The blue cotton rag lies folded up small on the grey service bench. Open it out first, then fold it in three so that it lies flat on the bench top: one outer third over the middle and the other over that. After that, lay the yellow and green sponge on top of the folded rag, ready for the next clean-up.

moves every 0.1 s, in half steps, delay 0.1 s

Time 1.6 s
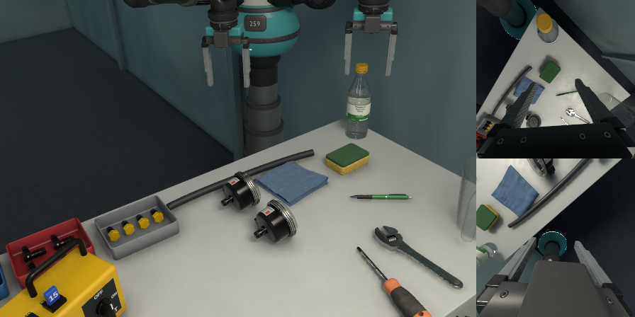C533 R484622518500600500402500522080e430573558 L566616509501600499598499478080e604553565

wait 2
L504500500
L513500500500498500500
L522500500497496501500
L529502501497494501500e514504518
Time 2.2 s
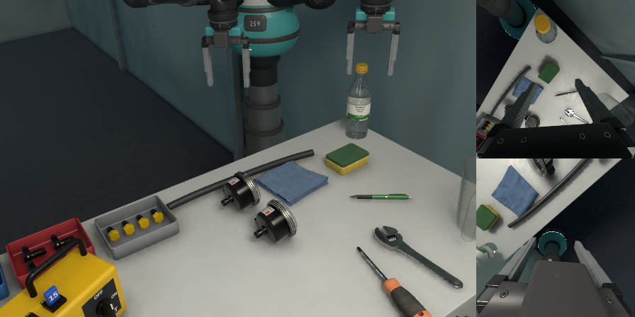C533 R484622518500600500402500522080e430573558 L569616509501600499598499479080e605554567

L534502503497494501500e513502520
L538504503497494501500e517506524
L545508504498494504500e521514526
L548510506498492504500e523518527
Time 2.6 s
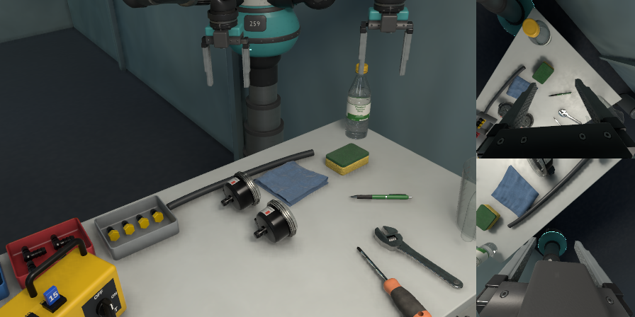C533 R484622518500600500402500522080e430573558 L577618510499600497599501484080e609556572

L549514509498492504500e526524528
L547520512498492504500e526528528
L545528513499494506500e524532528
L539534512501496507500e523538525
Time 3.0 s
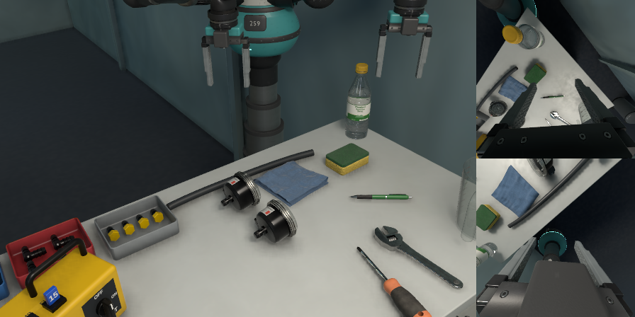C533 R484622518500600500402500522080e430573558 L587622513495600496599505489080e615562578

L531538513500498509500e523544522
L522544513502500510500e520546519
L513548511502504510500e516548512
L503552508502506510500e513550506
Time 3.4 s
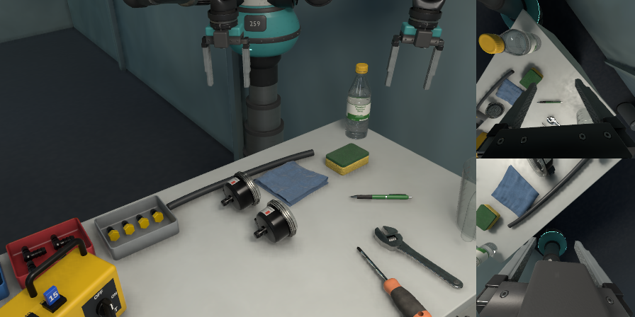C533 R484622518500600500402500522080e430573558 L593631515487599497599512489080e619572582

L491554505502510510500e510558498
L479556501502514510500e505558489
L469554496502518510500e501552480
L461550494503520508500
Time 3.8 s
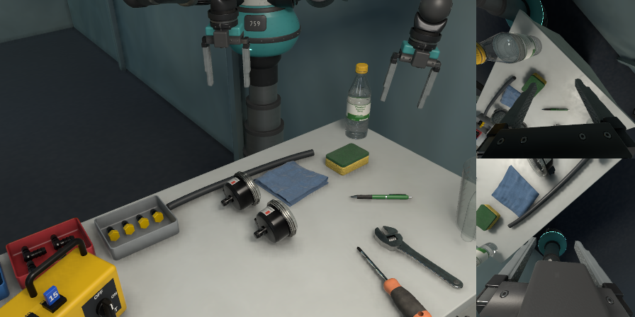C533 R484622518500600500402500522080e430573558 L589643515479598500596520479080e620584580

L453544492502522505500
L448540488498524504500e488544465
L445534484496528503500e485528462
L444526482497530501500e481518457
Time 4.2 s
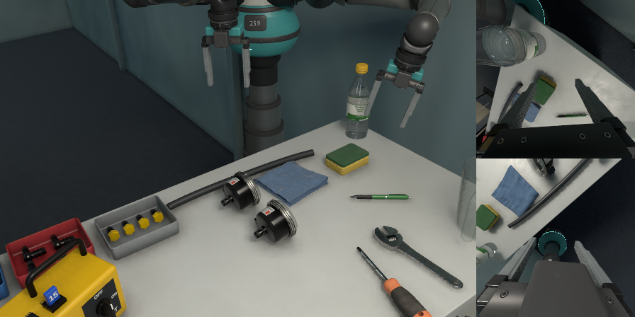C533 R484622518500600500402500522080e430572558 L578652513476597504590523462080e617593573

L446520483497530496500e479512456
L451516482495528496500e478504458
L455510482495528493500e477500460
L460506482495528491500e476498462
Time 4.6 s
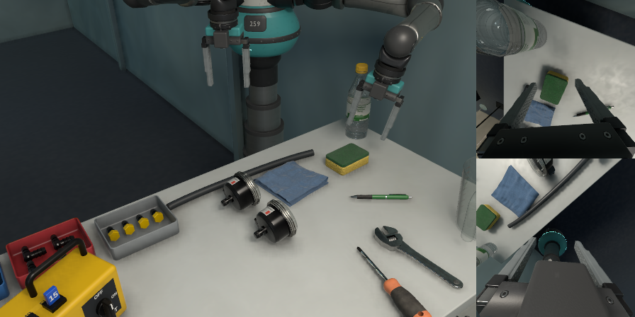C533 R484622518500600500402500522080e430573558 L567656509481598506580519443080e612595563

L462502481494526490500e475494461
L471500481494524490500e478488467
L475496483494522490500e477488469
L481494484494520490500e478488472
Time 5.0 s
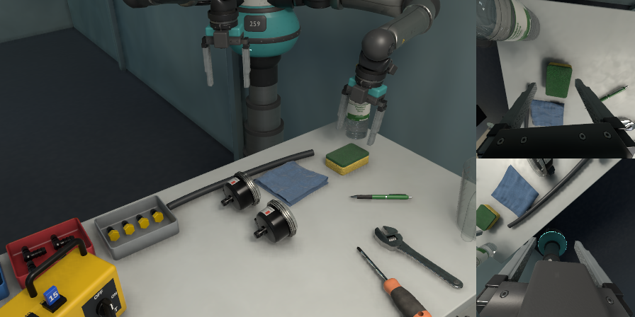C533 R484622518500600500402500522080e430573557 L560656505489599504569511428080e607593556

L486494484494518490500e484482479
L491494487494514490500e486480482
L493492488495512491500e487484485
L494494490497510492500e490488488
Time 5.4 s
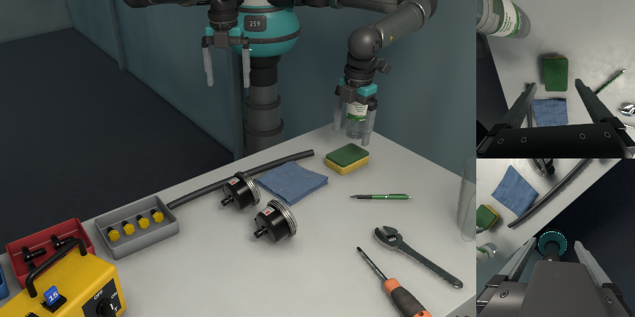C533 R484622518500600500402500522080e430573557 L557654502497600501560503420080e604589551

L497496492498506495500
L499498497499504497500
hold
hold
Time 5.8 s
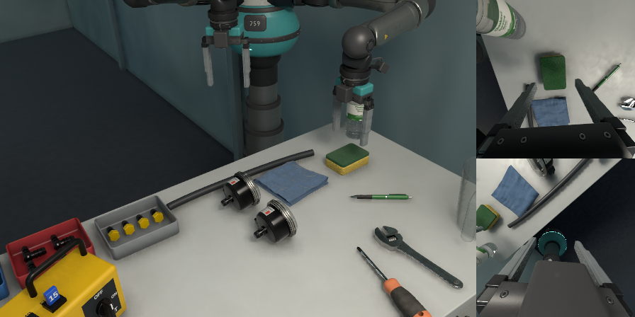C533 R484622518500600500402500522080e430572557 L557654501500600500557500418080e602588550

L499516502
L500532504
L501548507498500499500
L502554505
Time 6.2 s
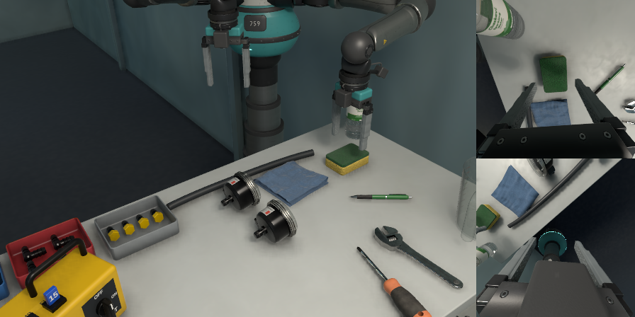C533 R484622518500600500402500522080e430573557 L557660502500600500557500418080e603591550

L500556504
L499552502
L500542500
L500532500
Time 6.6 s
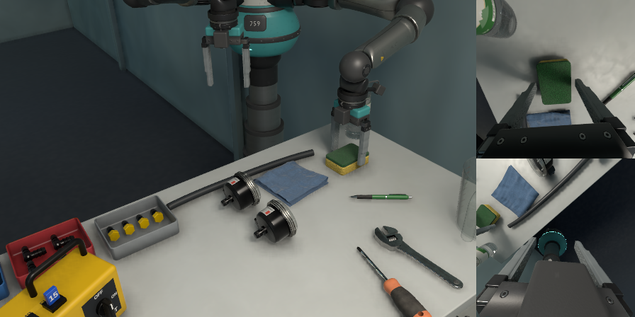C533 R484622518500600500402500522080e430573558 L557671502500600500557500418080e602594550

L500518500
L500506500
hold
L500500500500500500473
hold
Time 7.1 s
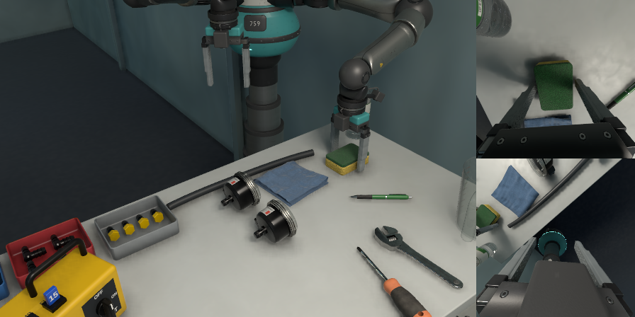C533 R484622518500600500402500522080e430572558 L557673502500600499557499418080e602595550

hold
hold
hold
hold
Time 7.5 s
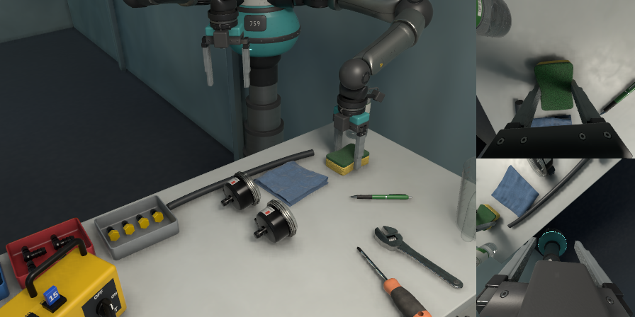C533 R484622518500600500402500522080e430573558 L557673502500600500557499418055e602595550

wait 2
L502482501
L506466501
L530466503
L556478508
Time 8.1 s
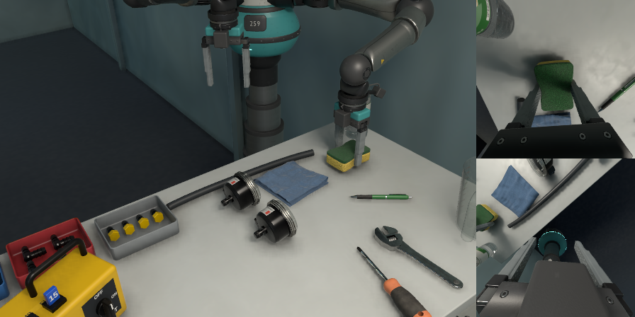C533 R484622518500600500402500522080e430572557 L558668502500600499557499418059e604593552

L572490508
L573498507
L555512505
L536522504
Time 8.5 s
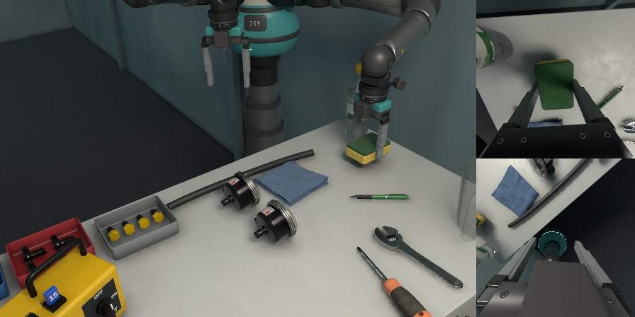C533 R484622518500600500402500522080e430573558 L573667504500600500557500418064e610593559

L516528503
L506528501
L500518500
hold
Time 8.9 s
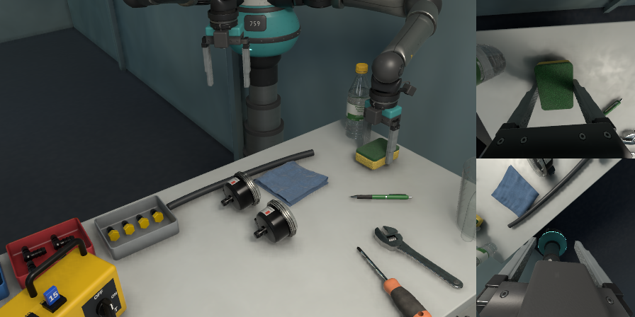C533 R484622518500600500402500522080e430573558 L576672505500600500557500418063e610594560

hold
hold
L500500500500500500525
hold
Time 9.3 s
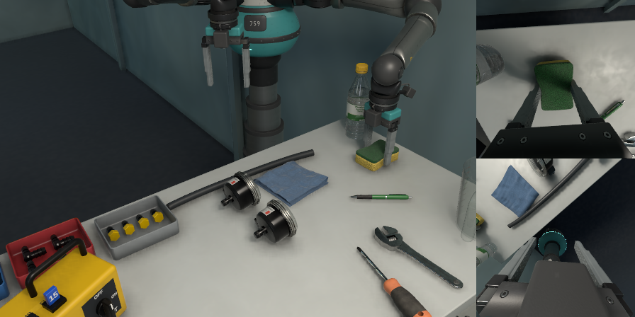C533 R484622518500600500402500522080e430573557 L576673504500600500557500418055e610594560

hold
hold
hold
hold
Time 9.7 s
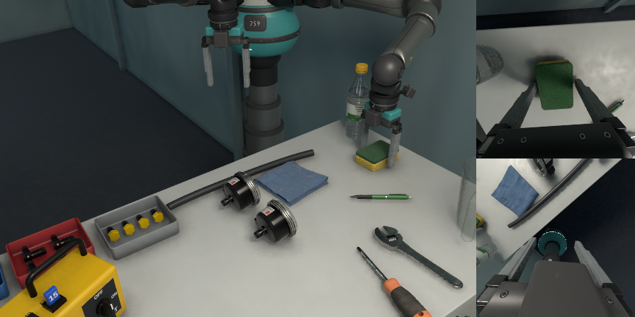C533 R484622518500600500402500522080e430573557 L576673504500600500557500418080e610594560

R500500500500502500500 L500498500
R498504499501512498500 L500484500e502490501
R495510497501522498500 L498468499e505484504
R492514498501536498500 L495450497
R490516497502546496500 L488442497500498500490
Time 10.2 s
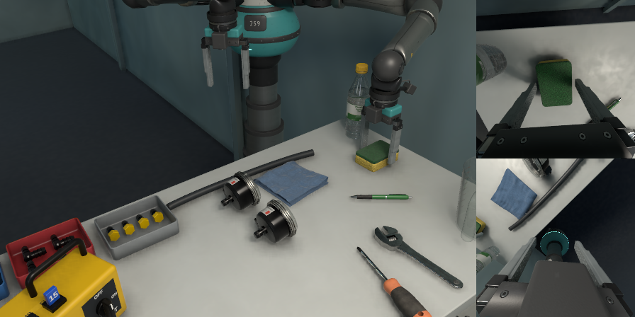C533 R484624518501600500406501533080e429573558 L576668504500600500557499418080e611591560

R489518495503550495500 L468452489500486500500
R489520495503552495500 L443470479500472500500
R489522495502554496500 L428484474502464501500
R489520495502552496500 L422494473502462501500
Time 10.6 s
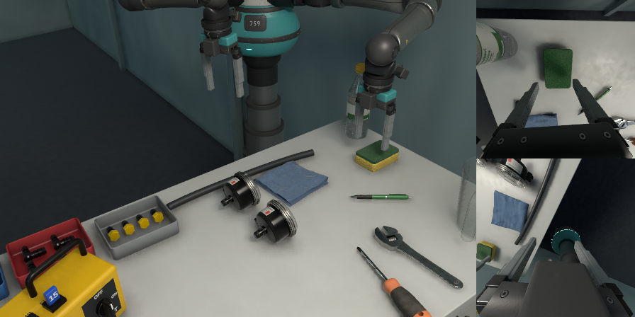C533 R481628517505600501425503566080e426576559 L567659501500600499568499427070e606590554

R491518496500552496500 L422500473500464500500
R488520497502552496500 L422502473500464500500e445500449
R488520497503552495500 L426506473500464500500e443500452
R489520495503552495500 L428512474500466500500e446506460
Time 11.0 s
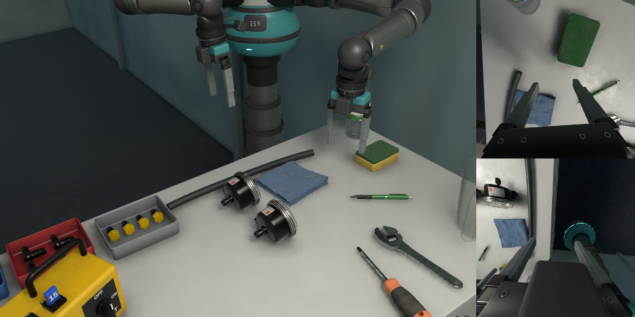C533 R479632516507600500456504590080e423578561 L550658495500600500586500448070e594591543

R489520495502552496500 L434518476500468500500e446510465
R489520495502554496500 L435520475500470500500e444512468
R489518495502552496500 L436522475500470500500e444510473
R489520495503552495500 L435524477499470502500
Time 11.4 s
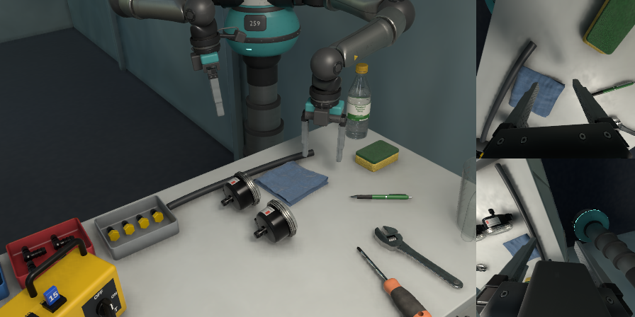C533 R477636515510599497495503600080e420579562 L536662489500600500595500470070e582593535

R489518495501550494500 L439524479500472500500
R491518496502548496500 L442522478500474500500
R493514496501538498500 L455516482500480500500
R495510497501526498500 L470512489499486502500
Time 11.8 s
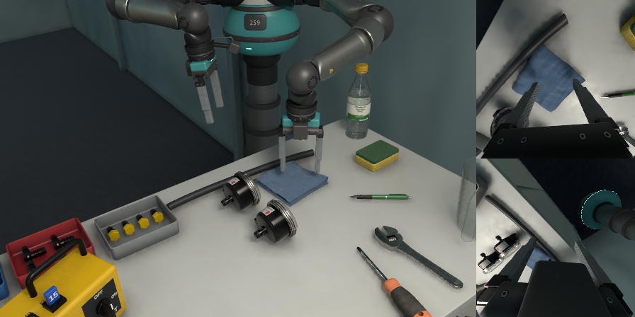C533 R474640514512599495531501595080e418581564 L523667485500600500600500490070e569596531

R496504498501514498500 L485506495497492501500
hold
L500500500500500500500
hold
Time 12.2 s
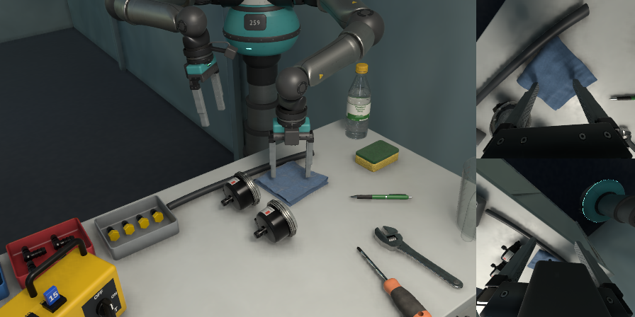C533 R474641513513599494539501592080e417582564 L520668484500600499600500495070e567597531

hold
L500500500
L500504500
L500508500
L500510500
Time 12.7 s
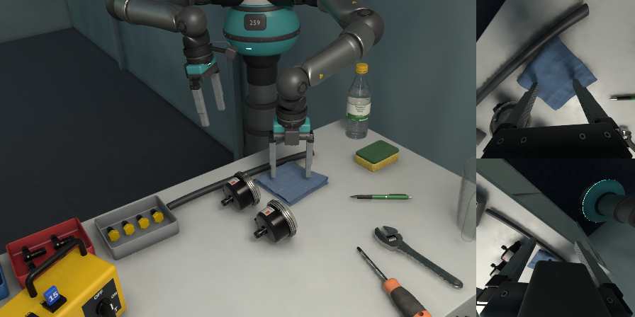C533 R474641513513599494539501592080e417582564 L520669484500600500600500495070e567597531

L500512500
L500512500
L500510500
L500510500
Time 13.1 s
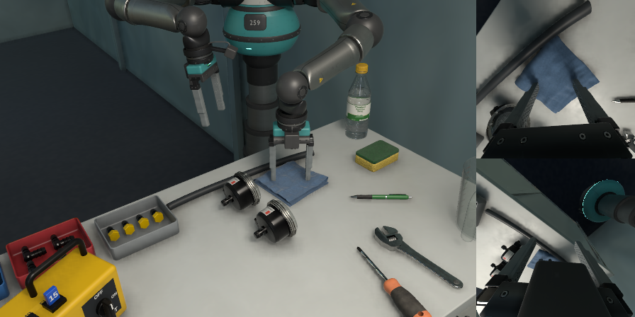C533 R474641513513599494539501592080e417582564 L520671484500600500600500495070e567598531

L500510500
L500510500
L500510500
L500510500
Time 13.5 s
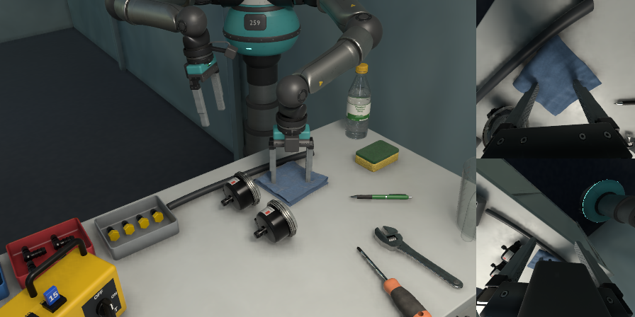C533 R474641513513599494539501592080e417582564 L520673484500600500600500495070e566599531

L500500500
hold
hold
hold
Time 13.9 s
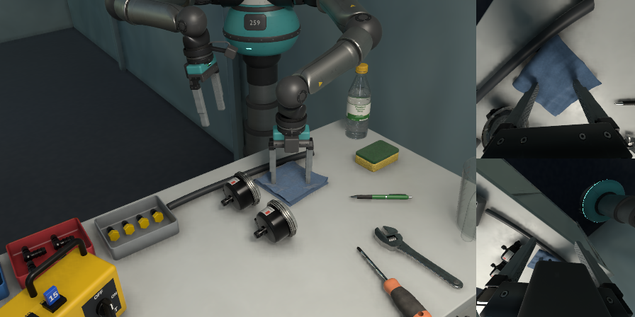C533 R474641513513599494539501592080e417582564 L520673484500600499600500495070e566599531

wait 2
L502500496
L512502479
L523502462
L527502453
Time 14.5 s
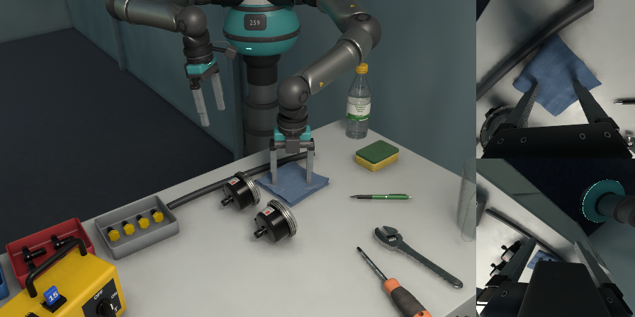C533 R474641513513599494539501592080e417582564 L522673481500600500600500495070e565600531

L526504455500502500500
L516502472500518500500
L507502490498540499500
L503502499497564501500
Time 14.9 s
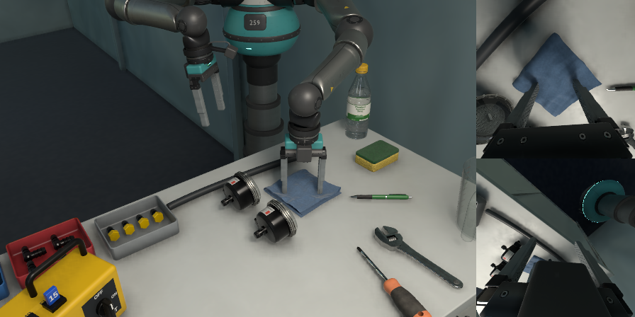C533 R474641513513599494539501592080e417582564 L526673474500600500599500486070e561600530

L500502500499582502500
L500502500499592502500
L498502499499594502500
L500502500498592499500
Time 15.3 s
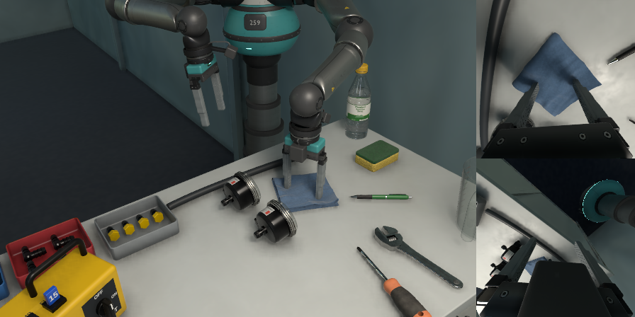C533 R474641513513599494539501592080e417582564 L526673473500600500573500432070e561601530

L497502501498592499500
L497502501499594502500
L500502500499594502500
L500502500500592500500
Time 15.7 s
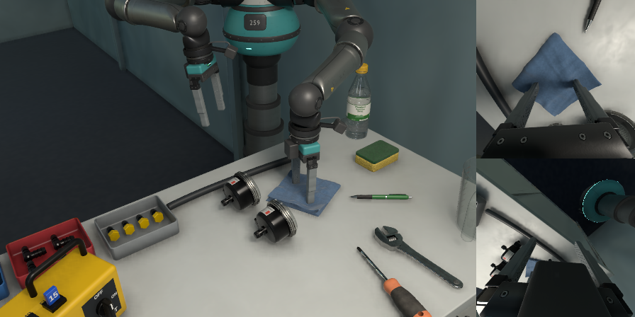C533 R474641513513599494539501592080e417582564 L526673473500600500514500401070e561601530

L500502500500590500500
L500502500500574500500
L502502501498554499500
L500502500500528500500
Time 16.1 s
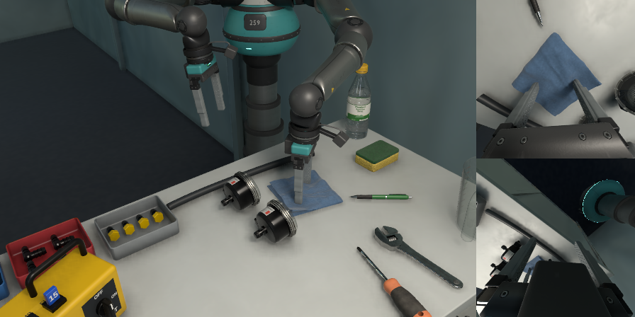C533 R474641513513599494539501592080e417582564 L526673473500600500456500410070e561602530

L500502500500510500500
hold
hold
L500482500
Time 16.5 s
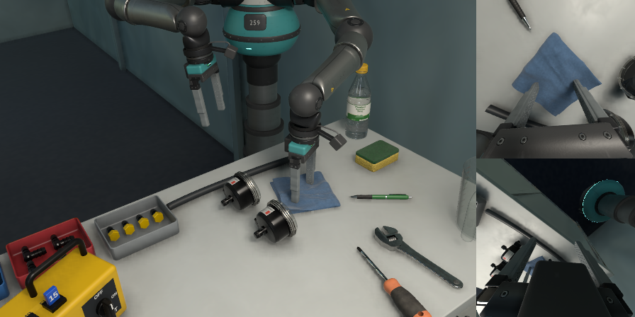C533 R474641513513599494539501592080e417582564 L526673473500600500448500414070e561602530

L494466504500498500492
L469470518500502500494
L442486536500504500500
L430496543500506500500
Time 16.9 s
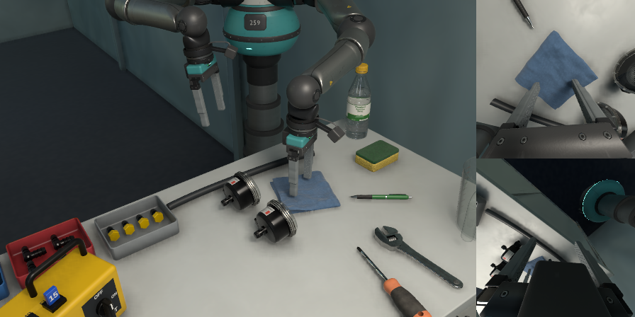C533 R474641513513599494539501592080e417582564 L522668476500600500447500415064e561600530

L435504542
L455514529502504501500
L477520515
L493514505
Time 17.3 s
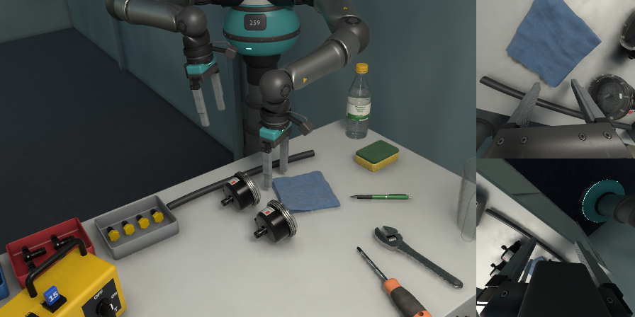C533 R474641513513599494539501592080e417582564 L510670484500600500445500417064e558602530

L499506502
hold
hold
L506500496
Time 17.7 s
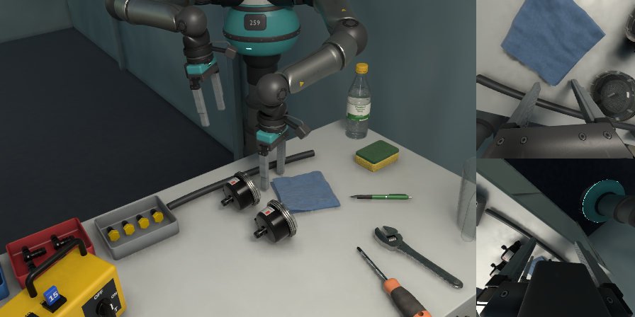C533 R474641513513599494539501592080e417582564 L509671484500600500445500417064e558602530

L513498497
L510498498
hold
hold
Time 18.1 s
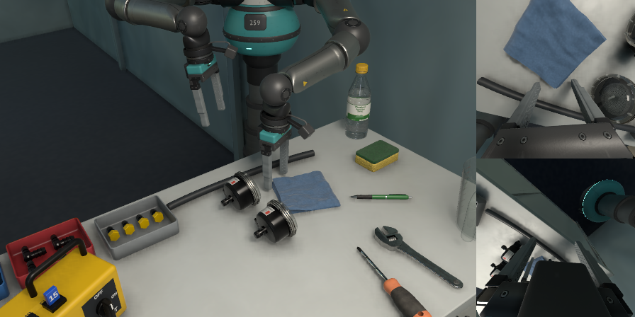C533 R474641513513599494539501592080e417582564 L511671484500600500445500417064e559602530

hold
L500502500
L500506500
L500510500
L500510500
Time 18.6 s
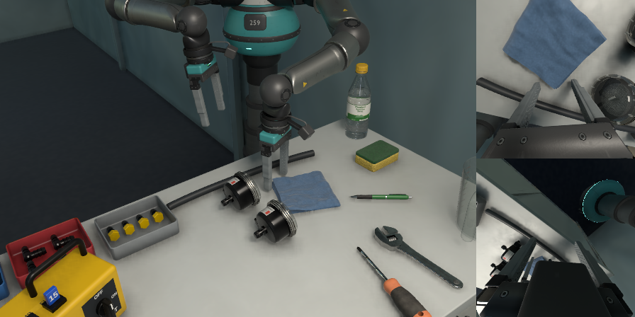C533 R474641513513599494539501592080e417582564 L511672484500600500445500417064e559602530

L500508500
L500508500
L500510500
L500510500
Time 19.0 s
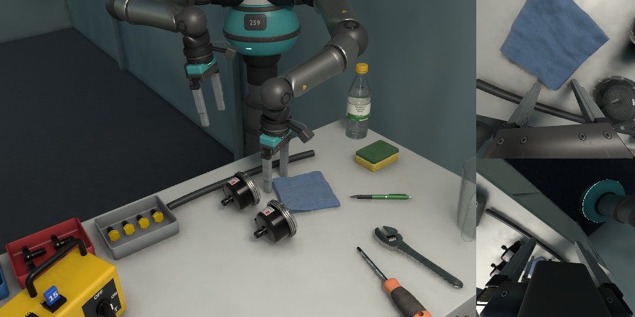C533 R474641513513599494539501592080e417582564 L511674483500600500445500417064e558603530

L500510500
L500500500
hold
hold
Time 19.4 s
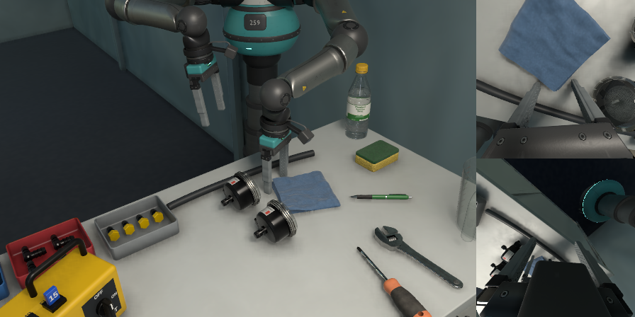C533 R474641513513599494539501592080e417582564 L511674483500600500445500417064e558603530

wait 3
L500494500
L500490500500500500460
L500492500500500500460
L500496500500500500460
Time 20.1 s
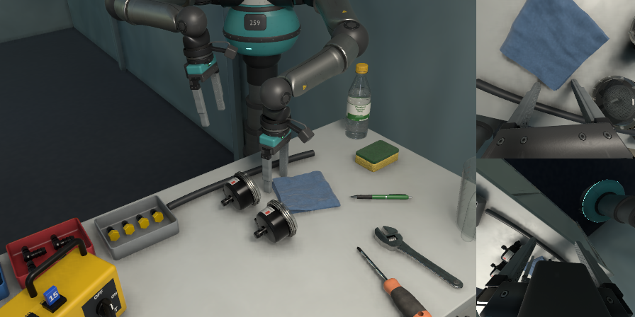C533 R474641513513599494539501592080e417582564 L511673483500600500445500417055e559603530

L500498500500500500460
L500500500500500500490
L500500500500500500490
L500500500500500500490
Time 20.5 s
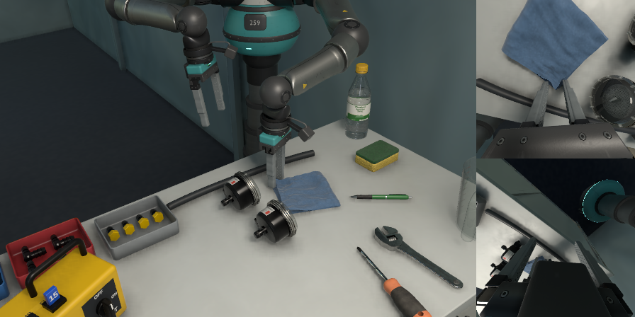C533 R474641513513599494539501592080e417582564 L511673483500600500445500417031e559603530

L500500500500500500490
L500500500500500500491
L500500500500500500491
L500500500500500500493
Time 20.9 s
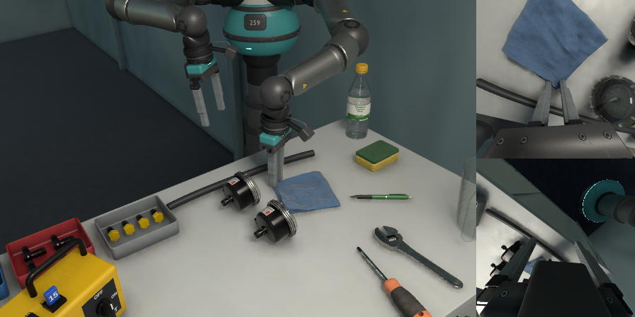C533 R474641513513599494539501592080e417582564 L511673483500600500445500417009e559603530

hold
L500500500500500500495
hold
hold
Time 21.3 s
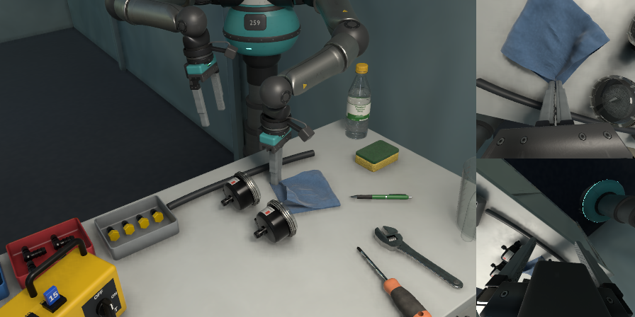C533 R474641513513599494539501592080e417582564 L511673483500600500445500417002e559603530

hold
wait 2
R504500497500500500484
R515506487499502497500 L505488498
R533512474499506497500 L510474494500502500500
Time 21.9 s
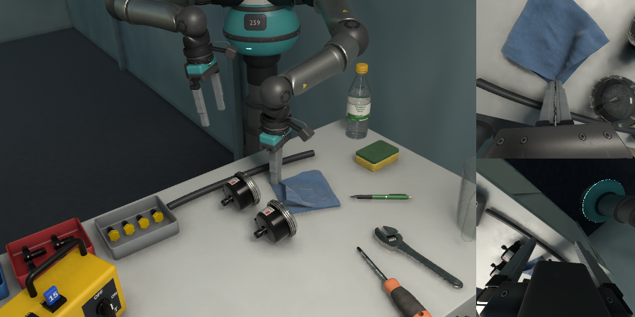C533 R474641513513599494539501592073e418582563 L511672484500600500445500417002e559602530

R552516457498510495500 L514462489500504500500
R567520446496512494500 L520460487500504500500
R574524440495512493500 L527464482500504500500
R576524437495512493500 L533468478500504500500
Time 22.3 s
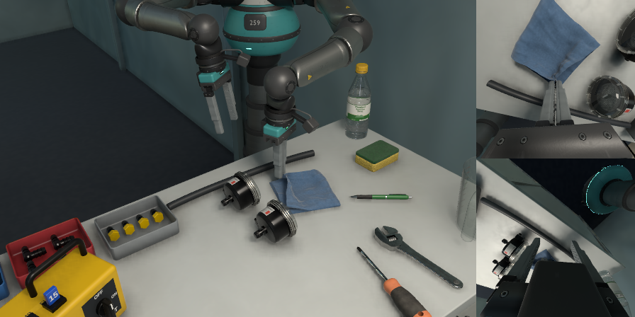C533 R486645503516598491546500589064e431585555 L515665481500600500443500418002e562599530

R575528439495514491500 L536474476500504500500
R571530441495514491500 L537476474500504500500
R559536453496510494500 L537482474500504500500
R544540464497506496500 L540488473500504500500
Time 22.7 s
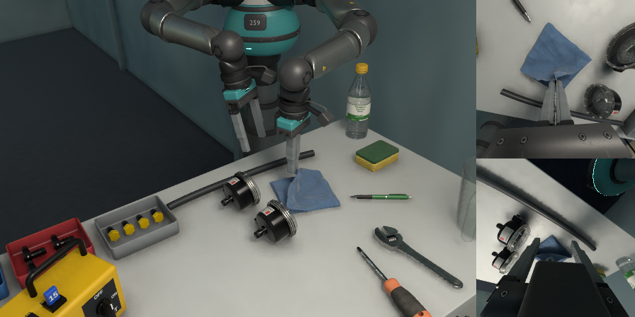C533 R500650492520597488553500585064e444589550 L522659477500600500441500420002e563596530

R533546474 L541496471498504499500
R525550481 L541502471498504499500
R521552484 L541506471498504499500
R520554486 L538508472500504500500
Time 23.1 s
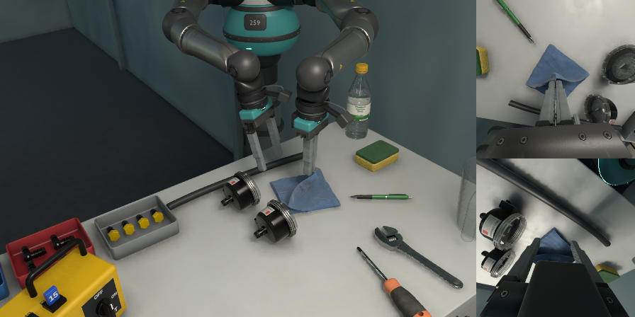C533 R509661485522597486556499583064e459597549 L532658470500600500438500422002e563596530

R517548488 L533508478500504500500
R513538491 L524506483
R507520495 L513502491
hold
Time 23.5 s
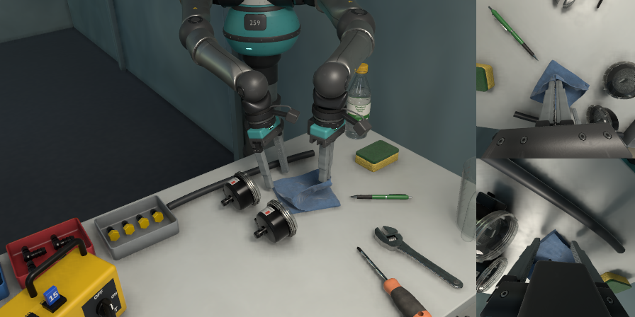C533 R512671483522597486556499583064e467601549 L538660466500600500436500423002e561596529

hold
hold
R491498500
R485498504
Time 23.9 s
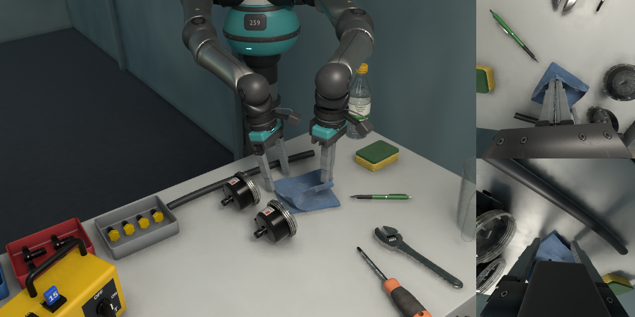C533 R512671483522597486556500583064e466601549 L538660466500600500436500423002e561596529

R487500503
hold
hold
hold
hold
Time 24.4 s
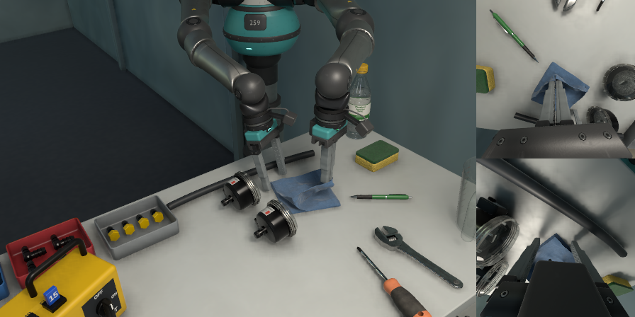C533 R510671483522597486556500583064e463601549 L538659466500600500436500423002e561596529

R500504500
R500508500
R500510500
R500508500
R500508500
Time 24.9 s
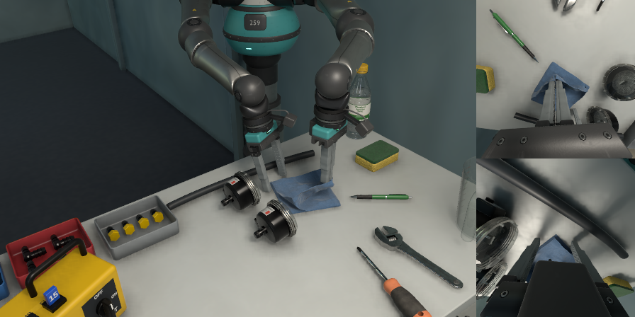C533 R510672483522597486556500583064e464602549 L538660466500600500436500423002e561596529

R500510500
R500500500
hold
hold
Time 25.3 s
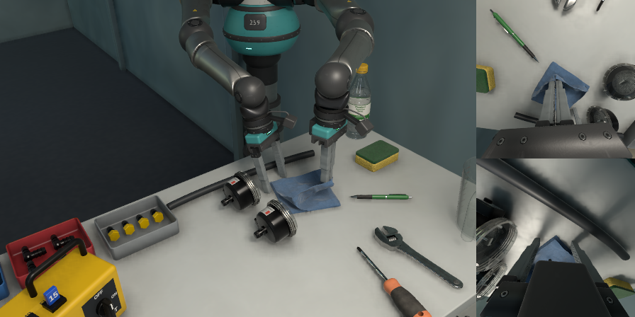C533 R510673483521597486556500583064e464602549 L538660466500600500436500423002e561596529

hold
hold
hold
R501494498
R501490498500500500460
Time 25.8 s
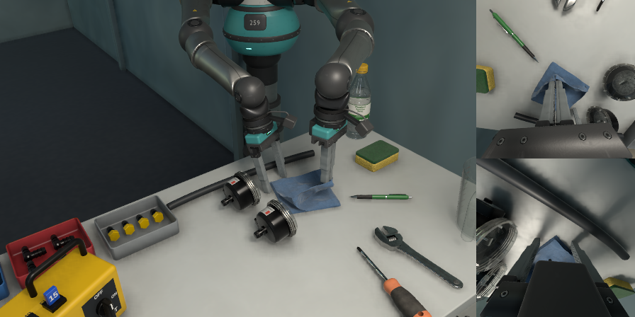C533 R510673483522597486556500583064e464602549 L538660466500600500436500423002e561596529

R500492500500500500460
R500498500500500500460
R498500499500500500460
R500500500500500500460
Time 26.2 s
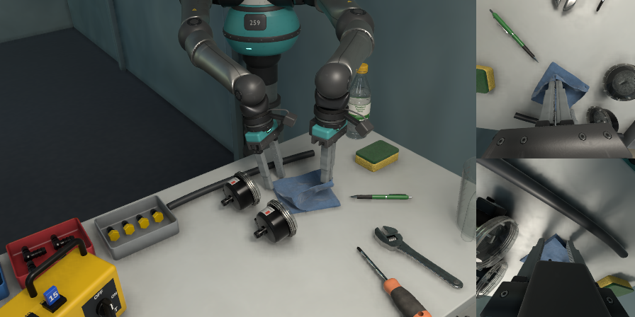C533 R510672483522597486556500583036e464602549 L538660466500600500436500423002e561596529

hold
hold
hold
hold
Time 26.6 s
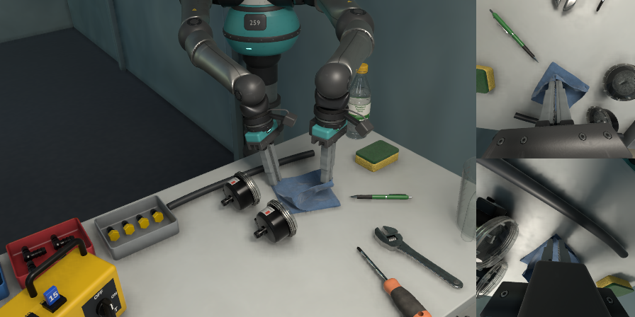C533 R510672483522597486556500583001e464602549 L538660466500600500436500423002e561596529

hold
hold
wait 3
R500500500500500500540
R500500500500500500540
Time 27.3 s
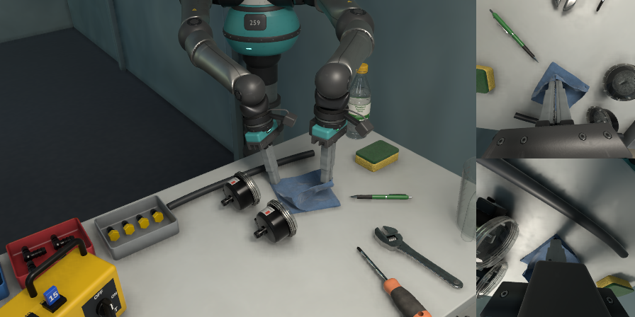C533 R510672483522597486556500583003e464602549 L538660466500600500436500423002e561596529

R500500500500500500540
R500500500500500500540
R500500500500500500537
hold
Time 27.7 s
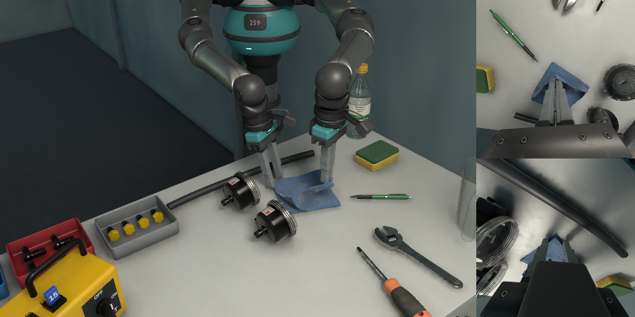C533 R510672483522597486556500583039e464602549 L538660466500600500436500423002e561596529

hold
hold
hold
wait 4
R500502500500500500460
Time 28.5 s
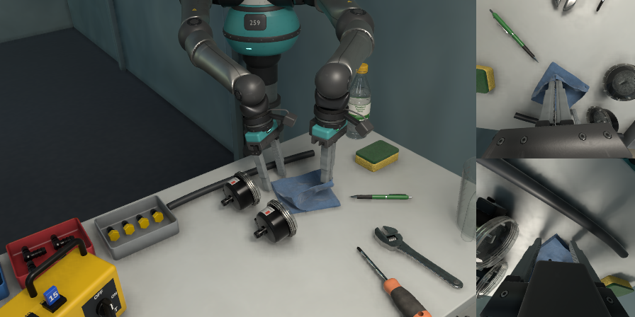C533 R510672483522597486556500583058e464602549 L538660466500600500436500423002e561596529

R500502500500500500460
R500502500500500500460
R500500500500500500460
R500500500500500500464
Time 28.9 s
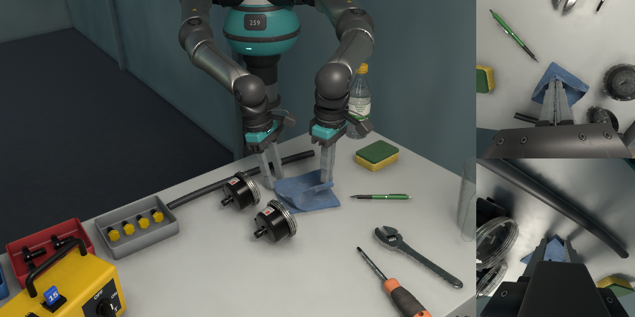C533 R510672483522597486556500583027e464602549 L538660466500600500436500423002e561596529

hold
hold
hold
hold
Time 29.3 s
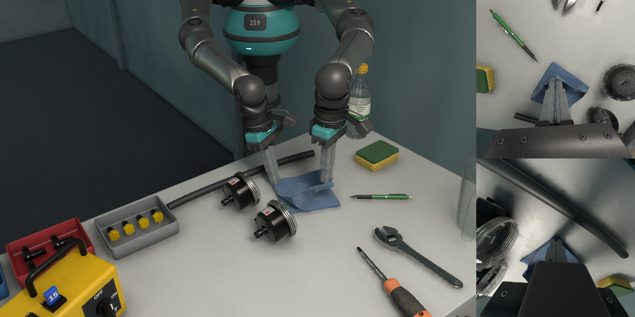C533 R510672483522597486556500583000e464602549 L538660466500600500436500423002e561596529

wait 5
R500500500500500500540
R500500500500500500540
R500500500500500500540
R500500500500500500540
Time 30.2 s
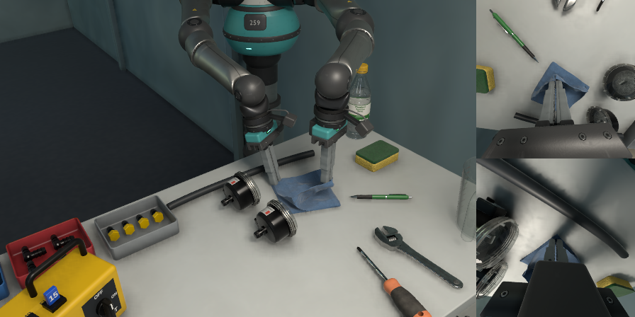C533 R510672483522597486556500583012e464602549 L538660466500600500436500423002e561596529

R500500500500500500540
R500500500500500500533
hold
hold
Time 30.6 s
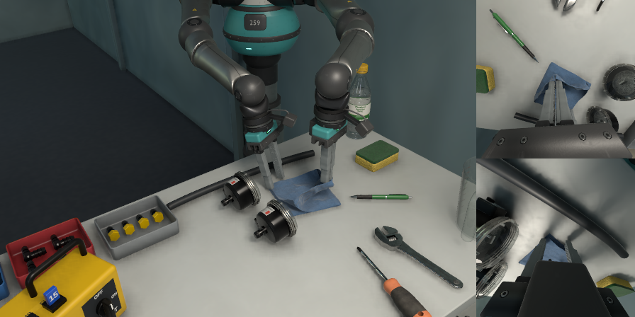C533 R510672483522597486556500583048e464602549 L538660466500600500436500423002e561596529

hold
hold
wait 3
R500502500500500500460
R500502500500500500460
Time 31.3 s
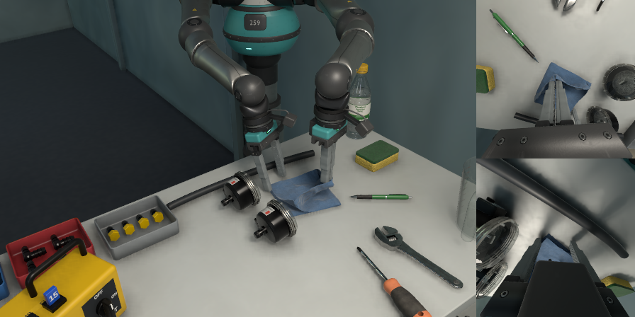C533 R510672483522597486556500583053e464602549 L538660466500600500436500423002e561596529

R500500500500500500460
R500500500500500500460
R500500500500500500465
hold
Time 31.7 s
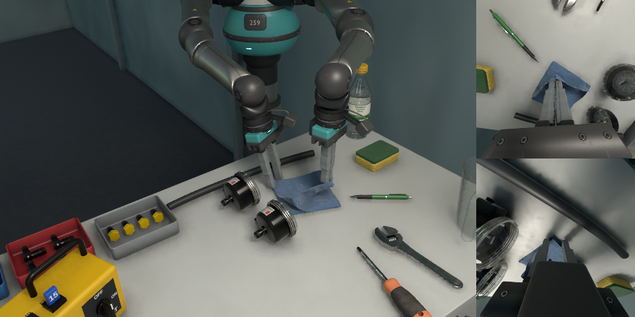C533 R510672483522597486556500583017e464602549 L538660466500600500436500423002e561596529

hold
hold
hold
hold
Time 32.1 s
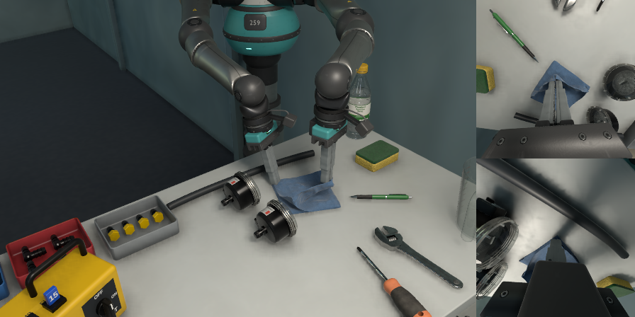C533 R510672483522597486556500583000e464602549 L538660466500600500436500423002e561596529

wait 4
R500500500500500500540
R500500500500500500540
R500500500500500500540
R500500500500500500540
R500500500500500500540
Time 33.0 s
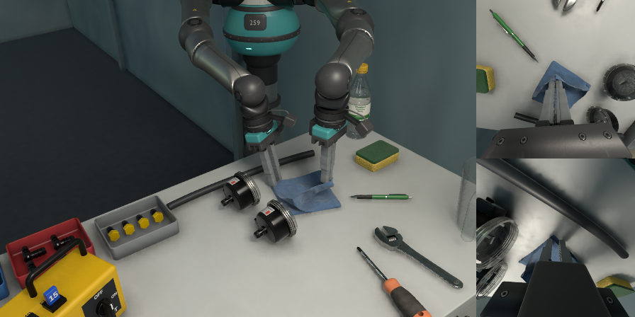C533 R510672483522597486556500583022e464602549 L538660466500600500436500423002e561596529

hold
hold
hold
hold
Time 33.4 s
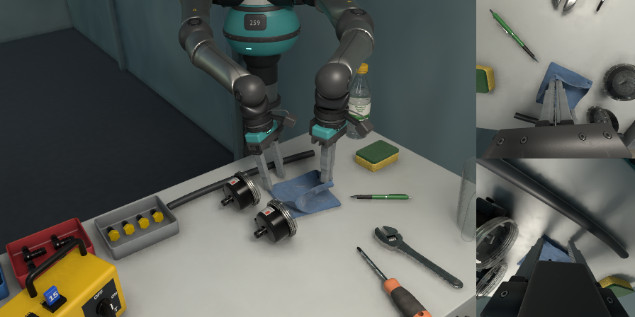C533 R510672483522597486556500583058e464602549 L538660466500600500436500423002e561596529

hold
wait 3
R500502500500500500460
R500502500500500500460
R500502500500500500460
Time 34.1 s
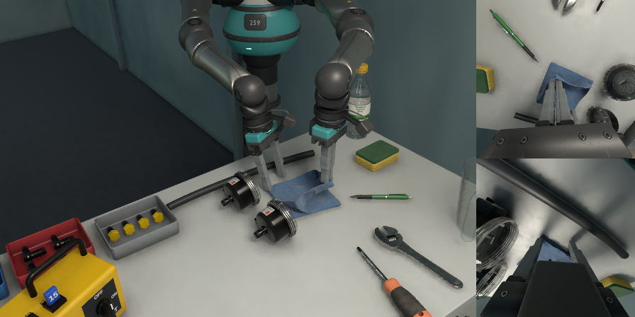C533 R510672483521597486556500583045e464602549 L538660466500600500436500423002e561596529

R500500500500500500460
R500500500500500500464
hold
hold
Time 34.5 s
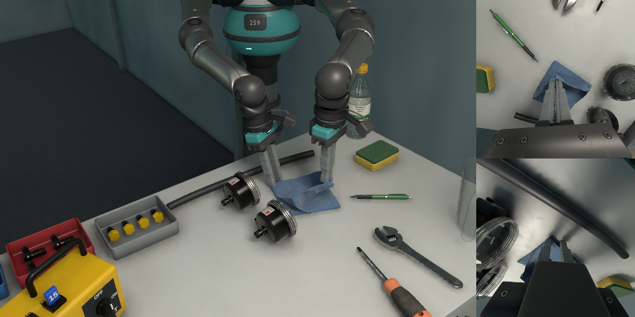C533 R510672483521597486556500583009e464602549 L538660466500600500436500423002e561596529

hold
hold
hold
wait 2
R500502500500500500540
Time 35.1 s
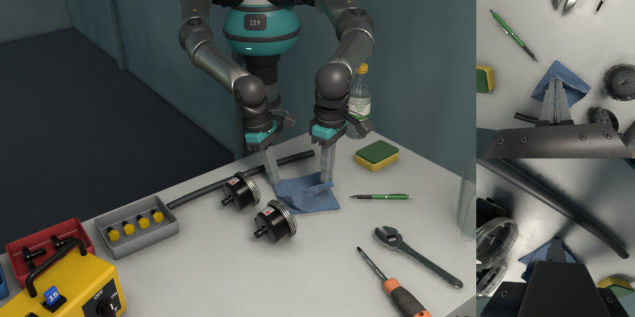C533 R510672483521597486556500583000e464602549 L538660466500600500436500423002e561596529

R500502500500500500540
R502500501500500500540
R500500500500500500540
R498500499500500500540
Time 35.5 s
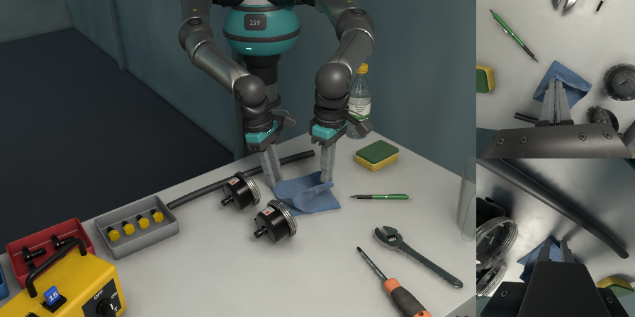C533 R510672483521597486556500583029e464602549 L538660466500600500436500423002e561596529

R500500500500500500539
hold
hold
hold
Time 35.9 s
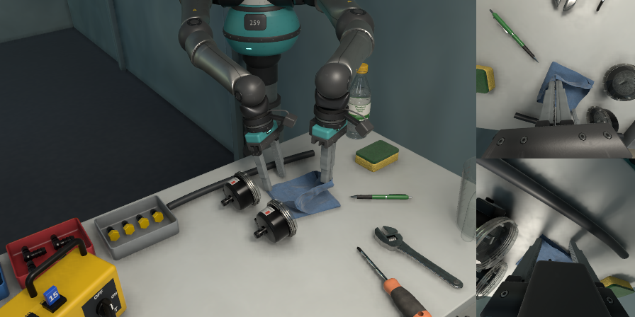C533 R510672483521597486556500583065e464602549 L538660466500600500436500423002e561596529

hold
R504500495
R511500492
R512502493
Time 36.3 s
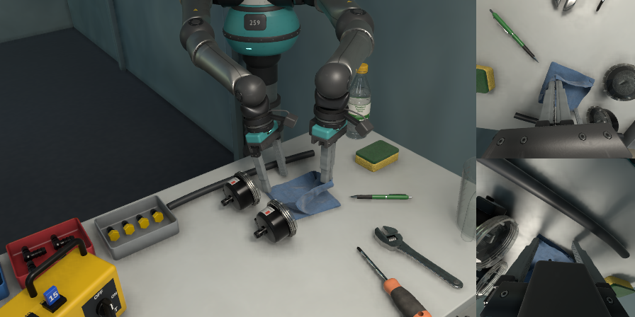C533 R511672482522597486556500583068e467602550 L538660466500600500436500423002e561596529

hold
R503500499
hold
hold
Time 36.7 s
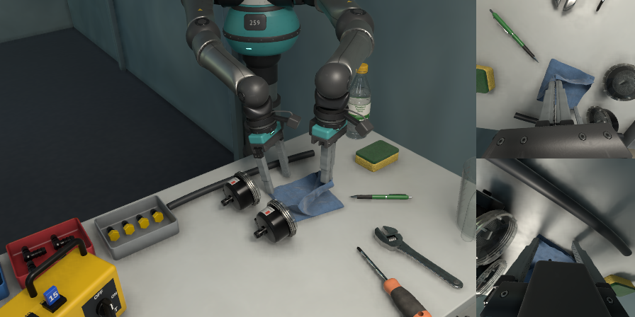C533 R512672482521597486556500583068e469602550 L538660466500600500436500423002e561596529

hold
R500500500500500500460
R500500500500500500460
R500500500500500500460
R498500499500500500460
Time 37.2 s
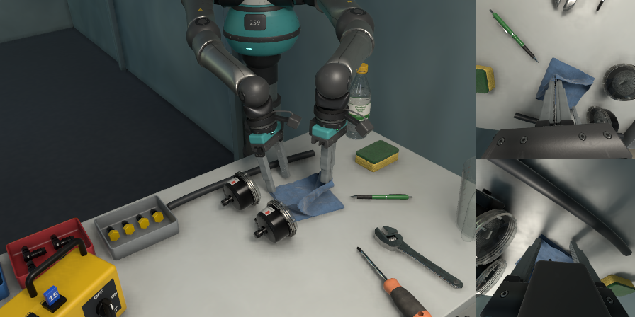C533 R512672482521597486556500583049e469602550 L538660466500600500436500423002e561596529

R498500499500500500460
R500500500500500500460
hold
hold
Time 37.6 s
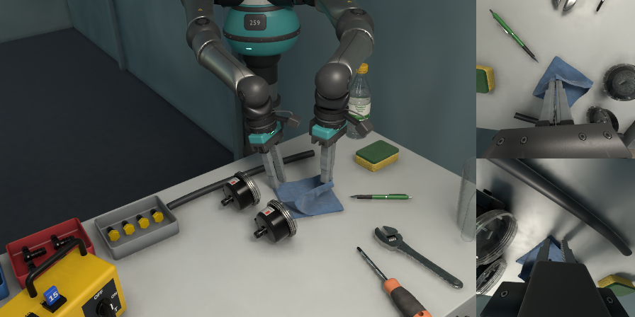C533 R512672482521597486556500583013e469602550 L538660466500600500436500423002e561596529

hold
hold
hold
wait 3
R500494500
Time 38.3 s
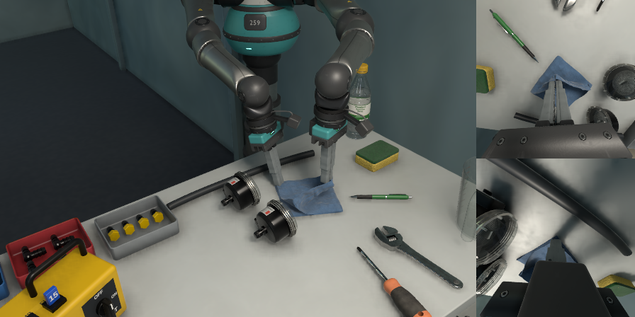C533 R512672482521597486556500583000e469602550 L538660466500600500436500423002e561596529

R500488500500500500540
R500490500500500500540
R500496500500500500540
R500500500500500500540
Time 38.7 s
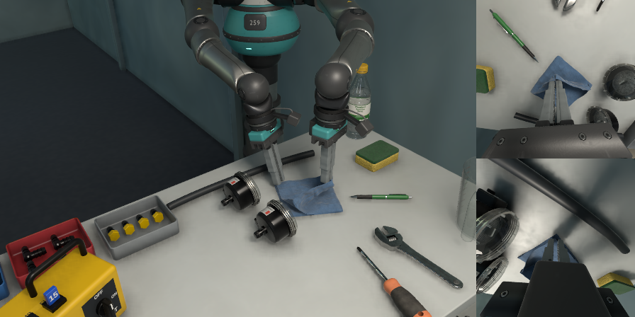C533 R512670482521597486556500583016e468601549 L538660466500600500436500423002e561596529

R500500500500500500540
R500500500500500500540
hold
hold
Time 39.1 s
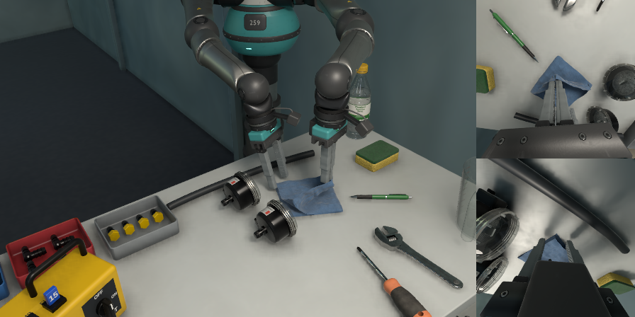C533 R512670482521597486556500583052e468601549 L538660466500600500436500423002e561596529

hold
hold
hold
hold
R506504496
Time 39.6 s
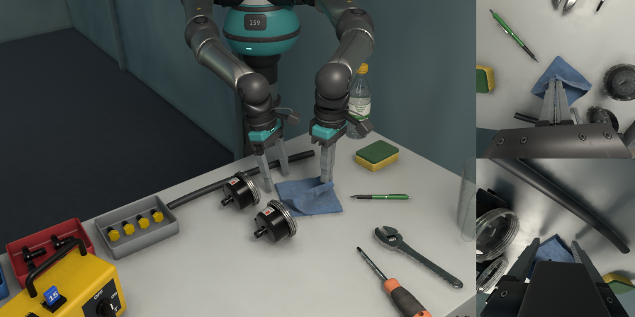C533 R512670482521597486556500583065e468601549 L538660466500600500436500423002e561596529

R512506493
R511510496
R503510499
hold
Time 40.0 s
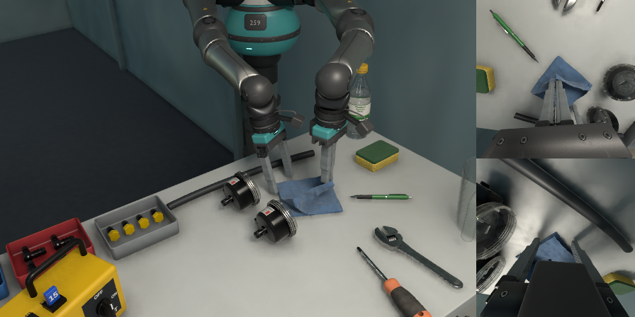C533 R514672481521597486556500583065e474602550 L538660466500600500436500423002e561596529

hold
R502500501500500500460
R500500500500500500460
R498500499500500500460
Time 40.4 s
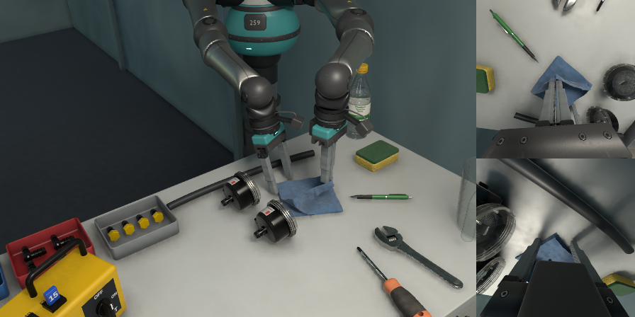C533 R514672481521597486556500583052e474602550 L538660466500600500436500423002e561596529

R500500500500500500460
R502500501500500500460
R500500500500500500466
hold
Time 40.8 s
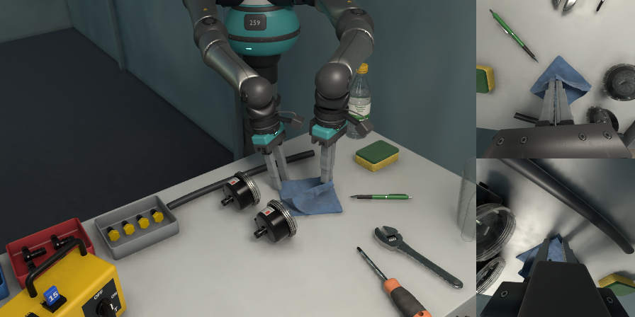C533 R514672481521597486556500583016e474602550 L538660466500600500436500423002e561596529

hold
hold
hold
hold
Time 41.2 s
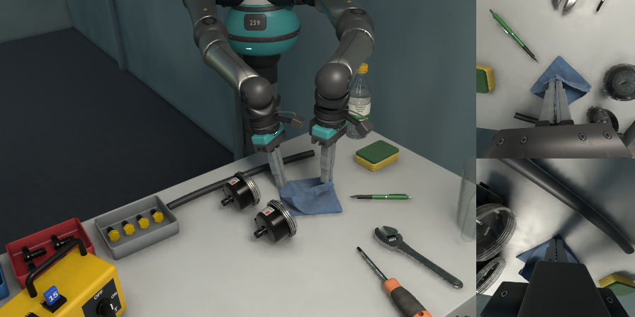C533 R514672481521597486556500583001e474602550 L538660466500600500436500423002e561596529

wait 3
R501486498
R504470497
R504464495
R504468495
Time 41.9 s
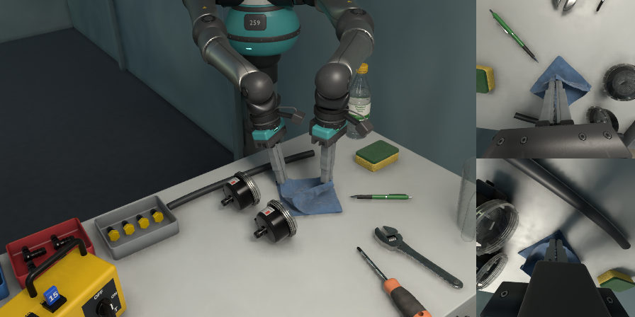C533 R514667481521597486556500583001e473599550 L538660466500600500436500423002e561596529

R503482499
hold
hold
R501500498
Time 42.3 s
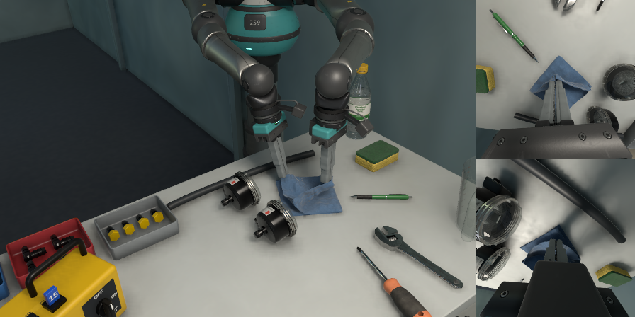C533 R515665480521597486556500583001e473598549 L538660466500600500436500423002e561596529

hold
hold
hold
R496510505 L506484496
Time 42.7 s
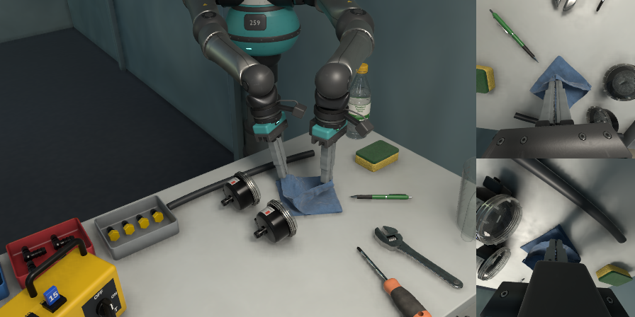C533 R515665480522597486556500583001e474598550 L538660466500600500436500423002e561596529

R489520508 L510470494497500501500
R487522509 L511464492
R489520508500500500540 L510468494498500499500
R496512505500500500540 L507482495
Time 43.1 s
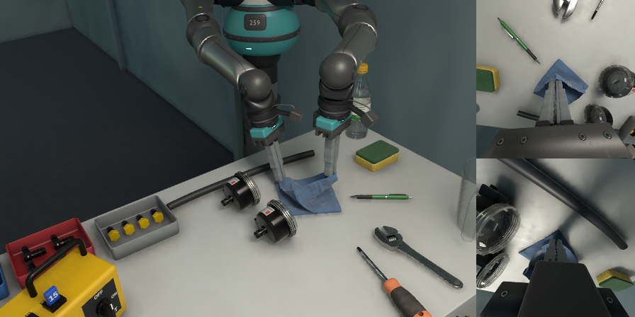C533 R513668482521597486556500583001e469600549 L540654464499600498436498423002e562593529

R496504503500500500540 L504494497
R500500500500500500540
R500500500500500500540
R502500501501500498536
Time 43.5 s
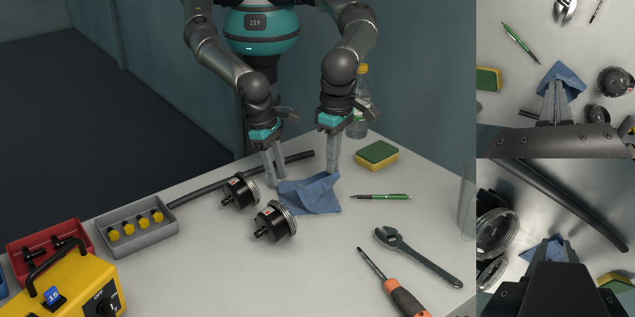C533 R512670482521597486556500583041e468601549 L541652464500600498437499423002e562592529

hold
hold
hold
hold
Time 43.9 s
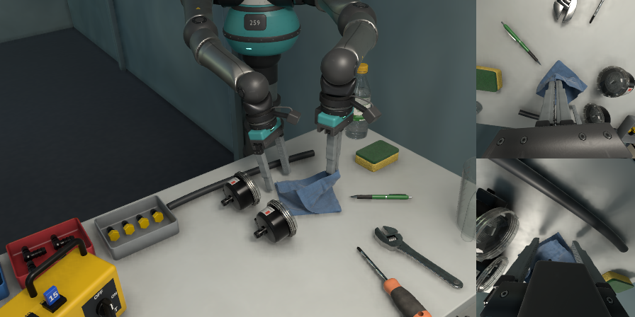C533 R512670482522597486556499583068e467601549 L541652464500600498437499423002e562592529

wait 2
R510500489499500502512
R518502482
R516508490500500500500
R504514497
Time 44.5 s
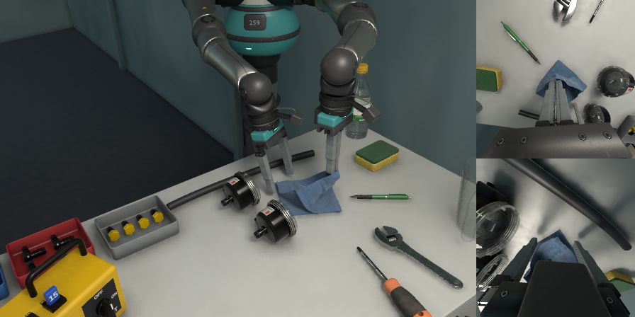C533 R515670480522597486556500583080e478601551 L541652464500600498436499423002e562592529

R496512498
hold
hold
R498500499500500500460
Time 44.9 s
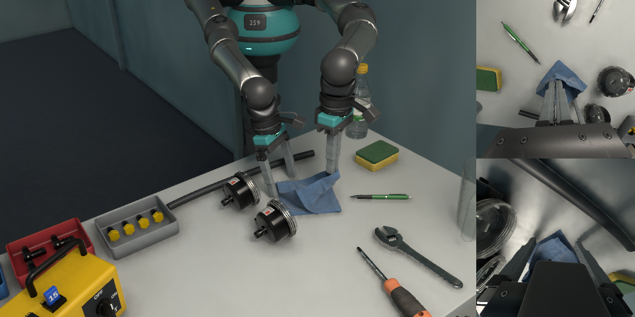C533 R515672480522597486556500583080e481602552 L541652464500600498437499423002e562592529

R498500499500500500460
R500500500500500500460
R502500501500500500460
R500500500500500500460
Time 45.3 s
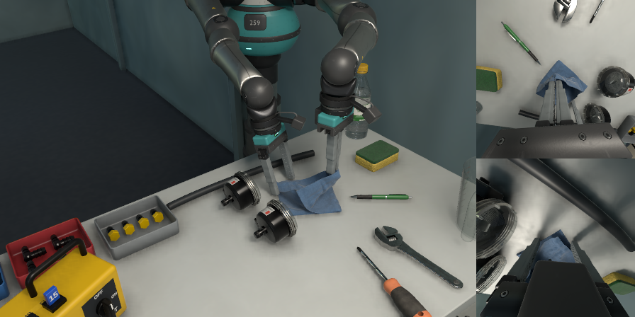C533 R515672480522597486556500583055e481602552 L541652464500600498437499423002e562592529

R500500500500500500460
R500500500500500500460
R500500500500500500490
R500500500500500500490
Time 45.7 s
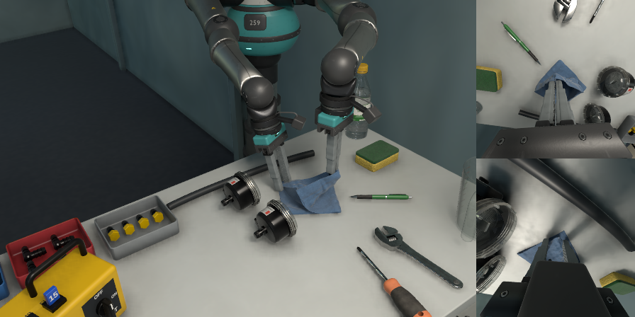C533 R515672480522597486556500583019e481602552 L541652464500600498437499423002e562592529

R500500500500500500492
R500500500500500500493
hold
R500500500500500500495
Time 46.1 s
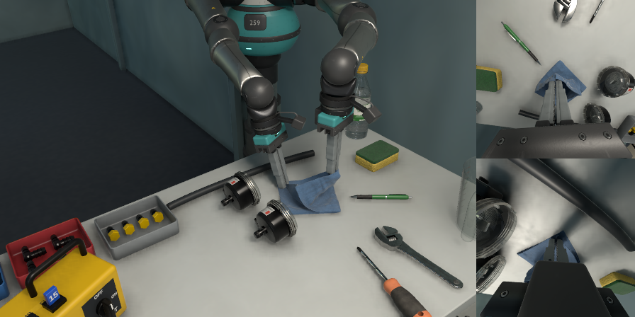C533 R515672480522597486556500583004e481602552 L541652464500600498437499423002e562592529

hold
hold
hold
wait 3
R499490497494494504500 L500492500
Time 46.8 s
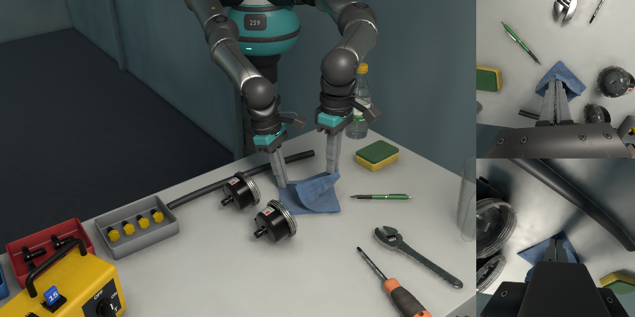C533 R515672480522597486556500583002e481602552 L541652464500600498437499423002e562592529

R501480498488488505500 L500484500
R497474501486484506500 L497480501
R500464500482476509500 L501470503500502500500
R503446499479462512500 L504456502500504500500
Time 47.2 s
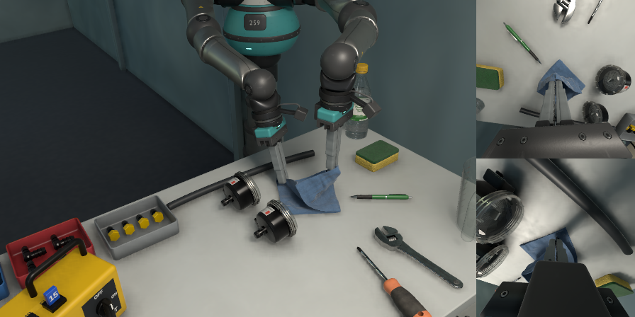C533 R515666479519596478545512589002e467598549 L541648464500600498436499423002e562590529

R502434496477454515500 L505446503500508500500
R501430494478450518500 L508444506500510500500
R504432493477450520500 L511444510500512500500
R503432490474452521500 L514444512502514501500
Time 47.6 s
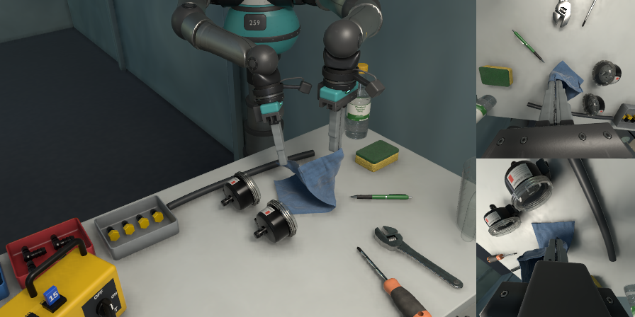C533 R515651478516593467508532594002e460589548 L542636465500600498431498428002e565585530

R502432487475454523500 L515446514502514501500
R502432483474456525500 L519448516500512500500
R507434481476456526500 L522452520501510498500
R506434478478454527500 L525452521501510498500e530474512
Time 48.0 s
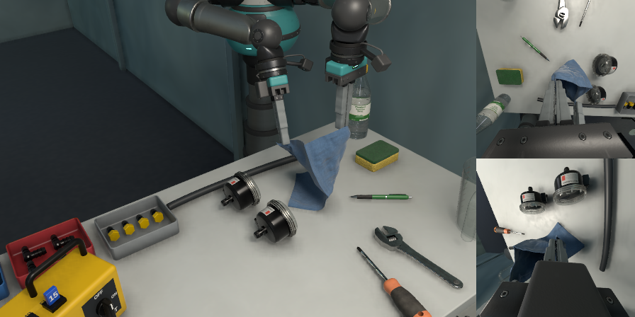C533 R516637475512588454470547583002e459580548 L546624469500600499425499434002e570580531

R506434474480454528500 L527454522500510500500
R506432470479454530500 L530458526502510501500
R508434466478456531500 L532462527502508501500
R508436461476458531500 L532464529500508500500
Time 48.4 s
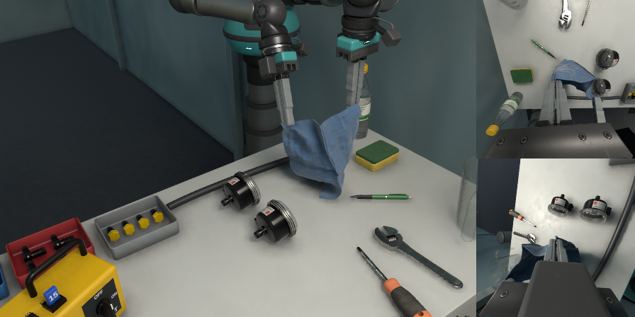C533 R517622469510583445435547559002e462574549 L553615474500600499420499440002e577576534

R509438455472458529500 L536468531501510498500
R509444449470458525500 L538474532503510499500e538482523
R509456451472462520500 L532480527502508501500e535480524
R508470461477470515500 L523488520500506500500e530488521
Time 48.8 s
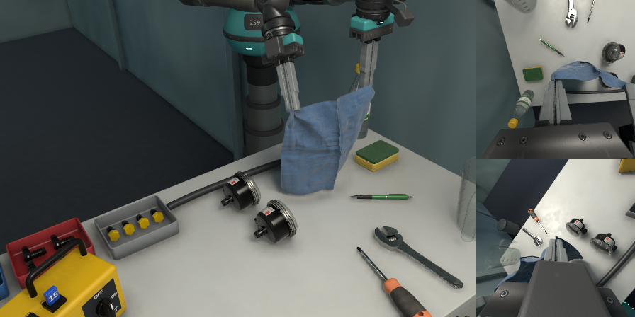C533 R519610459514573433413542527002e465571550 L560609481500600500417500445002e586573539

R505484476484482510500 L514494513500506500500
R503496490494492504500
R501500498
hold
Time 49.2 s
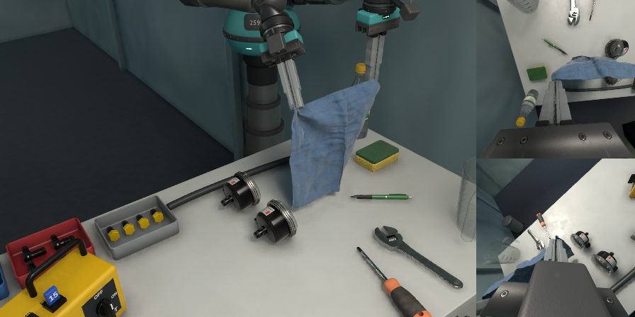C533 R520608456517569429409539516002e466572550 L562609482500600500415500447002e588572540

hold
hold
R491520505507506499500 L501520507500498500500
R484542510513510500500 L500540518
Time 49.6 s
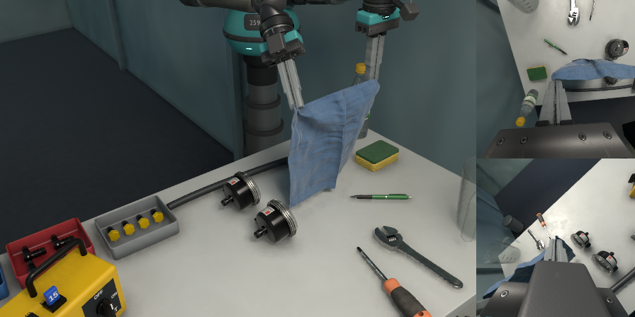C533 R519610456516570430410539519002e466572550 L562610483500600500415500447002e589573541

R478556523519514498500 L491554531500498500500
R473558538519516498500 L480556541
R467558549521516499500 L474558549502498501500
R466558552521514499500 L472556553502498501500
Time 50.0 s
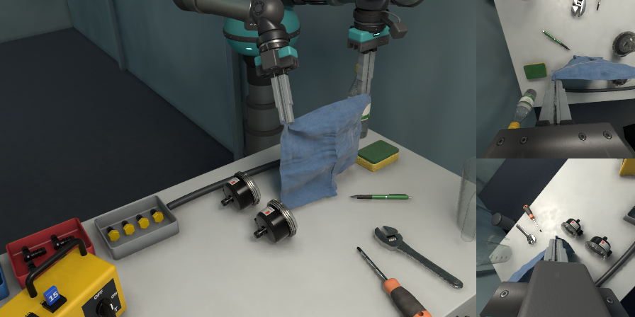C533 R513622463510579439413537533002e461574549 L558622491500600499416500446002e596579545

R468556551521512499500 L471554550502498501500
R468556551520510501500 L471554550
R470554552518508500500 L471556550500498500500e517514515
R471554550518508500500 L471556550
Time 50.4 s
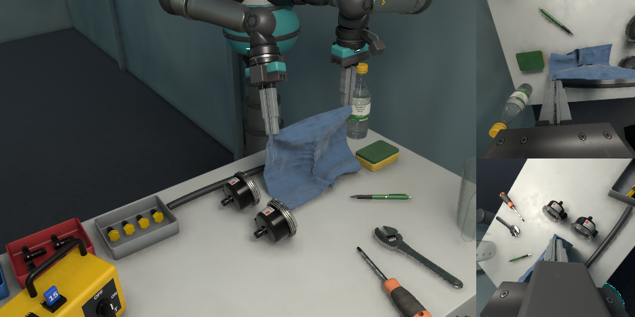C533 R507634474506586450416532545002e453577549 L552634502500600499417500444002e600584548

R470556552518510500500 L471554550502498501500
R470556552518510500500 L471554550502496501500
R469554549521510499500 L471554550
R469554549521512499500 L471554550500498500500
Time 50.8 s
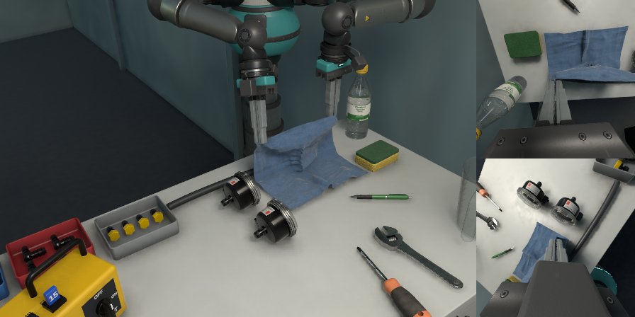C533 R500646485503592462420525555002e446580550 L545646513500600500418499443002e602588550

R471554550521514499500 L472556549
R470554552520516501500 L471556550
R470556552518514500500 L469554549500498500500
R469554549516512499500 L469554549
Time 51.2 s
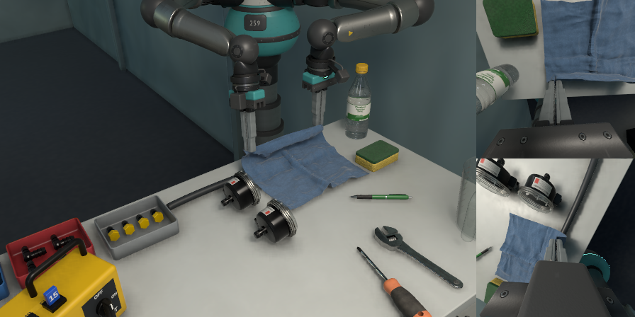C533 R494658496500597475427517566002e441585551 L539658524500600499419499442002e601592549

R469554549514510498500 L469556549502498501500
R472550549513510500500 L472554549502498501500e484518488
R478542540511508501500 L476544540500498500500e486514488
R484530528509506500518 L483532530500498500518e488514492
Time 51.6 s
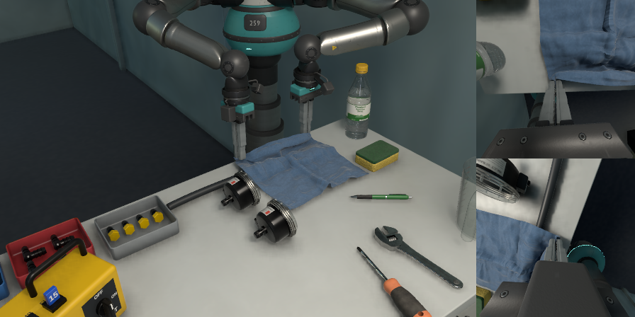C533 R488669506499599484432511572002e435590553 L532669533500600500419499441002e598597546

R490518515 L492518516e493512496
hold
hold
R500496500 L500496500
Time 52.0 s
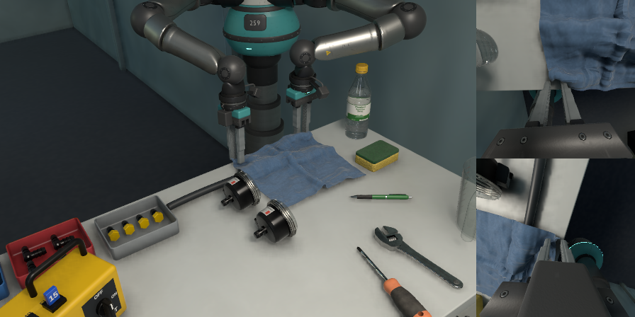C533 R486671508500599486433510573020e434591554 L531672536500600500420500440020e597598546

R500478504507506499500 L495480502
R500460509514510498500 L491460505500498500500
R503454504512506499500 L496454500
R504458495 L503458495
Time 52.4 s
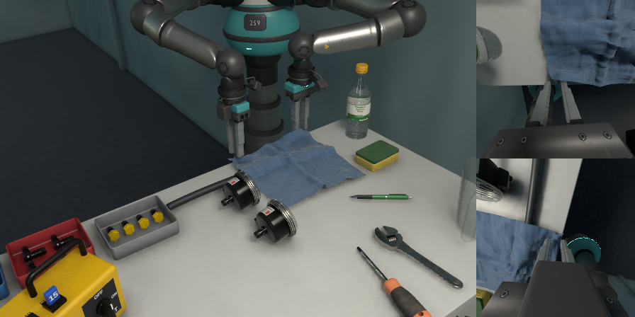C533 R487664509500600493436505577020e435588553 L530665536499600500420499440020e597596545

R505474494 L504474495
hold
hold
hold
R508498488494492504512 L507498486500488500512
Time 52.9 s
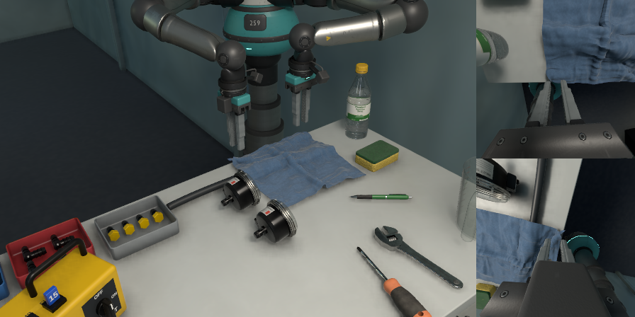C533 R487661508500600494436505577020e435586553 L531662535499600500420500440020e597594546

R516496472487484505500 L517494470500474500500
R526492455480474508500 L527490453500460500500
R534492445477466511500 L534488441500452500500
R542492433472460511500 L540490428501446498500
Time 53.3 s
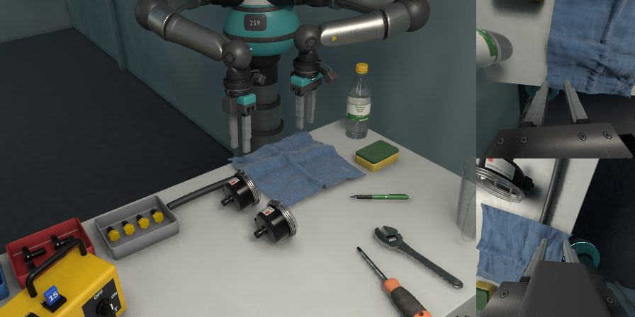C533 R491660502497598483425509566032e442585551 L535660528499600500436500423032e600593548

R546494425472460511500 L546494420501442498500
R548496421470460512500 L548496416498442499500
R550500422470460512500 L549500417498444499500
R550504422472460511500 L547504418500444500500
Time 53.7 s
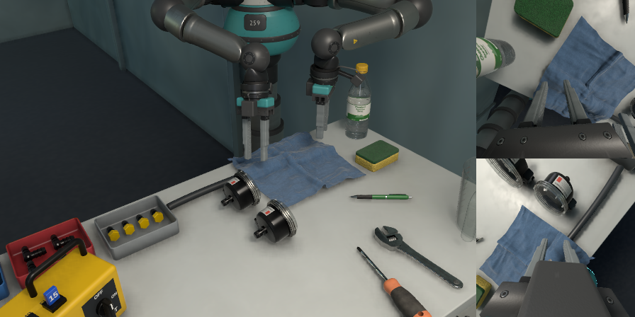C533 R501659486497592461408513538032e453587549 L545659511500600500473500404032e601593548

R550508422472460511500 L545510417500442500500
R548514425470458512500 L543516421498442499500e483500485
R544518433470458512500 L542524429498444499500e477502480
R533526447471460510500 L533532443500444500500
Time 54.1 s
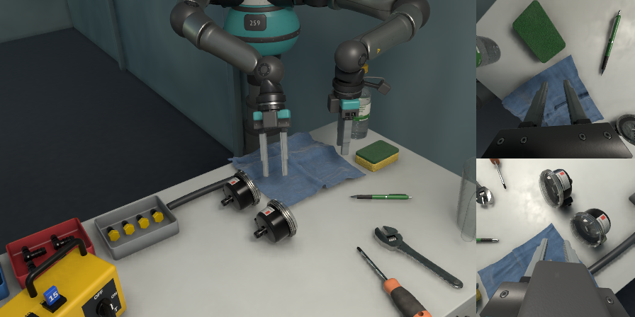C533 R512661469503582443401508506032e464593548 L555661494500600500516500401032e597593545

R524530460473464509500 L525538459500448500500
R517528475481472506500 L516532472499460497500
R512520486487482505500 L509524482498474499500
R504510493492490503500 L504512491498486499500
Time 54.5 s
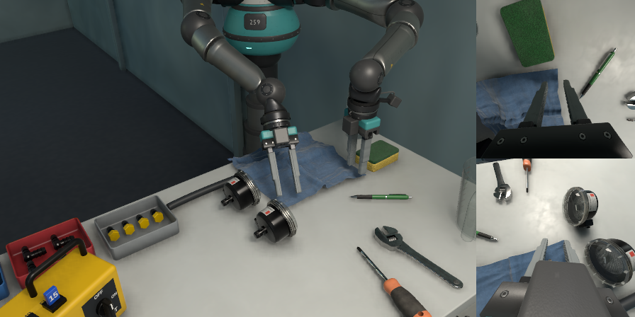C533 R517666461513572432402501482032e467599549 L560668486500600500548500412032e593597543

R501504498 L501504498
L500500500500500500500
hold
hold
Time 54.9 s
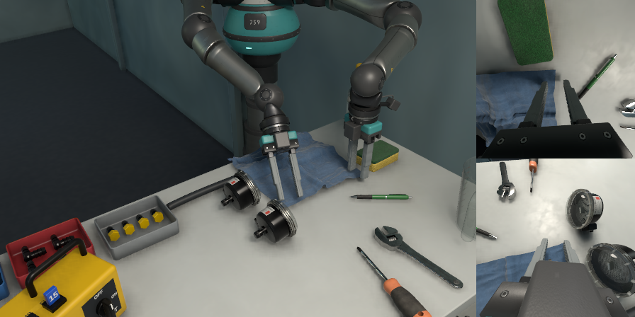C533 R517667461515571431402499479032e467599549 L560669485500600500552500415032e593597543

R502510501 L497508505
R502518501 L496516509
R502520501 L498520508
R500516500 L499516506
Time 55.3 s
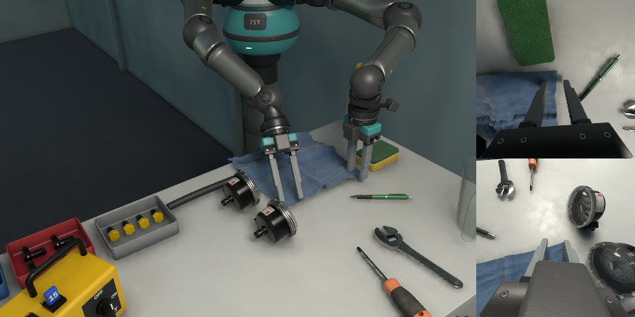C533 R517669461515571431402500479032e468601549 L560672486500600500552500414032e593598543

R502510501 L497510505
hold
hold
R498500499
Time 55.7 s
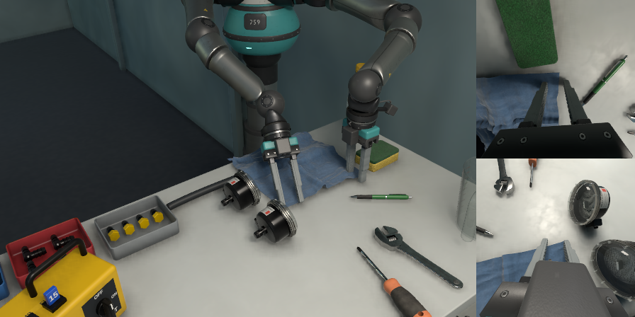C533 R517671461515571431402500479032e468602550 L560673487500600500552500414032e593598543

hold
L500502500
R500502500 L502504501
R501504498 L502506501
L502506501
L502506501
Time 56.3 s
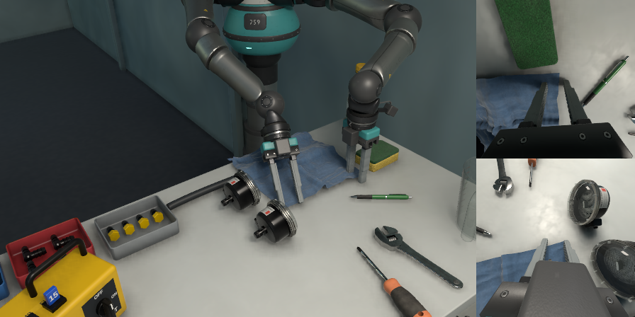C533 R517671461515571431402500479032e469603550 L560674487500600500552500414032e593599543

R500502500500500500490 L504506502500500500468
R500502500500500500490
R500504500500500500490
R501504498500500500490
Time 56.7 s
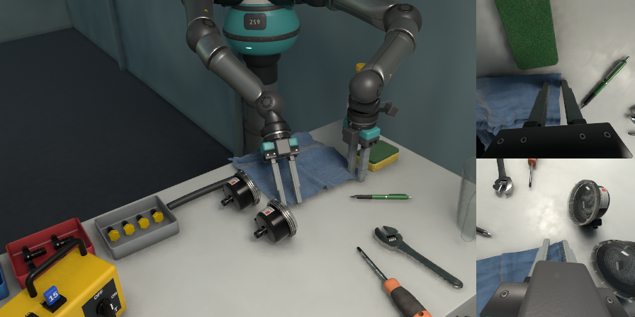C533 R517671461515570430402499479019e469603550 L560674487500600500552500414015e594599544

R503504499500500500490
R502504501501500498494
hold
R500504500502500501495
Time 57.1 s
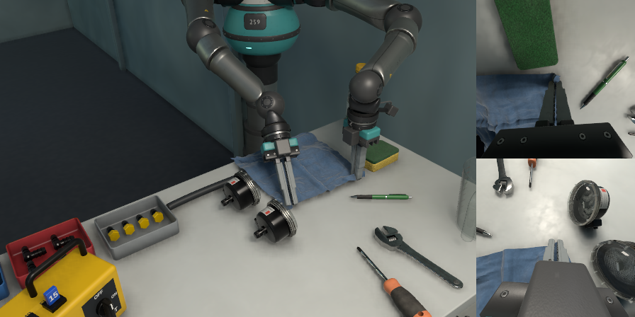C533 R517671461515570430402500479004e469603550 L560674487500600500552500414002e594599544

R500504500502500501500
hold
R500504500
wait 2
R501484498500506491500 L503486499497500492500
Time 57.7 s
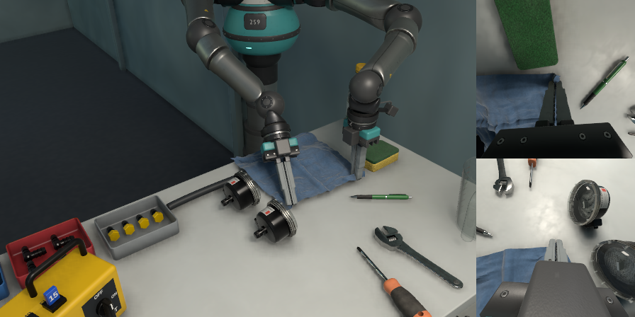C533 R517671461515570430402500479002e469603550 L560674487500600500552500414002e594599544

R503468495497510479500 L504468495492500485500
R510466480494504466500 L510460485486500480500
R519474471493496461500 L513464482484500474500
R508472484497500470500 L502466501487500480500
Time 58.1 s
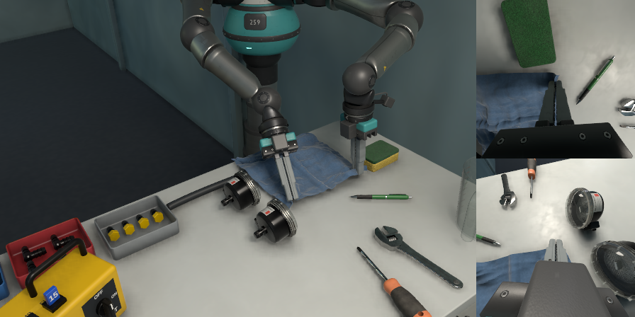C533 R519666458525565428403517482002e464603550 L562668485512599492551487415002e593596543

R493464505506508483500 L485462526494500490500
R480460528516516495500 L476466544496500494500
R474466545526520502500 L472474549496500494500
R467476553530516503500 L471484550496500494500
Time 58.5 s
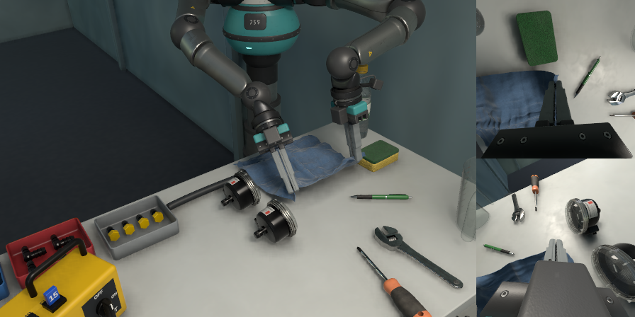C533 R517659461526567430405528491002e456596549 L558660491520597487549478416002e596593544

R465486558530512506500 L470490552498500495500
R464496560527510504500 L469498554498500495500
R466504561521506502500 L469508554496500494500
R466514557514506498500 L470518552496500494500
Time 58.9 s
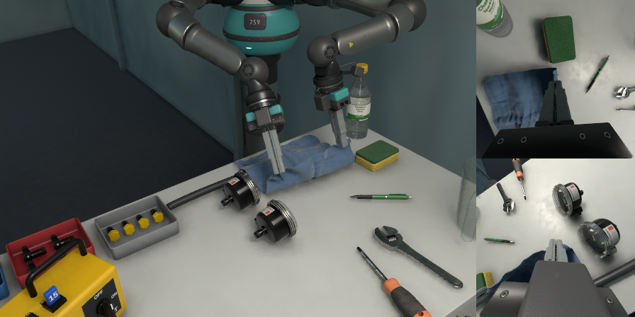C533 R510656473519580443404526505002e448589549 L551659502524596484548474416002e595594544

R467522553511506496500 L472522549497500492500
R474526545508504497500 L476524540
R481524533506504496520 L481522529497500496520
R491516518 L492514516
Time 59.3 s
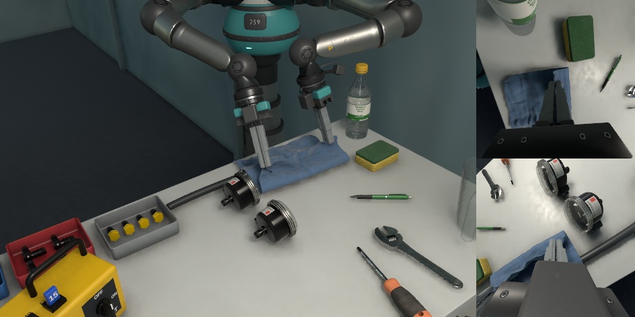C533 R503660484519584448405528510002e439589552 L546663512528594482547470417004e592597542

L497504505
hold
R499500502 L499500502
R492498512503502499500 L492498512499500497500e495492493
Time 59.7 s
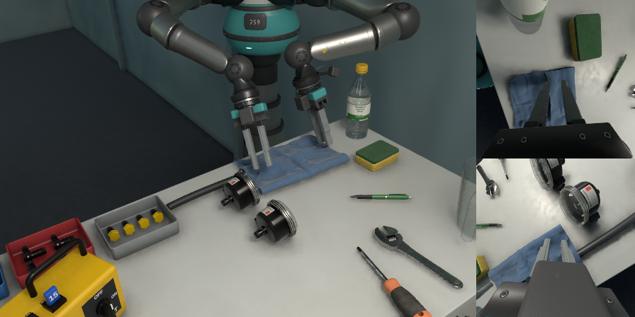C533 R503662485519584449405529511022e439590552 L545665513529594481547469417022e592597542

R484494523504504497500 L487496522e487498491
R481484529504504495500 L483484530497500496500e487498491
R483472530 L483474530
R489470523 L487472522499500497500
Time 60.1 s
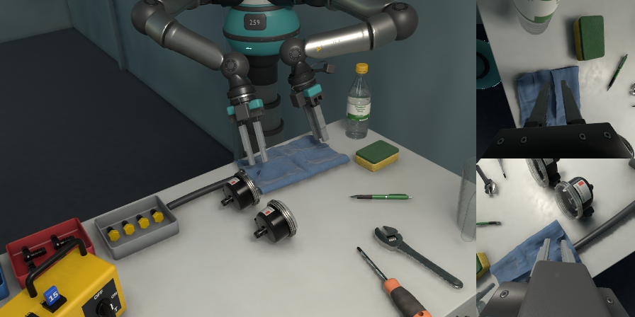C533 R500660490520585451406530514022e433587554 L542662518531593479546466418022e589596540

R494474513503502499510 L491474513501500498510
R494492508507510499500 L496488509503500504500
R496506509513518500500 L496504509506500510500
R492518516522528500500 L491516513509500513500
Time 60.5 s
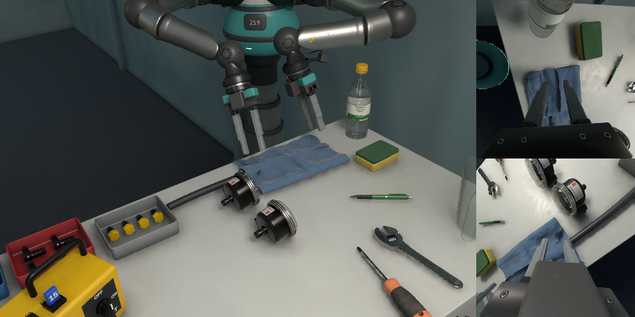C533 R498656493518586453407530520032e432585555 L540658521529594480546468417032e590595540

R488524521529538501500 L486520520511500514500
R483524525531542500500 L483516525513500520500
R485520526531544500500 L481512529515500523500
R487518527531544500500 L483516530515500523500
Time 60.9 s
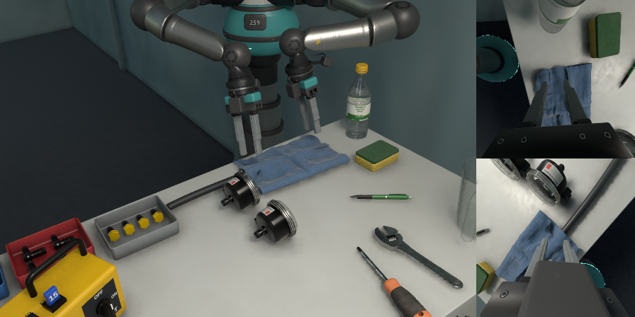C533 R495660498507595468417523551032e437586553 L537662526517598489550481415032e594597543

R485518526533544501500 L483524525514500522500
R487522522531542500500 L489528517512500517500
R489528517529538501500 L495528511508500511500
R494528513522530500500 L497522505505500507500
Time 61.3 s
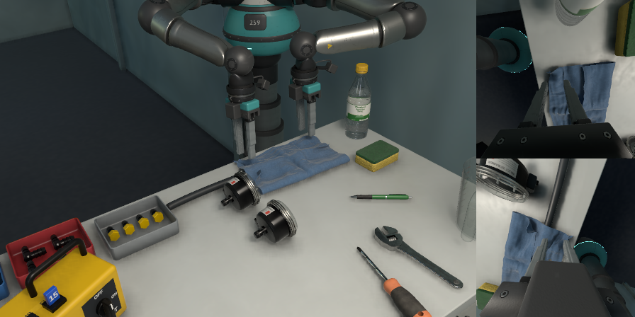C533 R492665503501600490438508578032e442590551 L534667530503600498551497414032e598599547

R497522505515520501500 L499516502502498505500
R499512502506510501500 L499508502501498503500
hold
R497500501500500500500
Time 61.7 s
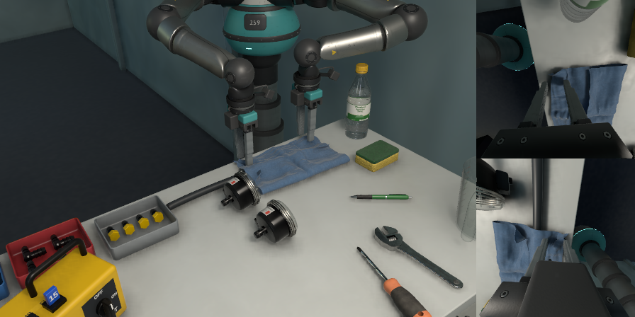C533 R492669504500600500449500586032e445593550 L534670531500600500552500415032e598600548

hold
R499500502 L498500499
R496504513 L492506503
R491510522 L488510505
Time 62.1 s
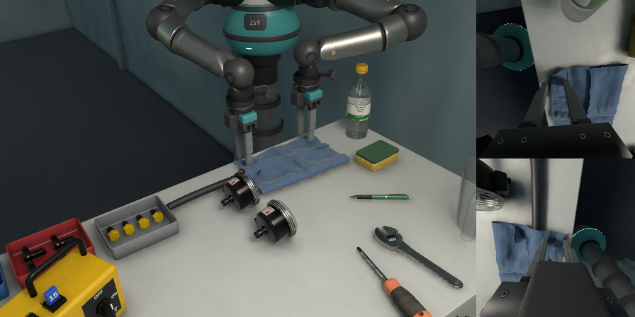C533 R491669505500600500449500586032e444593551 L534670531500600500552500414032e598600547

R490516520 L491516505
R496522509 L497516501
R500516504 L500510500
L500504500
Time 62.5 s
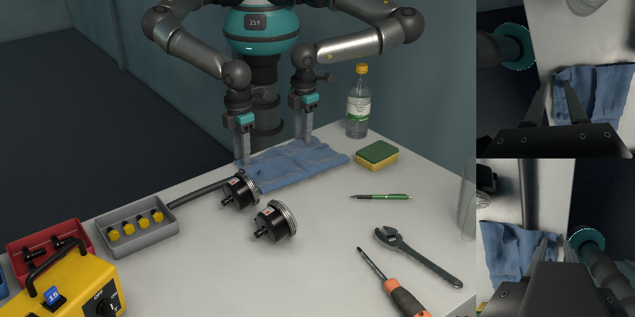C533 R490673508500600500449500586032e441594551 L532673532500600500552500414032e597602547

hold
hold
hold
R500502500 L500502500
R500504500 L500504500
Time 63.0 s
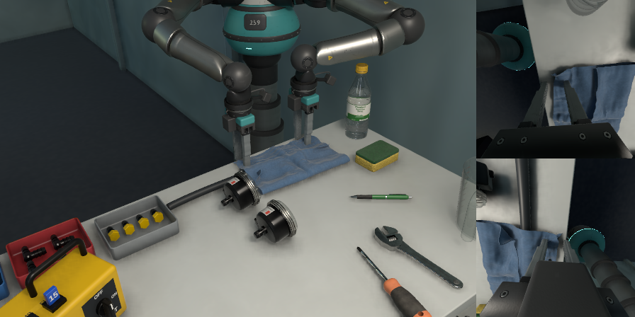C533 R490673508500600500449500586032e441594551 L532674532500600500552500414032e597602547

R500506500 L500504500
R500506500 L500504500
L500506500
R501506498 L501506498
R503506495 L504506495
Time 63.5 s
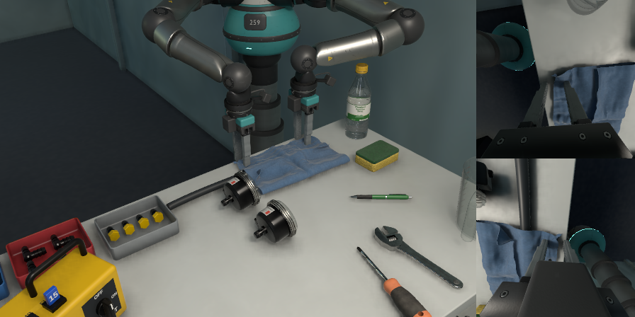C533 R490673508500600500449500586031e442594551 L532674532500600500552499414032e597602547

R507506490500500500469 L507506490502500501468
R509504487 L510506485
R509504487 L509504487
L504504493
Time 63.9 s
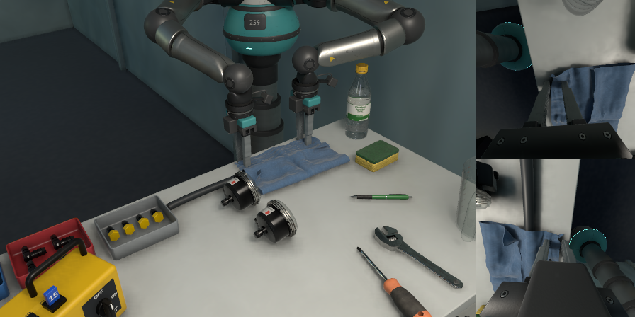C533 R491673506500600499449501586015e444595551 L533674529500600500552500414014e597602547

L501504498
R499506502
hold
hold
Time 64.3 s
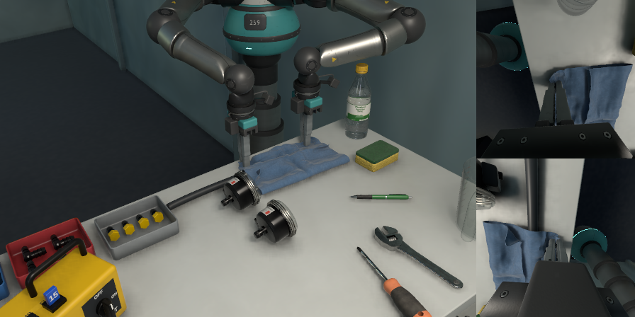C533 R492673505500600499449501586002e444595551 L534674529500600500552500414002e597602547

R503488495 L504486495504500500500
R506470487498500499500 L510466489508500502500
R511456478496500498500 L515454478513500502500
R516454472495498497500 L519452471513500502500
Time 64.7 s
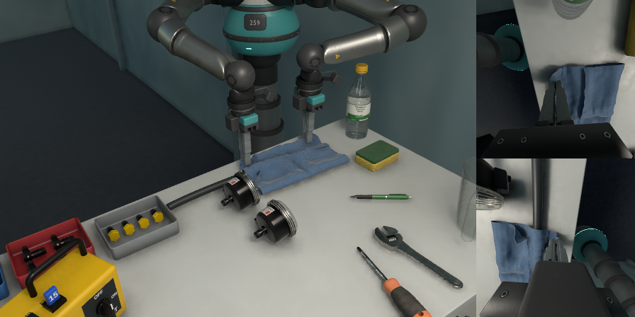C533 R493668503501600498449502586002e445592550 L536668526499600505552505415002e598599547

R521460461494498495500 L521458461513500502500
R526466457492500494500 L526468455513502502500
R528476451489500495500 L528478451515502501500
R531484446485500495500 L529486450515500501500
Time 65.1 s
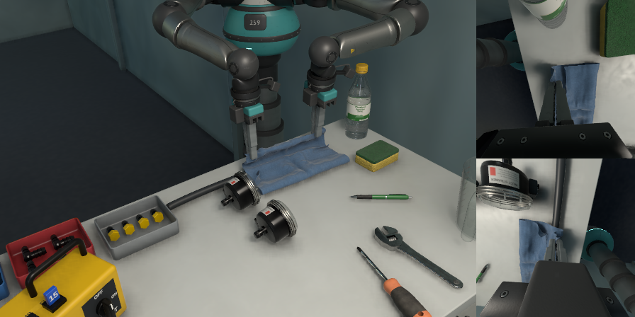C533 R498660494505600493448509585002e451590549 L541661517498599516551514415002e598596546

R532494444483500494500 L530496448513500502500
R534502445480500495500 L532504449513500502500
R533512447478500494500 L531514451513500502500
R532520449478502491500 L528520451513500502500
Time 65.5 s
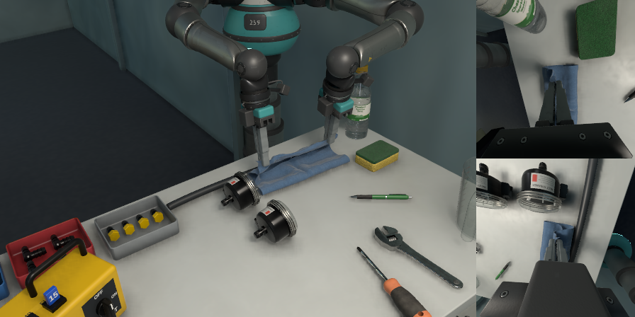C533 R505660483509597479449523583002e459592548 L548661506496596526551524417002e593597542

R525522459481500489500 L522524460511500501500
R517522470487500489520 L518522469507500499520
R508512484495500493500 L511514483503500499500
R504504495
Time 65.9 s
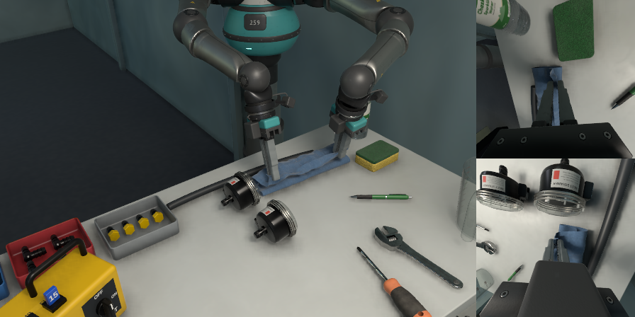C533 R509665476516594470451533581015e462596548 L552665500496595532551530419017e587599539

hold
R501500498498500499500 L501500498
R507498486491500500500 L508498488503500499500
R515496474487500500500 L514496476506500501500
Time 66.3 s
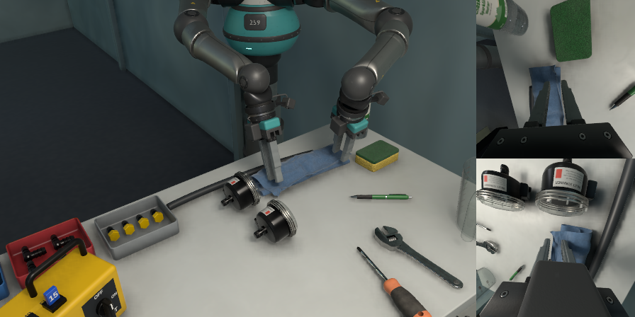C533 R510664474516593468451536580022e462596548 L552665499496594533551530419022e586599538

R519484469487502500500 L518486469508500502500
R519474471488502501500 L518474469506500501500
R512470479 L511470477
R505472489 L508474488500500500540
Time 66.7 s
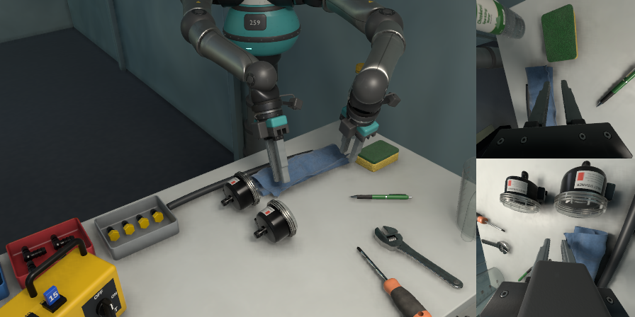C533 R513660469515590460452542577022e467595548 L556661493495593537551534421022e579598535

R494470508 L506480496496500500540
R482464527 L508486502489498499540
R465452548 L510484507482496500540
R458446559502500501500 L513482509477496502539e567482535
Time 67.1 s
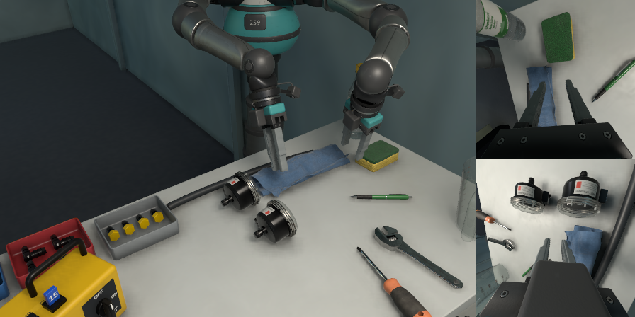C533 R510652474515590460452542577022e456588548 L558657493495595530552528419050e585596538

R452452561513500504500 L518482509474496503500
R448464557525500508500 L521484512474494503500
R445474553532498511500 L536490522479494498500
R443482552534498512500 L551498532481496493500
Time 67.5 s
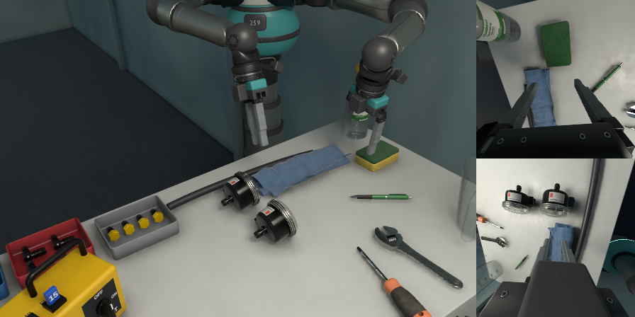C533 R499643486510596474450528582022e445581550 L563654496494599512554513417080e600592548

R442484550534500512500 L558504537484498492500
R446484547531500513500 L554510535487498494500
R456486536526500511500 L542510527491498496500
R470490525519500507500 L530506517495498496500
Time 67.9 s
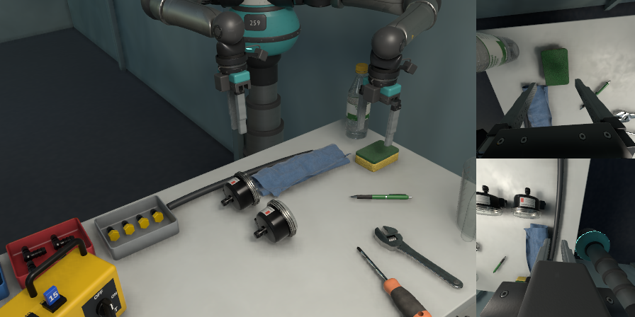C533 R488640496502600496448505585022e443578551 L574655503499600501556502417080e610591560

R483496512511500505500 L514502507
R494500504 L504502502
R500500500500500500500 L502500501500500500500
L500500500
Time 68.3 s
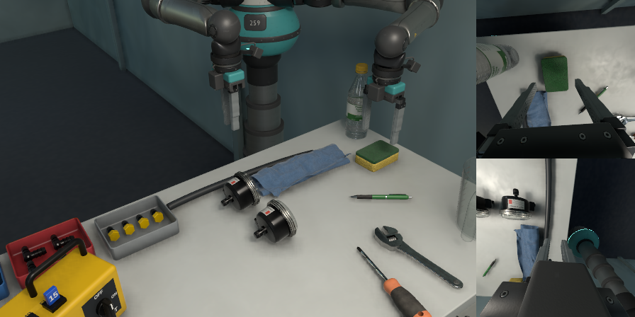C533 R485639498500600500448500585022e444578551 L576656504500600500557500418080e611591561

R503500499500498500538
R508508497497486501500 L500504500
R513516495497472501500 L502508501
R521522493496454500500 L502512501
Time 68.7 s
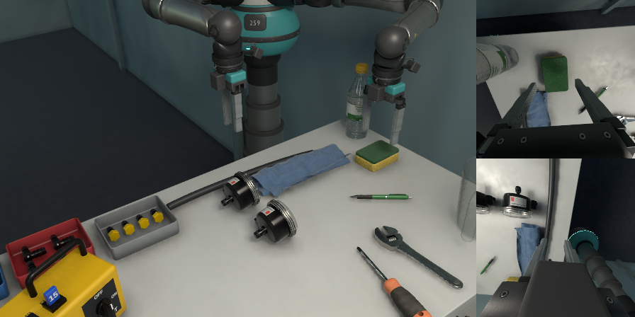C533 R487641497500600499439501579043e445579551 L576656504500600500557500418080e611591561

R528526489495442502500 L502516501
R531530486493436501500 L502518501
R531532486493434501500 L503520504498500499500
R531532486492434503500 L501520503
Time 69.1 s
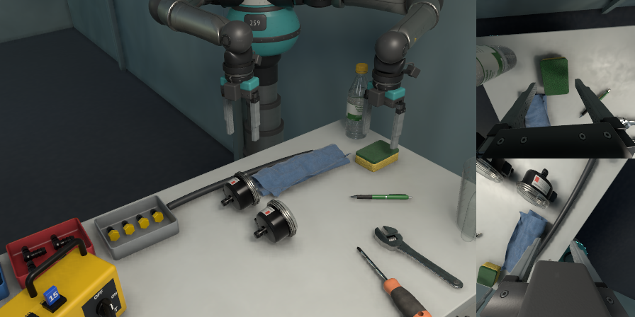C533 R493647495501600495410503544060e449583549 L576660505500600500557500418080e612592562

R533530487492434503500 L502518501
R533530487493434501500 L503516499
R533532487493432501500 L502516501
R531532486493434501500 L499516502
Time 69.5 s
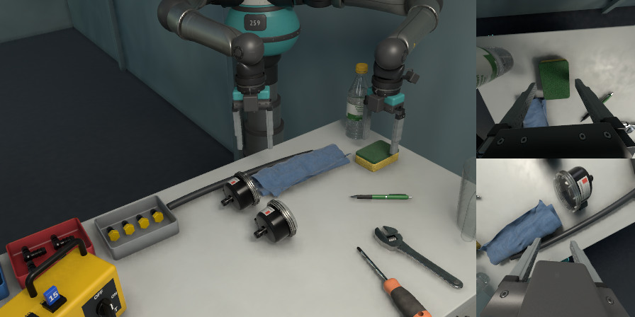C533 R500654492503599490400503496060e454587548 L577664505500600500557499418080e612593562

R530530488493436501500 L498518499
R524528492495446502500 L500518500
R516526495495460502500 L500516500
R509530495497480501500 L500516500
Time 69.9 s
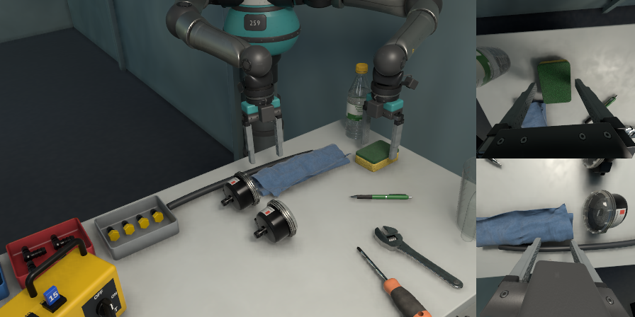C533 R506660490506599488410500457060e458592548 L577668505500600500557500418080e611594561

R506534496 L500516500
R504538500 L500514500
R502538501 L500512500
R500534500 L500510500
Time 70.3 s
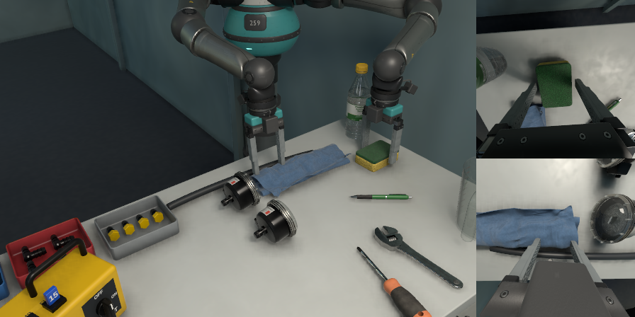C533 R506668489506599488411500455060e461596548 L577671505500600499557499418080e611595561

R501530498 L500508500500500500473
R500518500 L500506500
hold
hold
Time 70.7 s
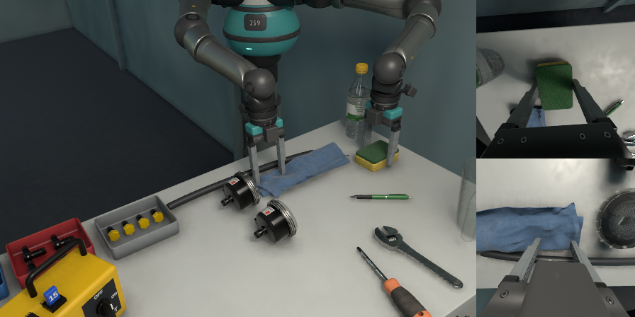C533 R507672489506599488411500455060e462599549 L577672505500600499557499418059e611595561

hold
hold
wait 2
R500486500 L500476500
R500470500 L498452499
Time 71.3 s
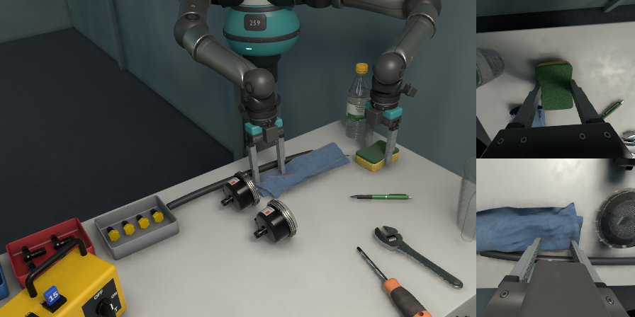C533 R506672489506599488411500455060e462599549 L577672505500600499557499418054e611595561

R498456499 L486438497
R497450501 L468438493500502500500
R492448503 L437458487e476488464
R479452506502502501500 L410480483502504501500
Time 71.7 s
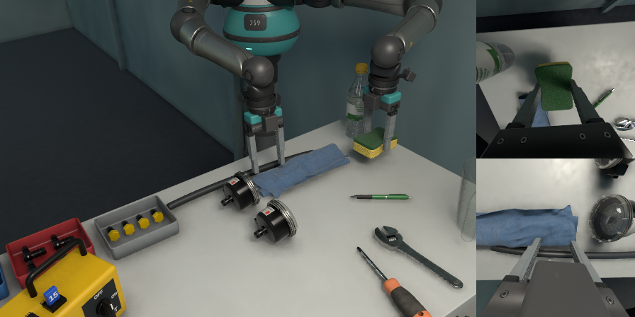C533 R506662490506599487411500455060e458592548 L572659504500600499556499417054e609592558

R461458512504506502500 L399494479
R447460516506510501500 L399498479500504500500
R437464520506512501500 L399498479
R431468522507514504500 L397498478500504500500
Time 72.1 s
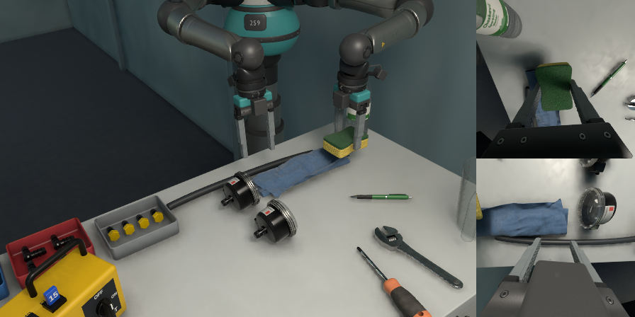C533 R497652492505599490408501460060e448586549 L550657499500600500554500416054e597594545

R430468524507514504500e446470516 L401500478
R431470522508512502500 L413504482500502500500
R431468522508512502500 L436518489499502502500
R433470523508514502500 L461532492
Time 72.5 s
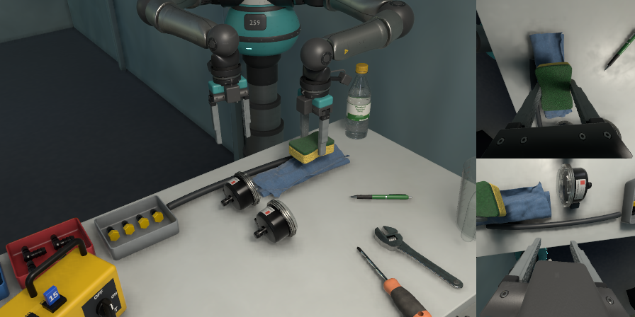C533 R482646497503600494405501469060e436581553 L530658495500600500552500415054e582596536

R438470521505512503500 L484540497
R445474517505510503500 L494544499
R458480513505508503500 L498542499
R473488509504506502500 L501536498
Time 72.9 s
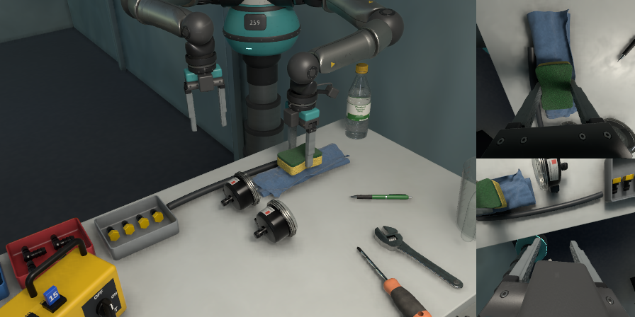C533 R469640501501600498403500477060e428578557 L527667494500600500552500414054e580600535

R486494506 L502522501
R495498502
hold
hold
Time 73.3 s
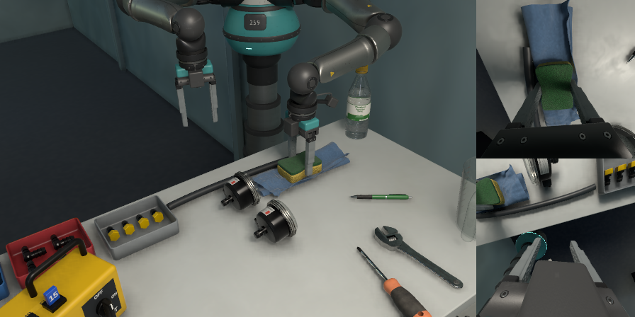C533 R466638502500600499402500479060e427578558 L527671494500600500552500414054e580601536

hold
L500500500500500500521
hold
hold
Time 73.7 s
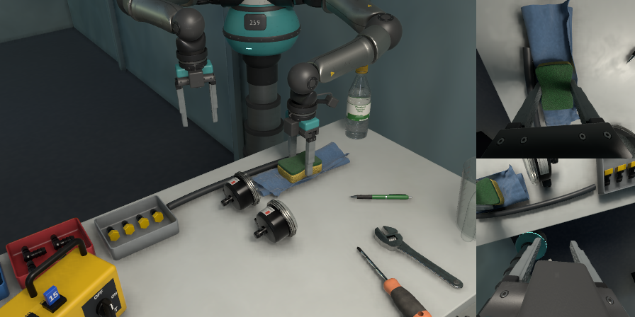C533 R466638502500600499402500479060e427578558 L527671494500600500552500414060e580601536

hold
hold
hold
L500496500
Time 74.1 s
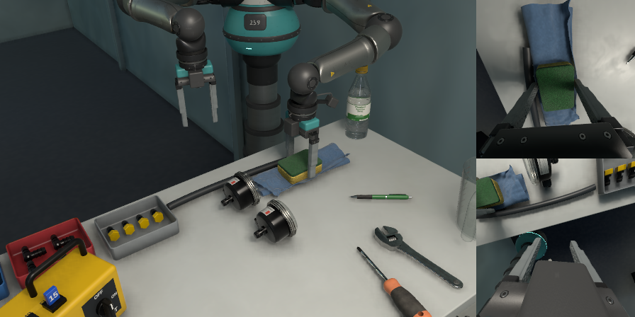C533 R466638502500600499402500479060e427578558 L527671494500600500552500414075e580601536

L500478500
L500454500
L500432500e504464495
L501416498
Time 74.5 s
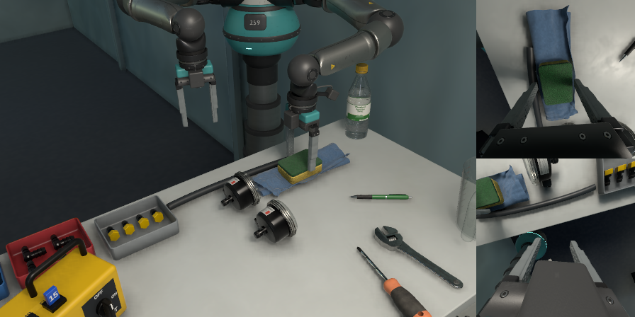C533 R466638502500600499402500479060e427578558 L527662494500600499552500414075e581597535

L500410500
L500414500
L500432500501502498500
L500450500
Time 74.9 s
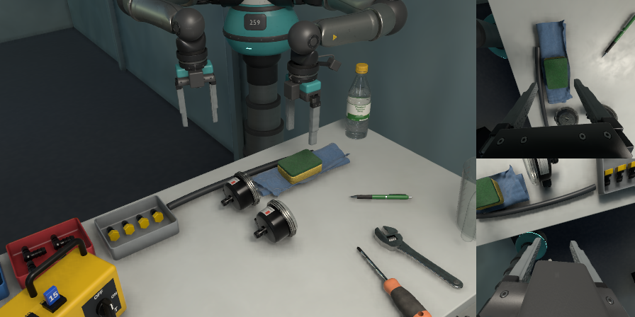C533 R466638502500600499402500479060e427578558 L527644494500600500552500414075e581590535

L500474500
hold
hold
hold
L515512510501500498468
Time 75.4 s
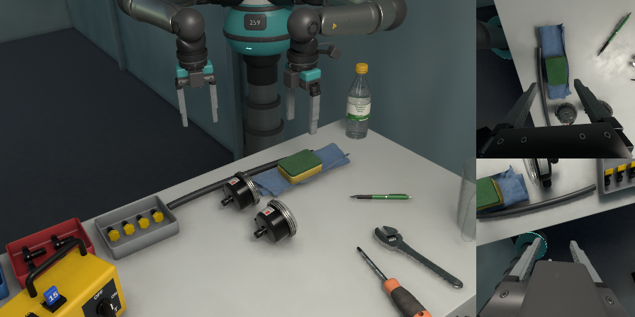C533 R466639502500600499402500479060e427578558 L527640494500600500551500414075e580588535

L532524520503498495500
L552536530504498493500
L564544538506500492500
L571550542507500490500
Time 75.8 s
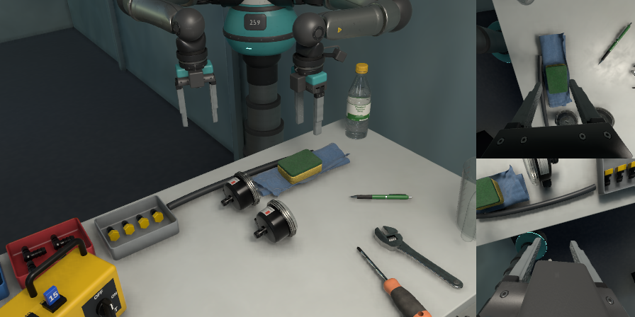C533 R466639502500600499402500479060e427578558 L535646499504600502552499415047e588591539

L569552541508500488500
L553548533506500492500e532510525
L536546522503500495500e522506518
L522546513502500496500
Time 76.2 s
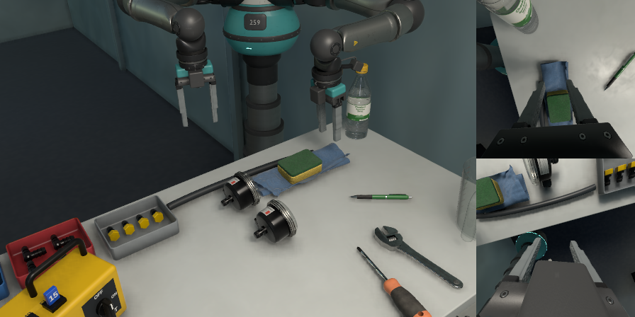C533 R466638502500600499402500479060e427578558 L548657507510599506552500414043e596594544

L511546505
L504546502
L499546502
L500540500
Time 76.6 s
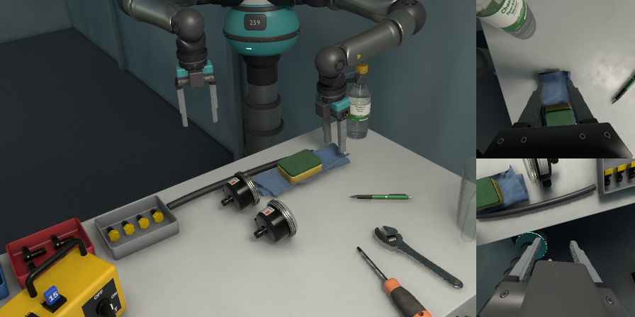C533 R466638502500600499402500479060e427578558 L550667508512599507552500414043e596597545

L500534500
L500522500
hold
hold
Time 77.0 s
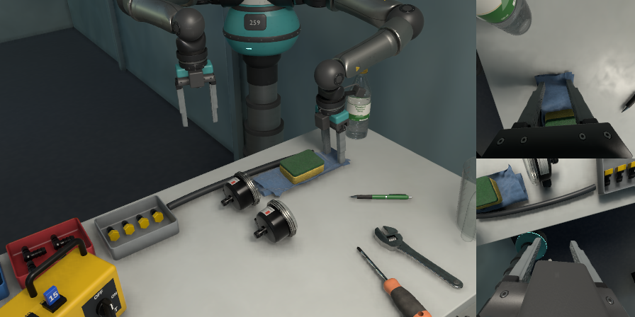C533 R466638502500600499402500479060e427578558 L550673508512599507552500414043e595599545

hold
L500498500
L500482500
L500462500
L499442497
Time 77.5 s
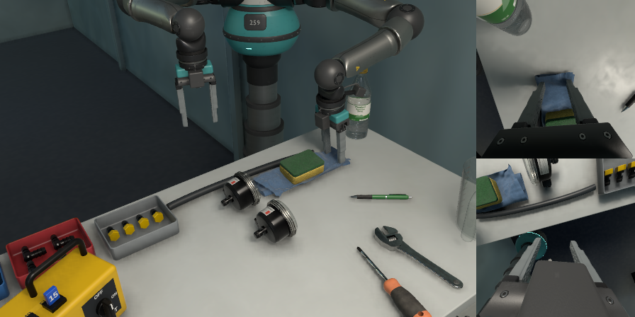C533 R466639502500600499402500479060e427578558 L550670508512599507552500414043e596598545

L501432494500500500536
L502422487497500505500
L501416480495500511500
L500416478492500512500
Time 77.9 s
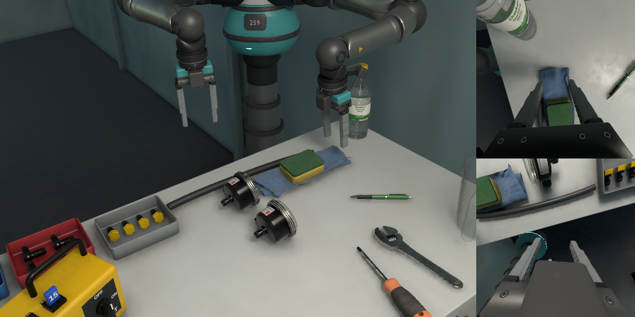C533 R466639502500600499402500479060e427578558 L550655506509599505552500415061e598592546

L500424478492500512500e512470508
L500442482495500511500e510474507
L502458487496500507500
L501480494
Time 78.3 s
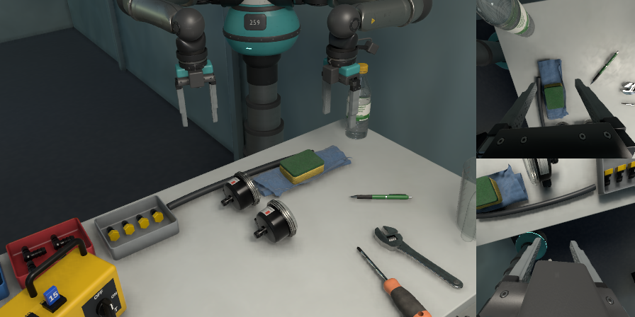C533 R466638502500600499402500479060e427578558 L550640502500600500552500415079e600587547

L499494497
hold
hold
hold
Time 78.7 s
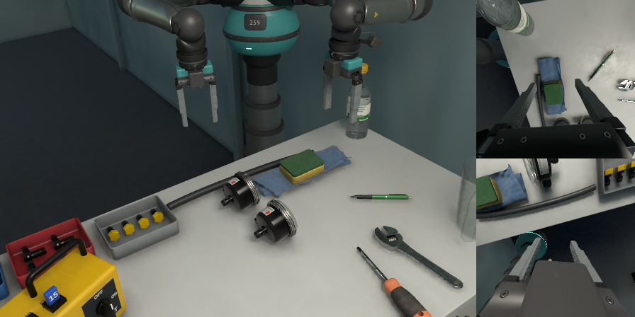C533 R466639502500600499402500479060e427578558 L550638502500600500552500414079e599587547

hold
hold
hold
hold
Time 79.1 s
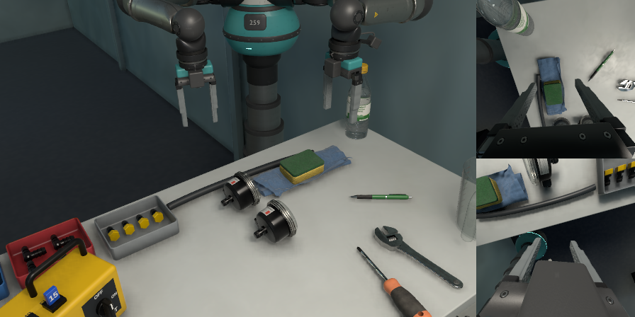C533 R466638502500600499402500479060e427578558 L550639502500600500552500414079e599587547

hold
hold
hold
hold
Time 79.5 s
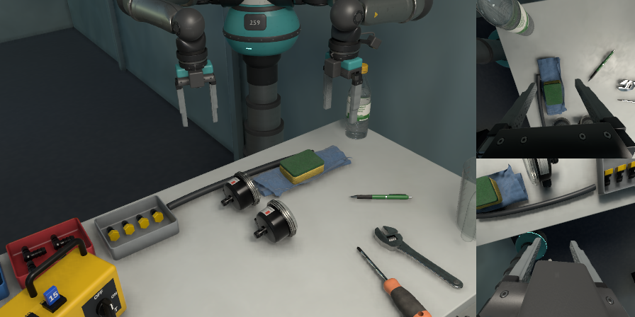C533 R466638502500600499402500479060e427578558 L550639502500600500552500414079e599587547

done
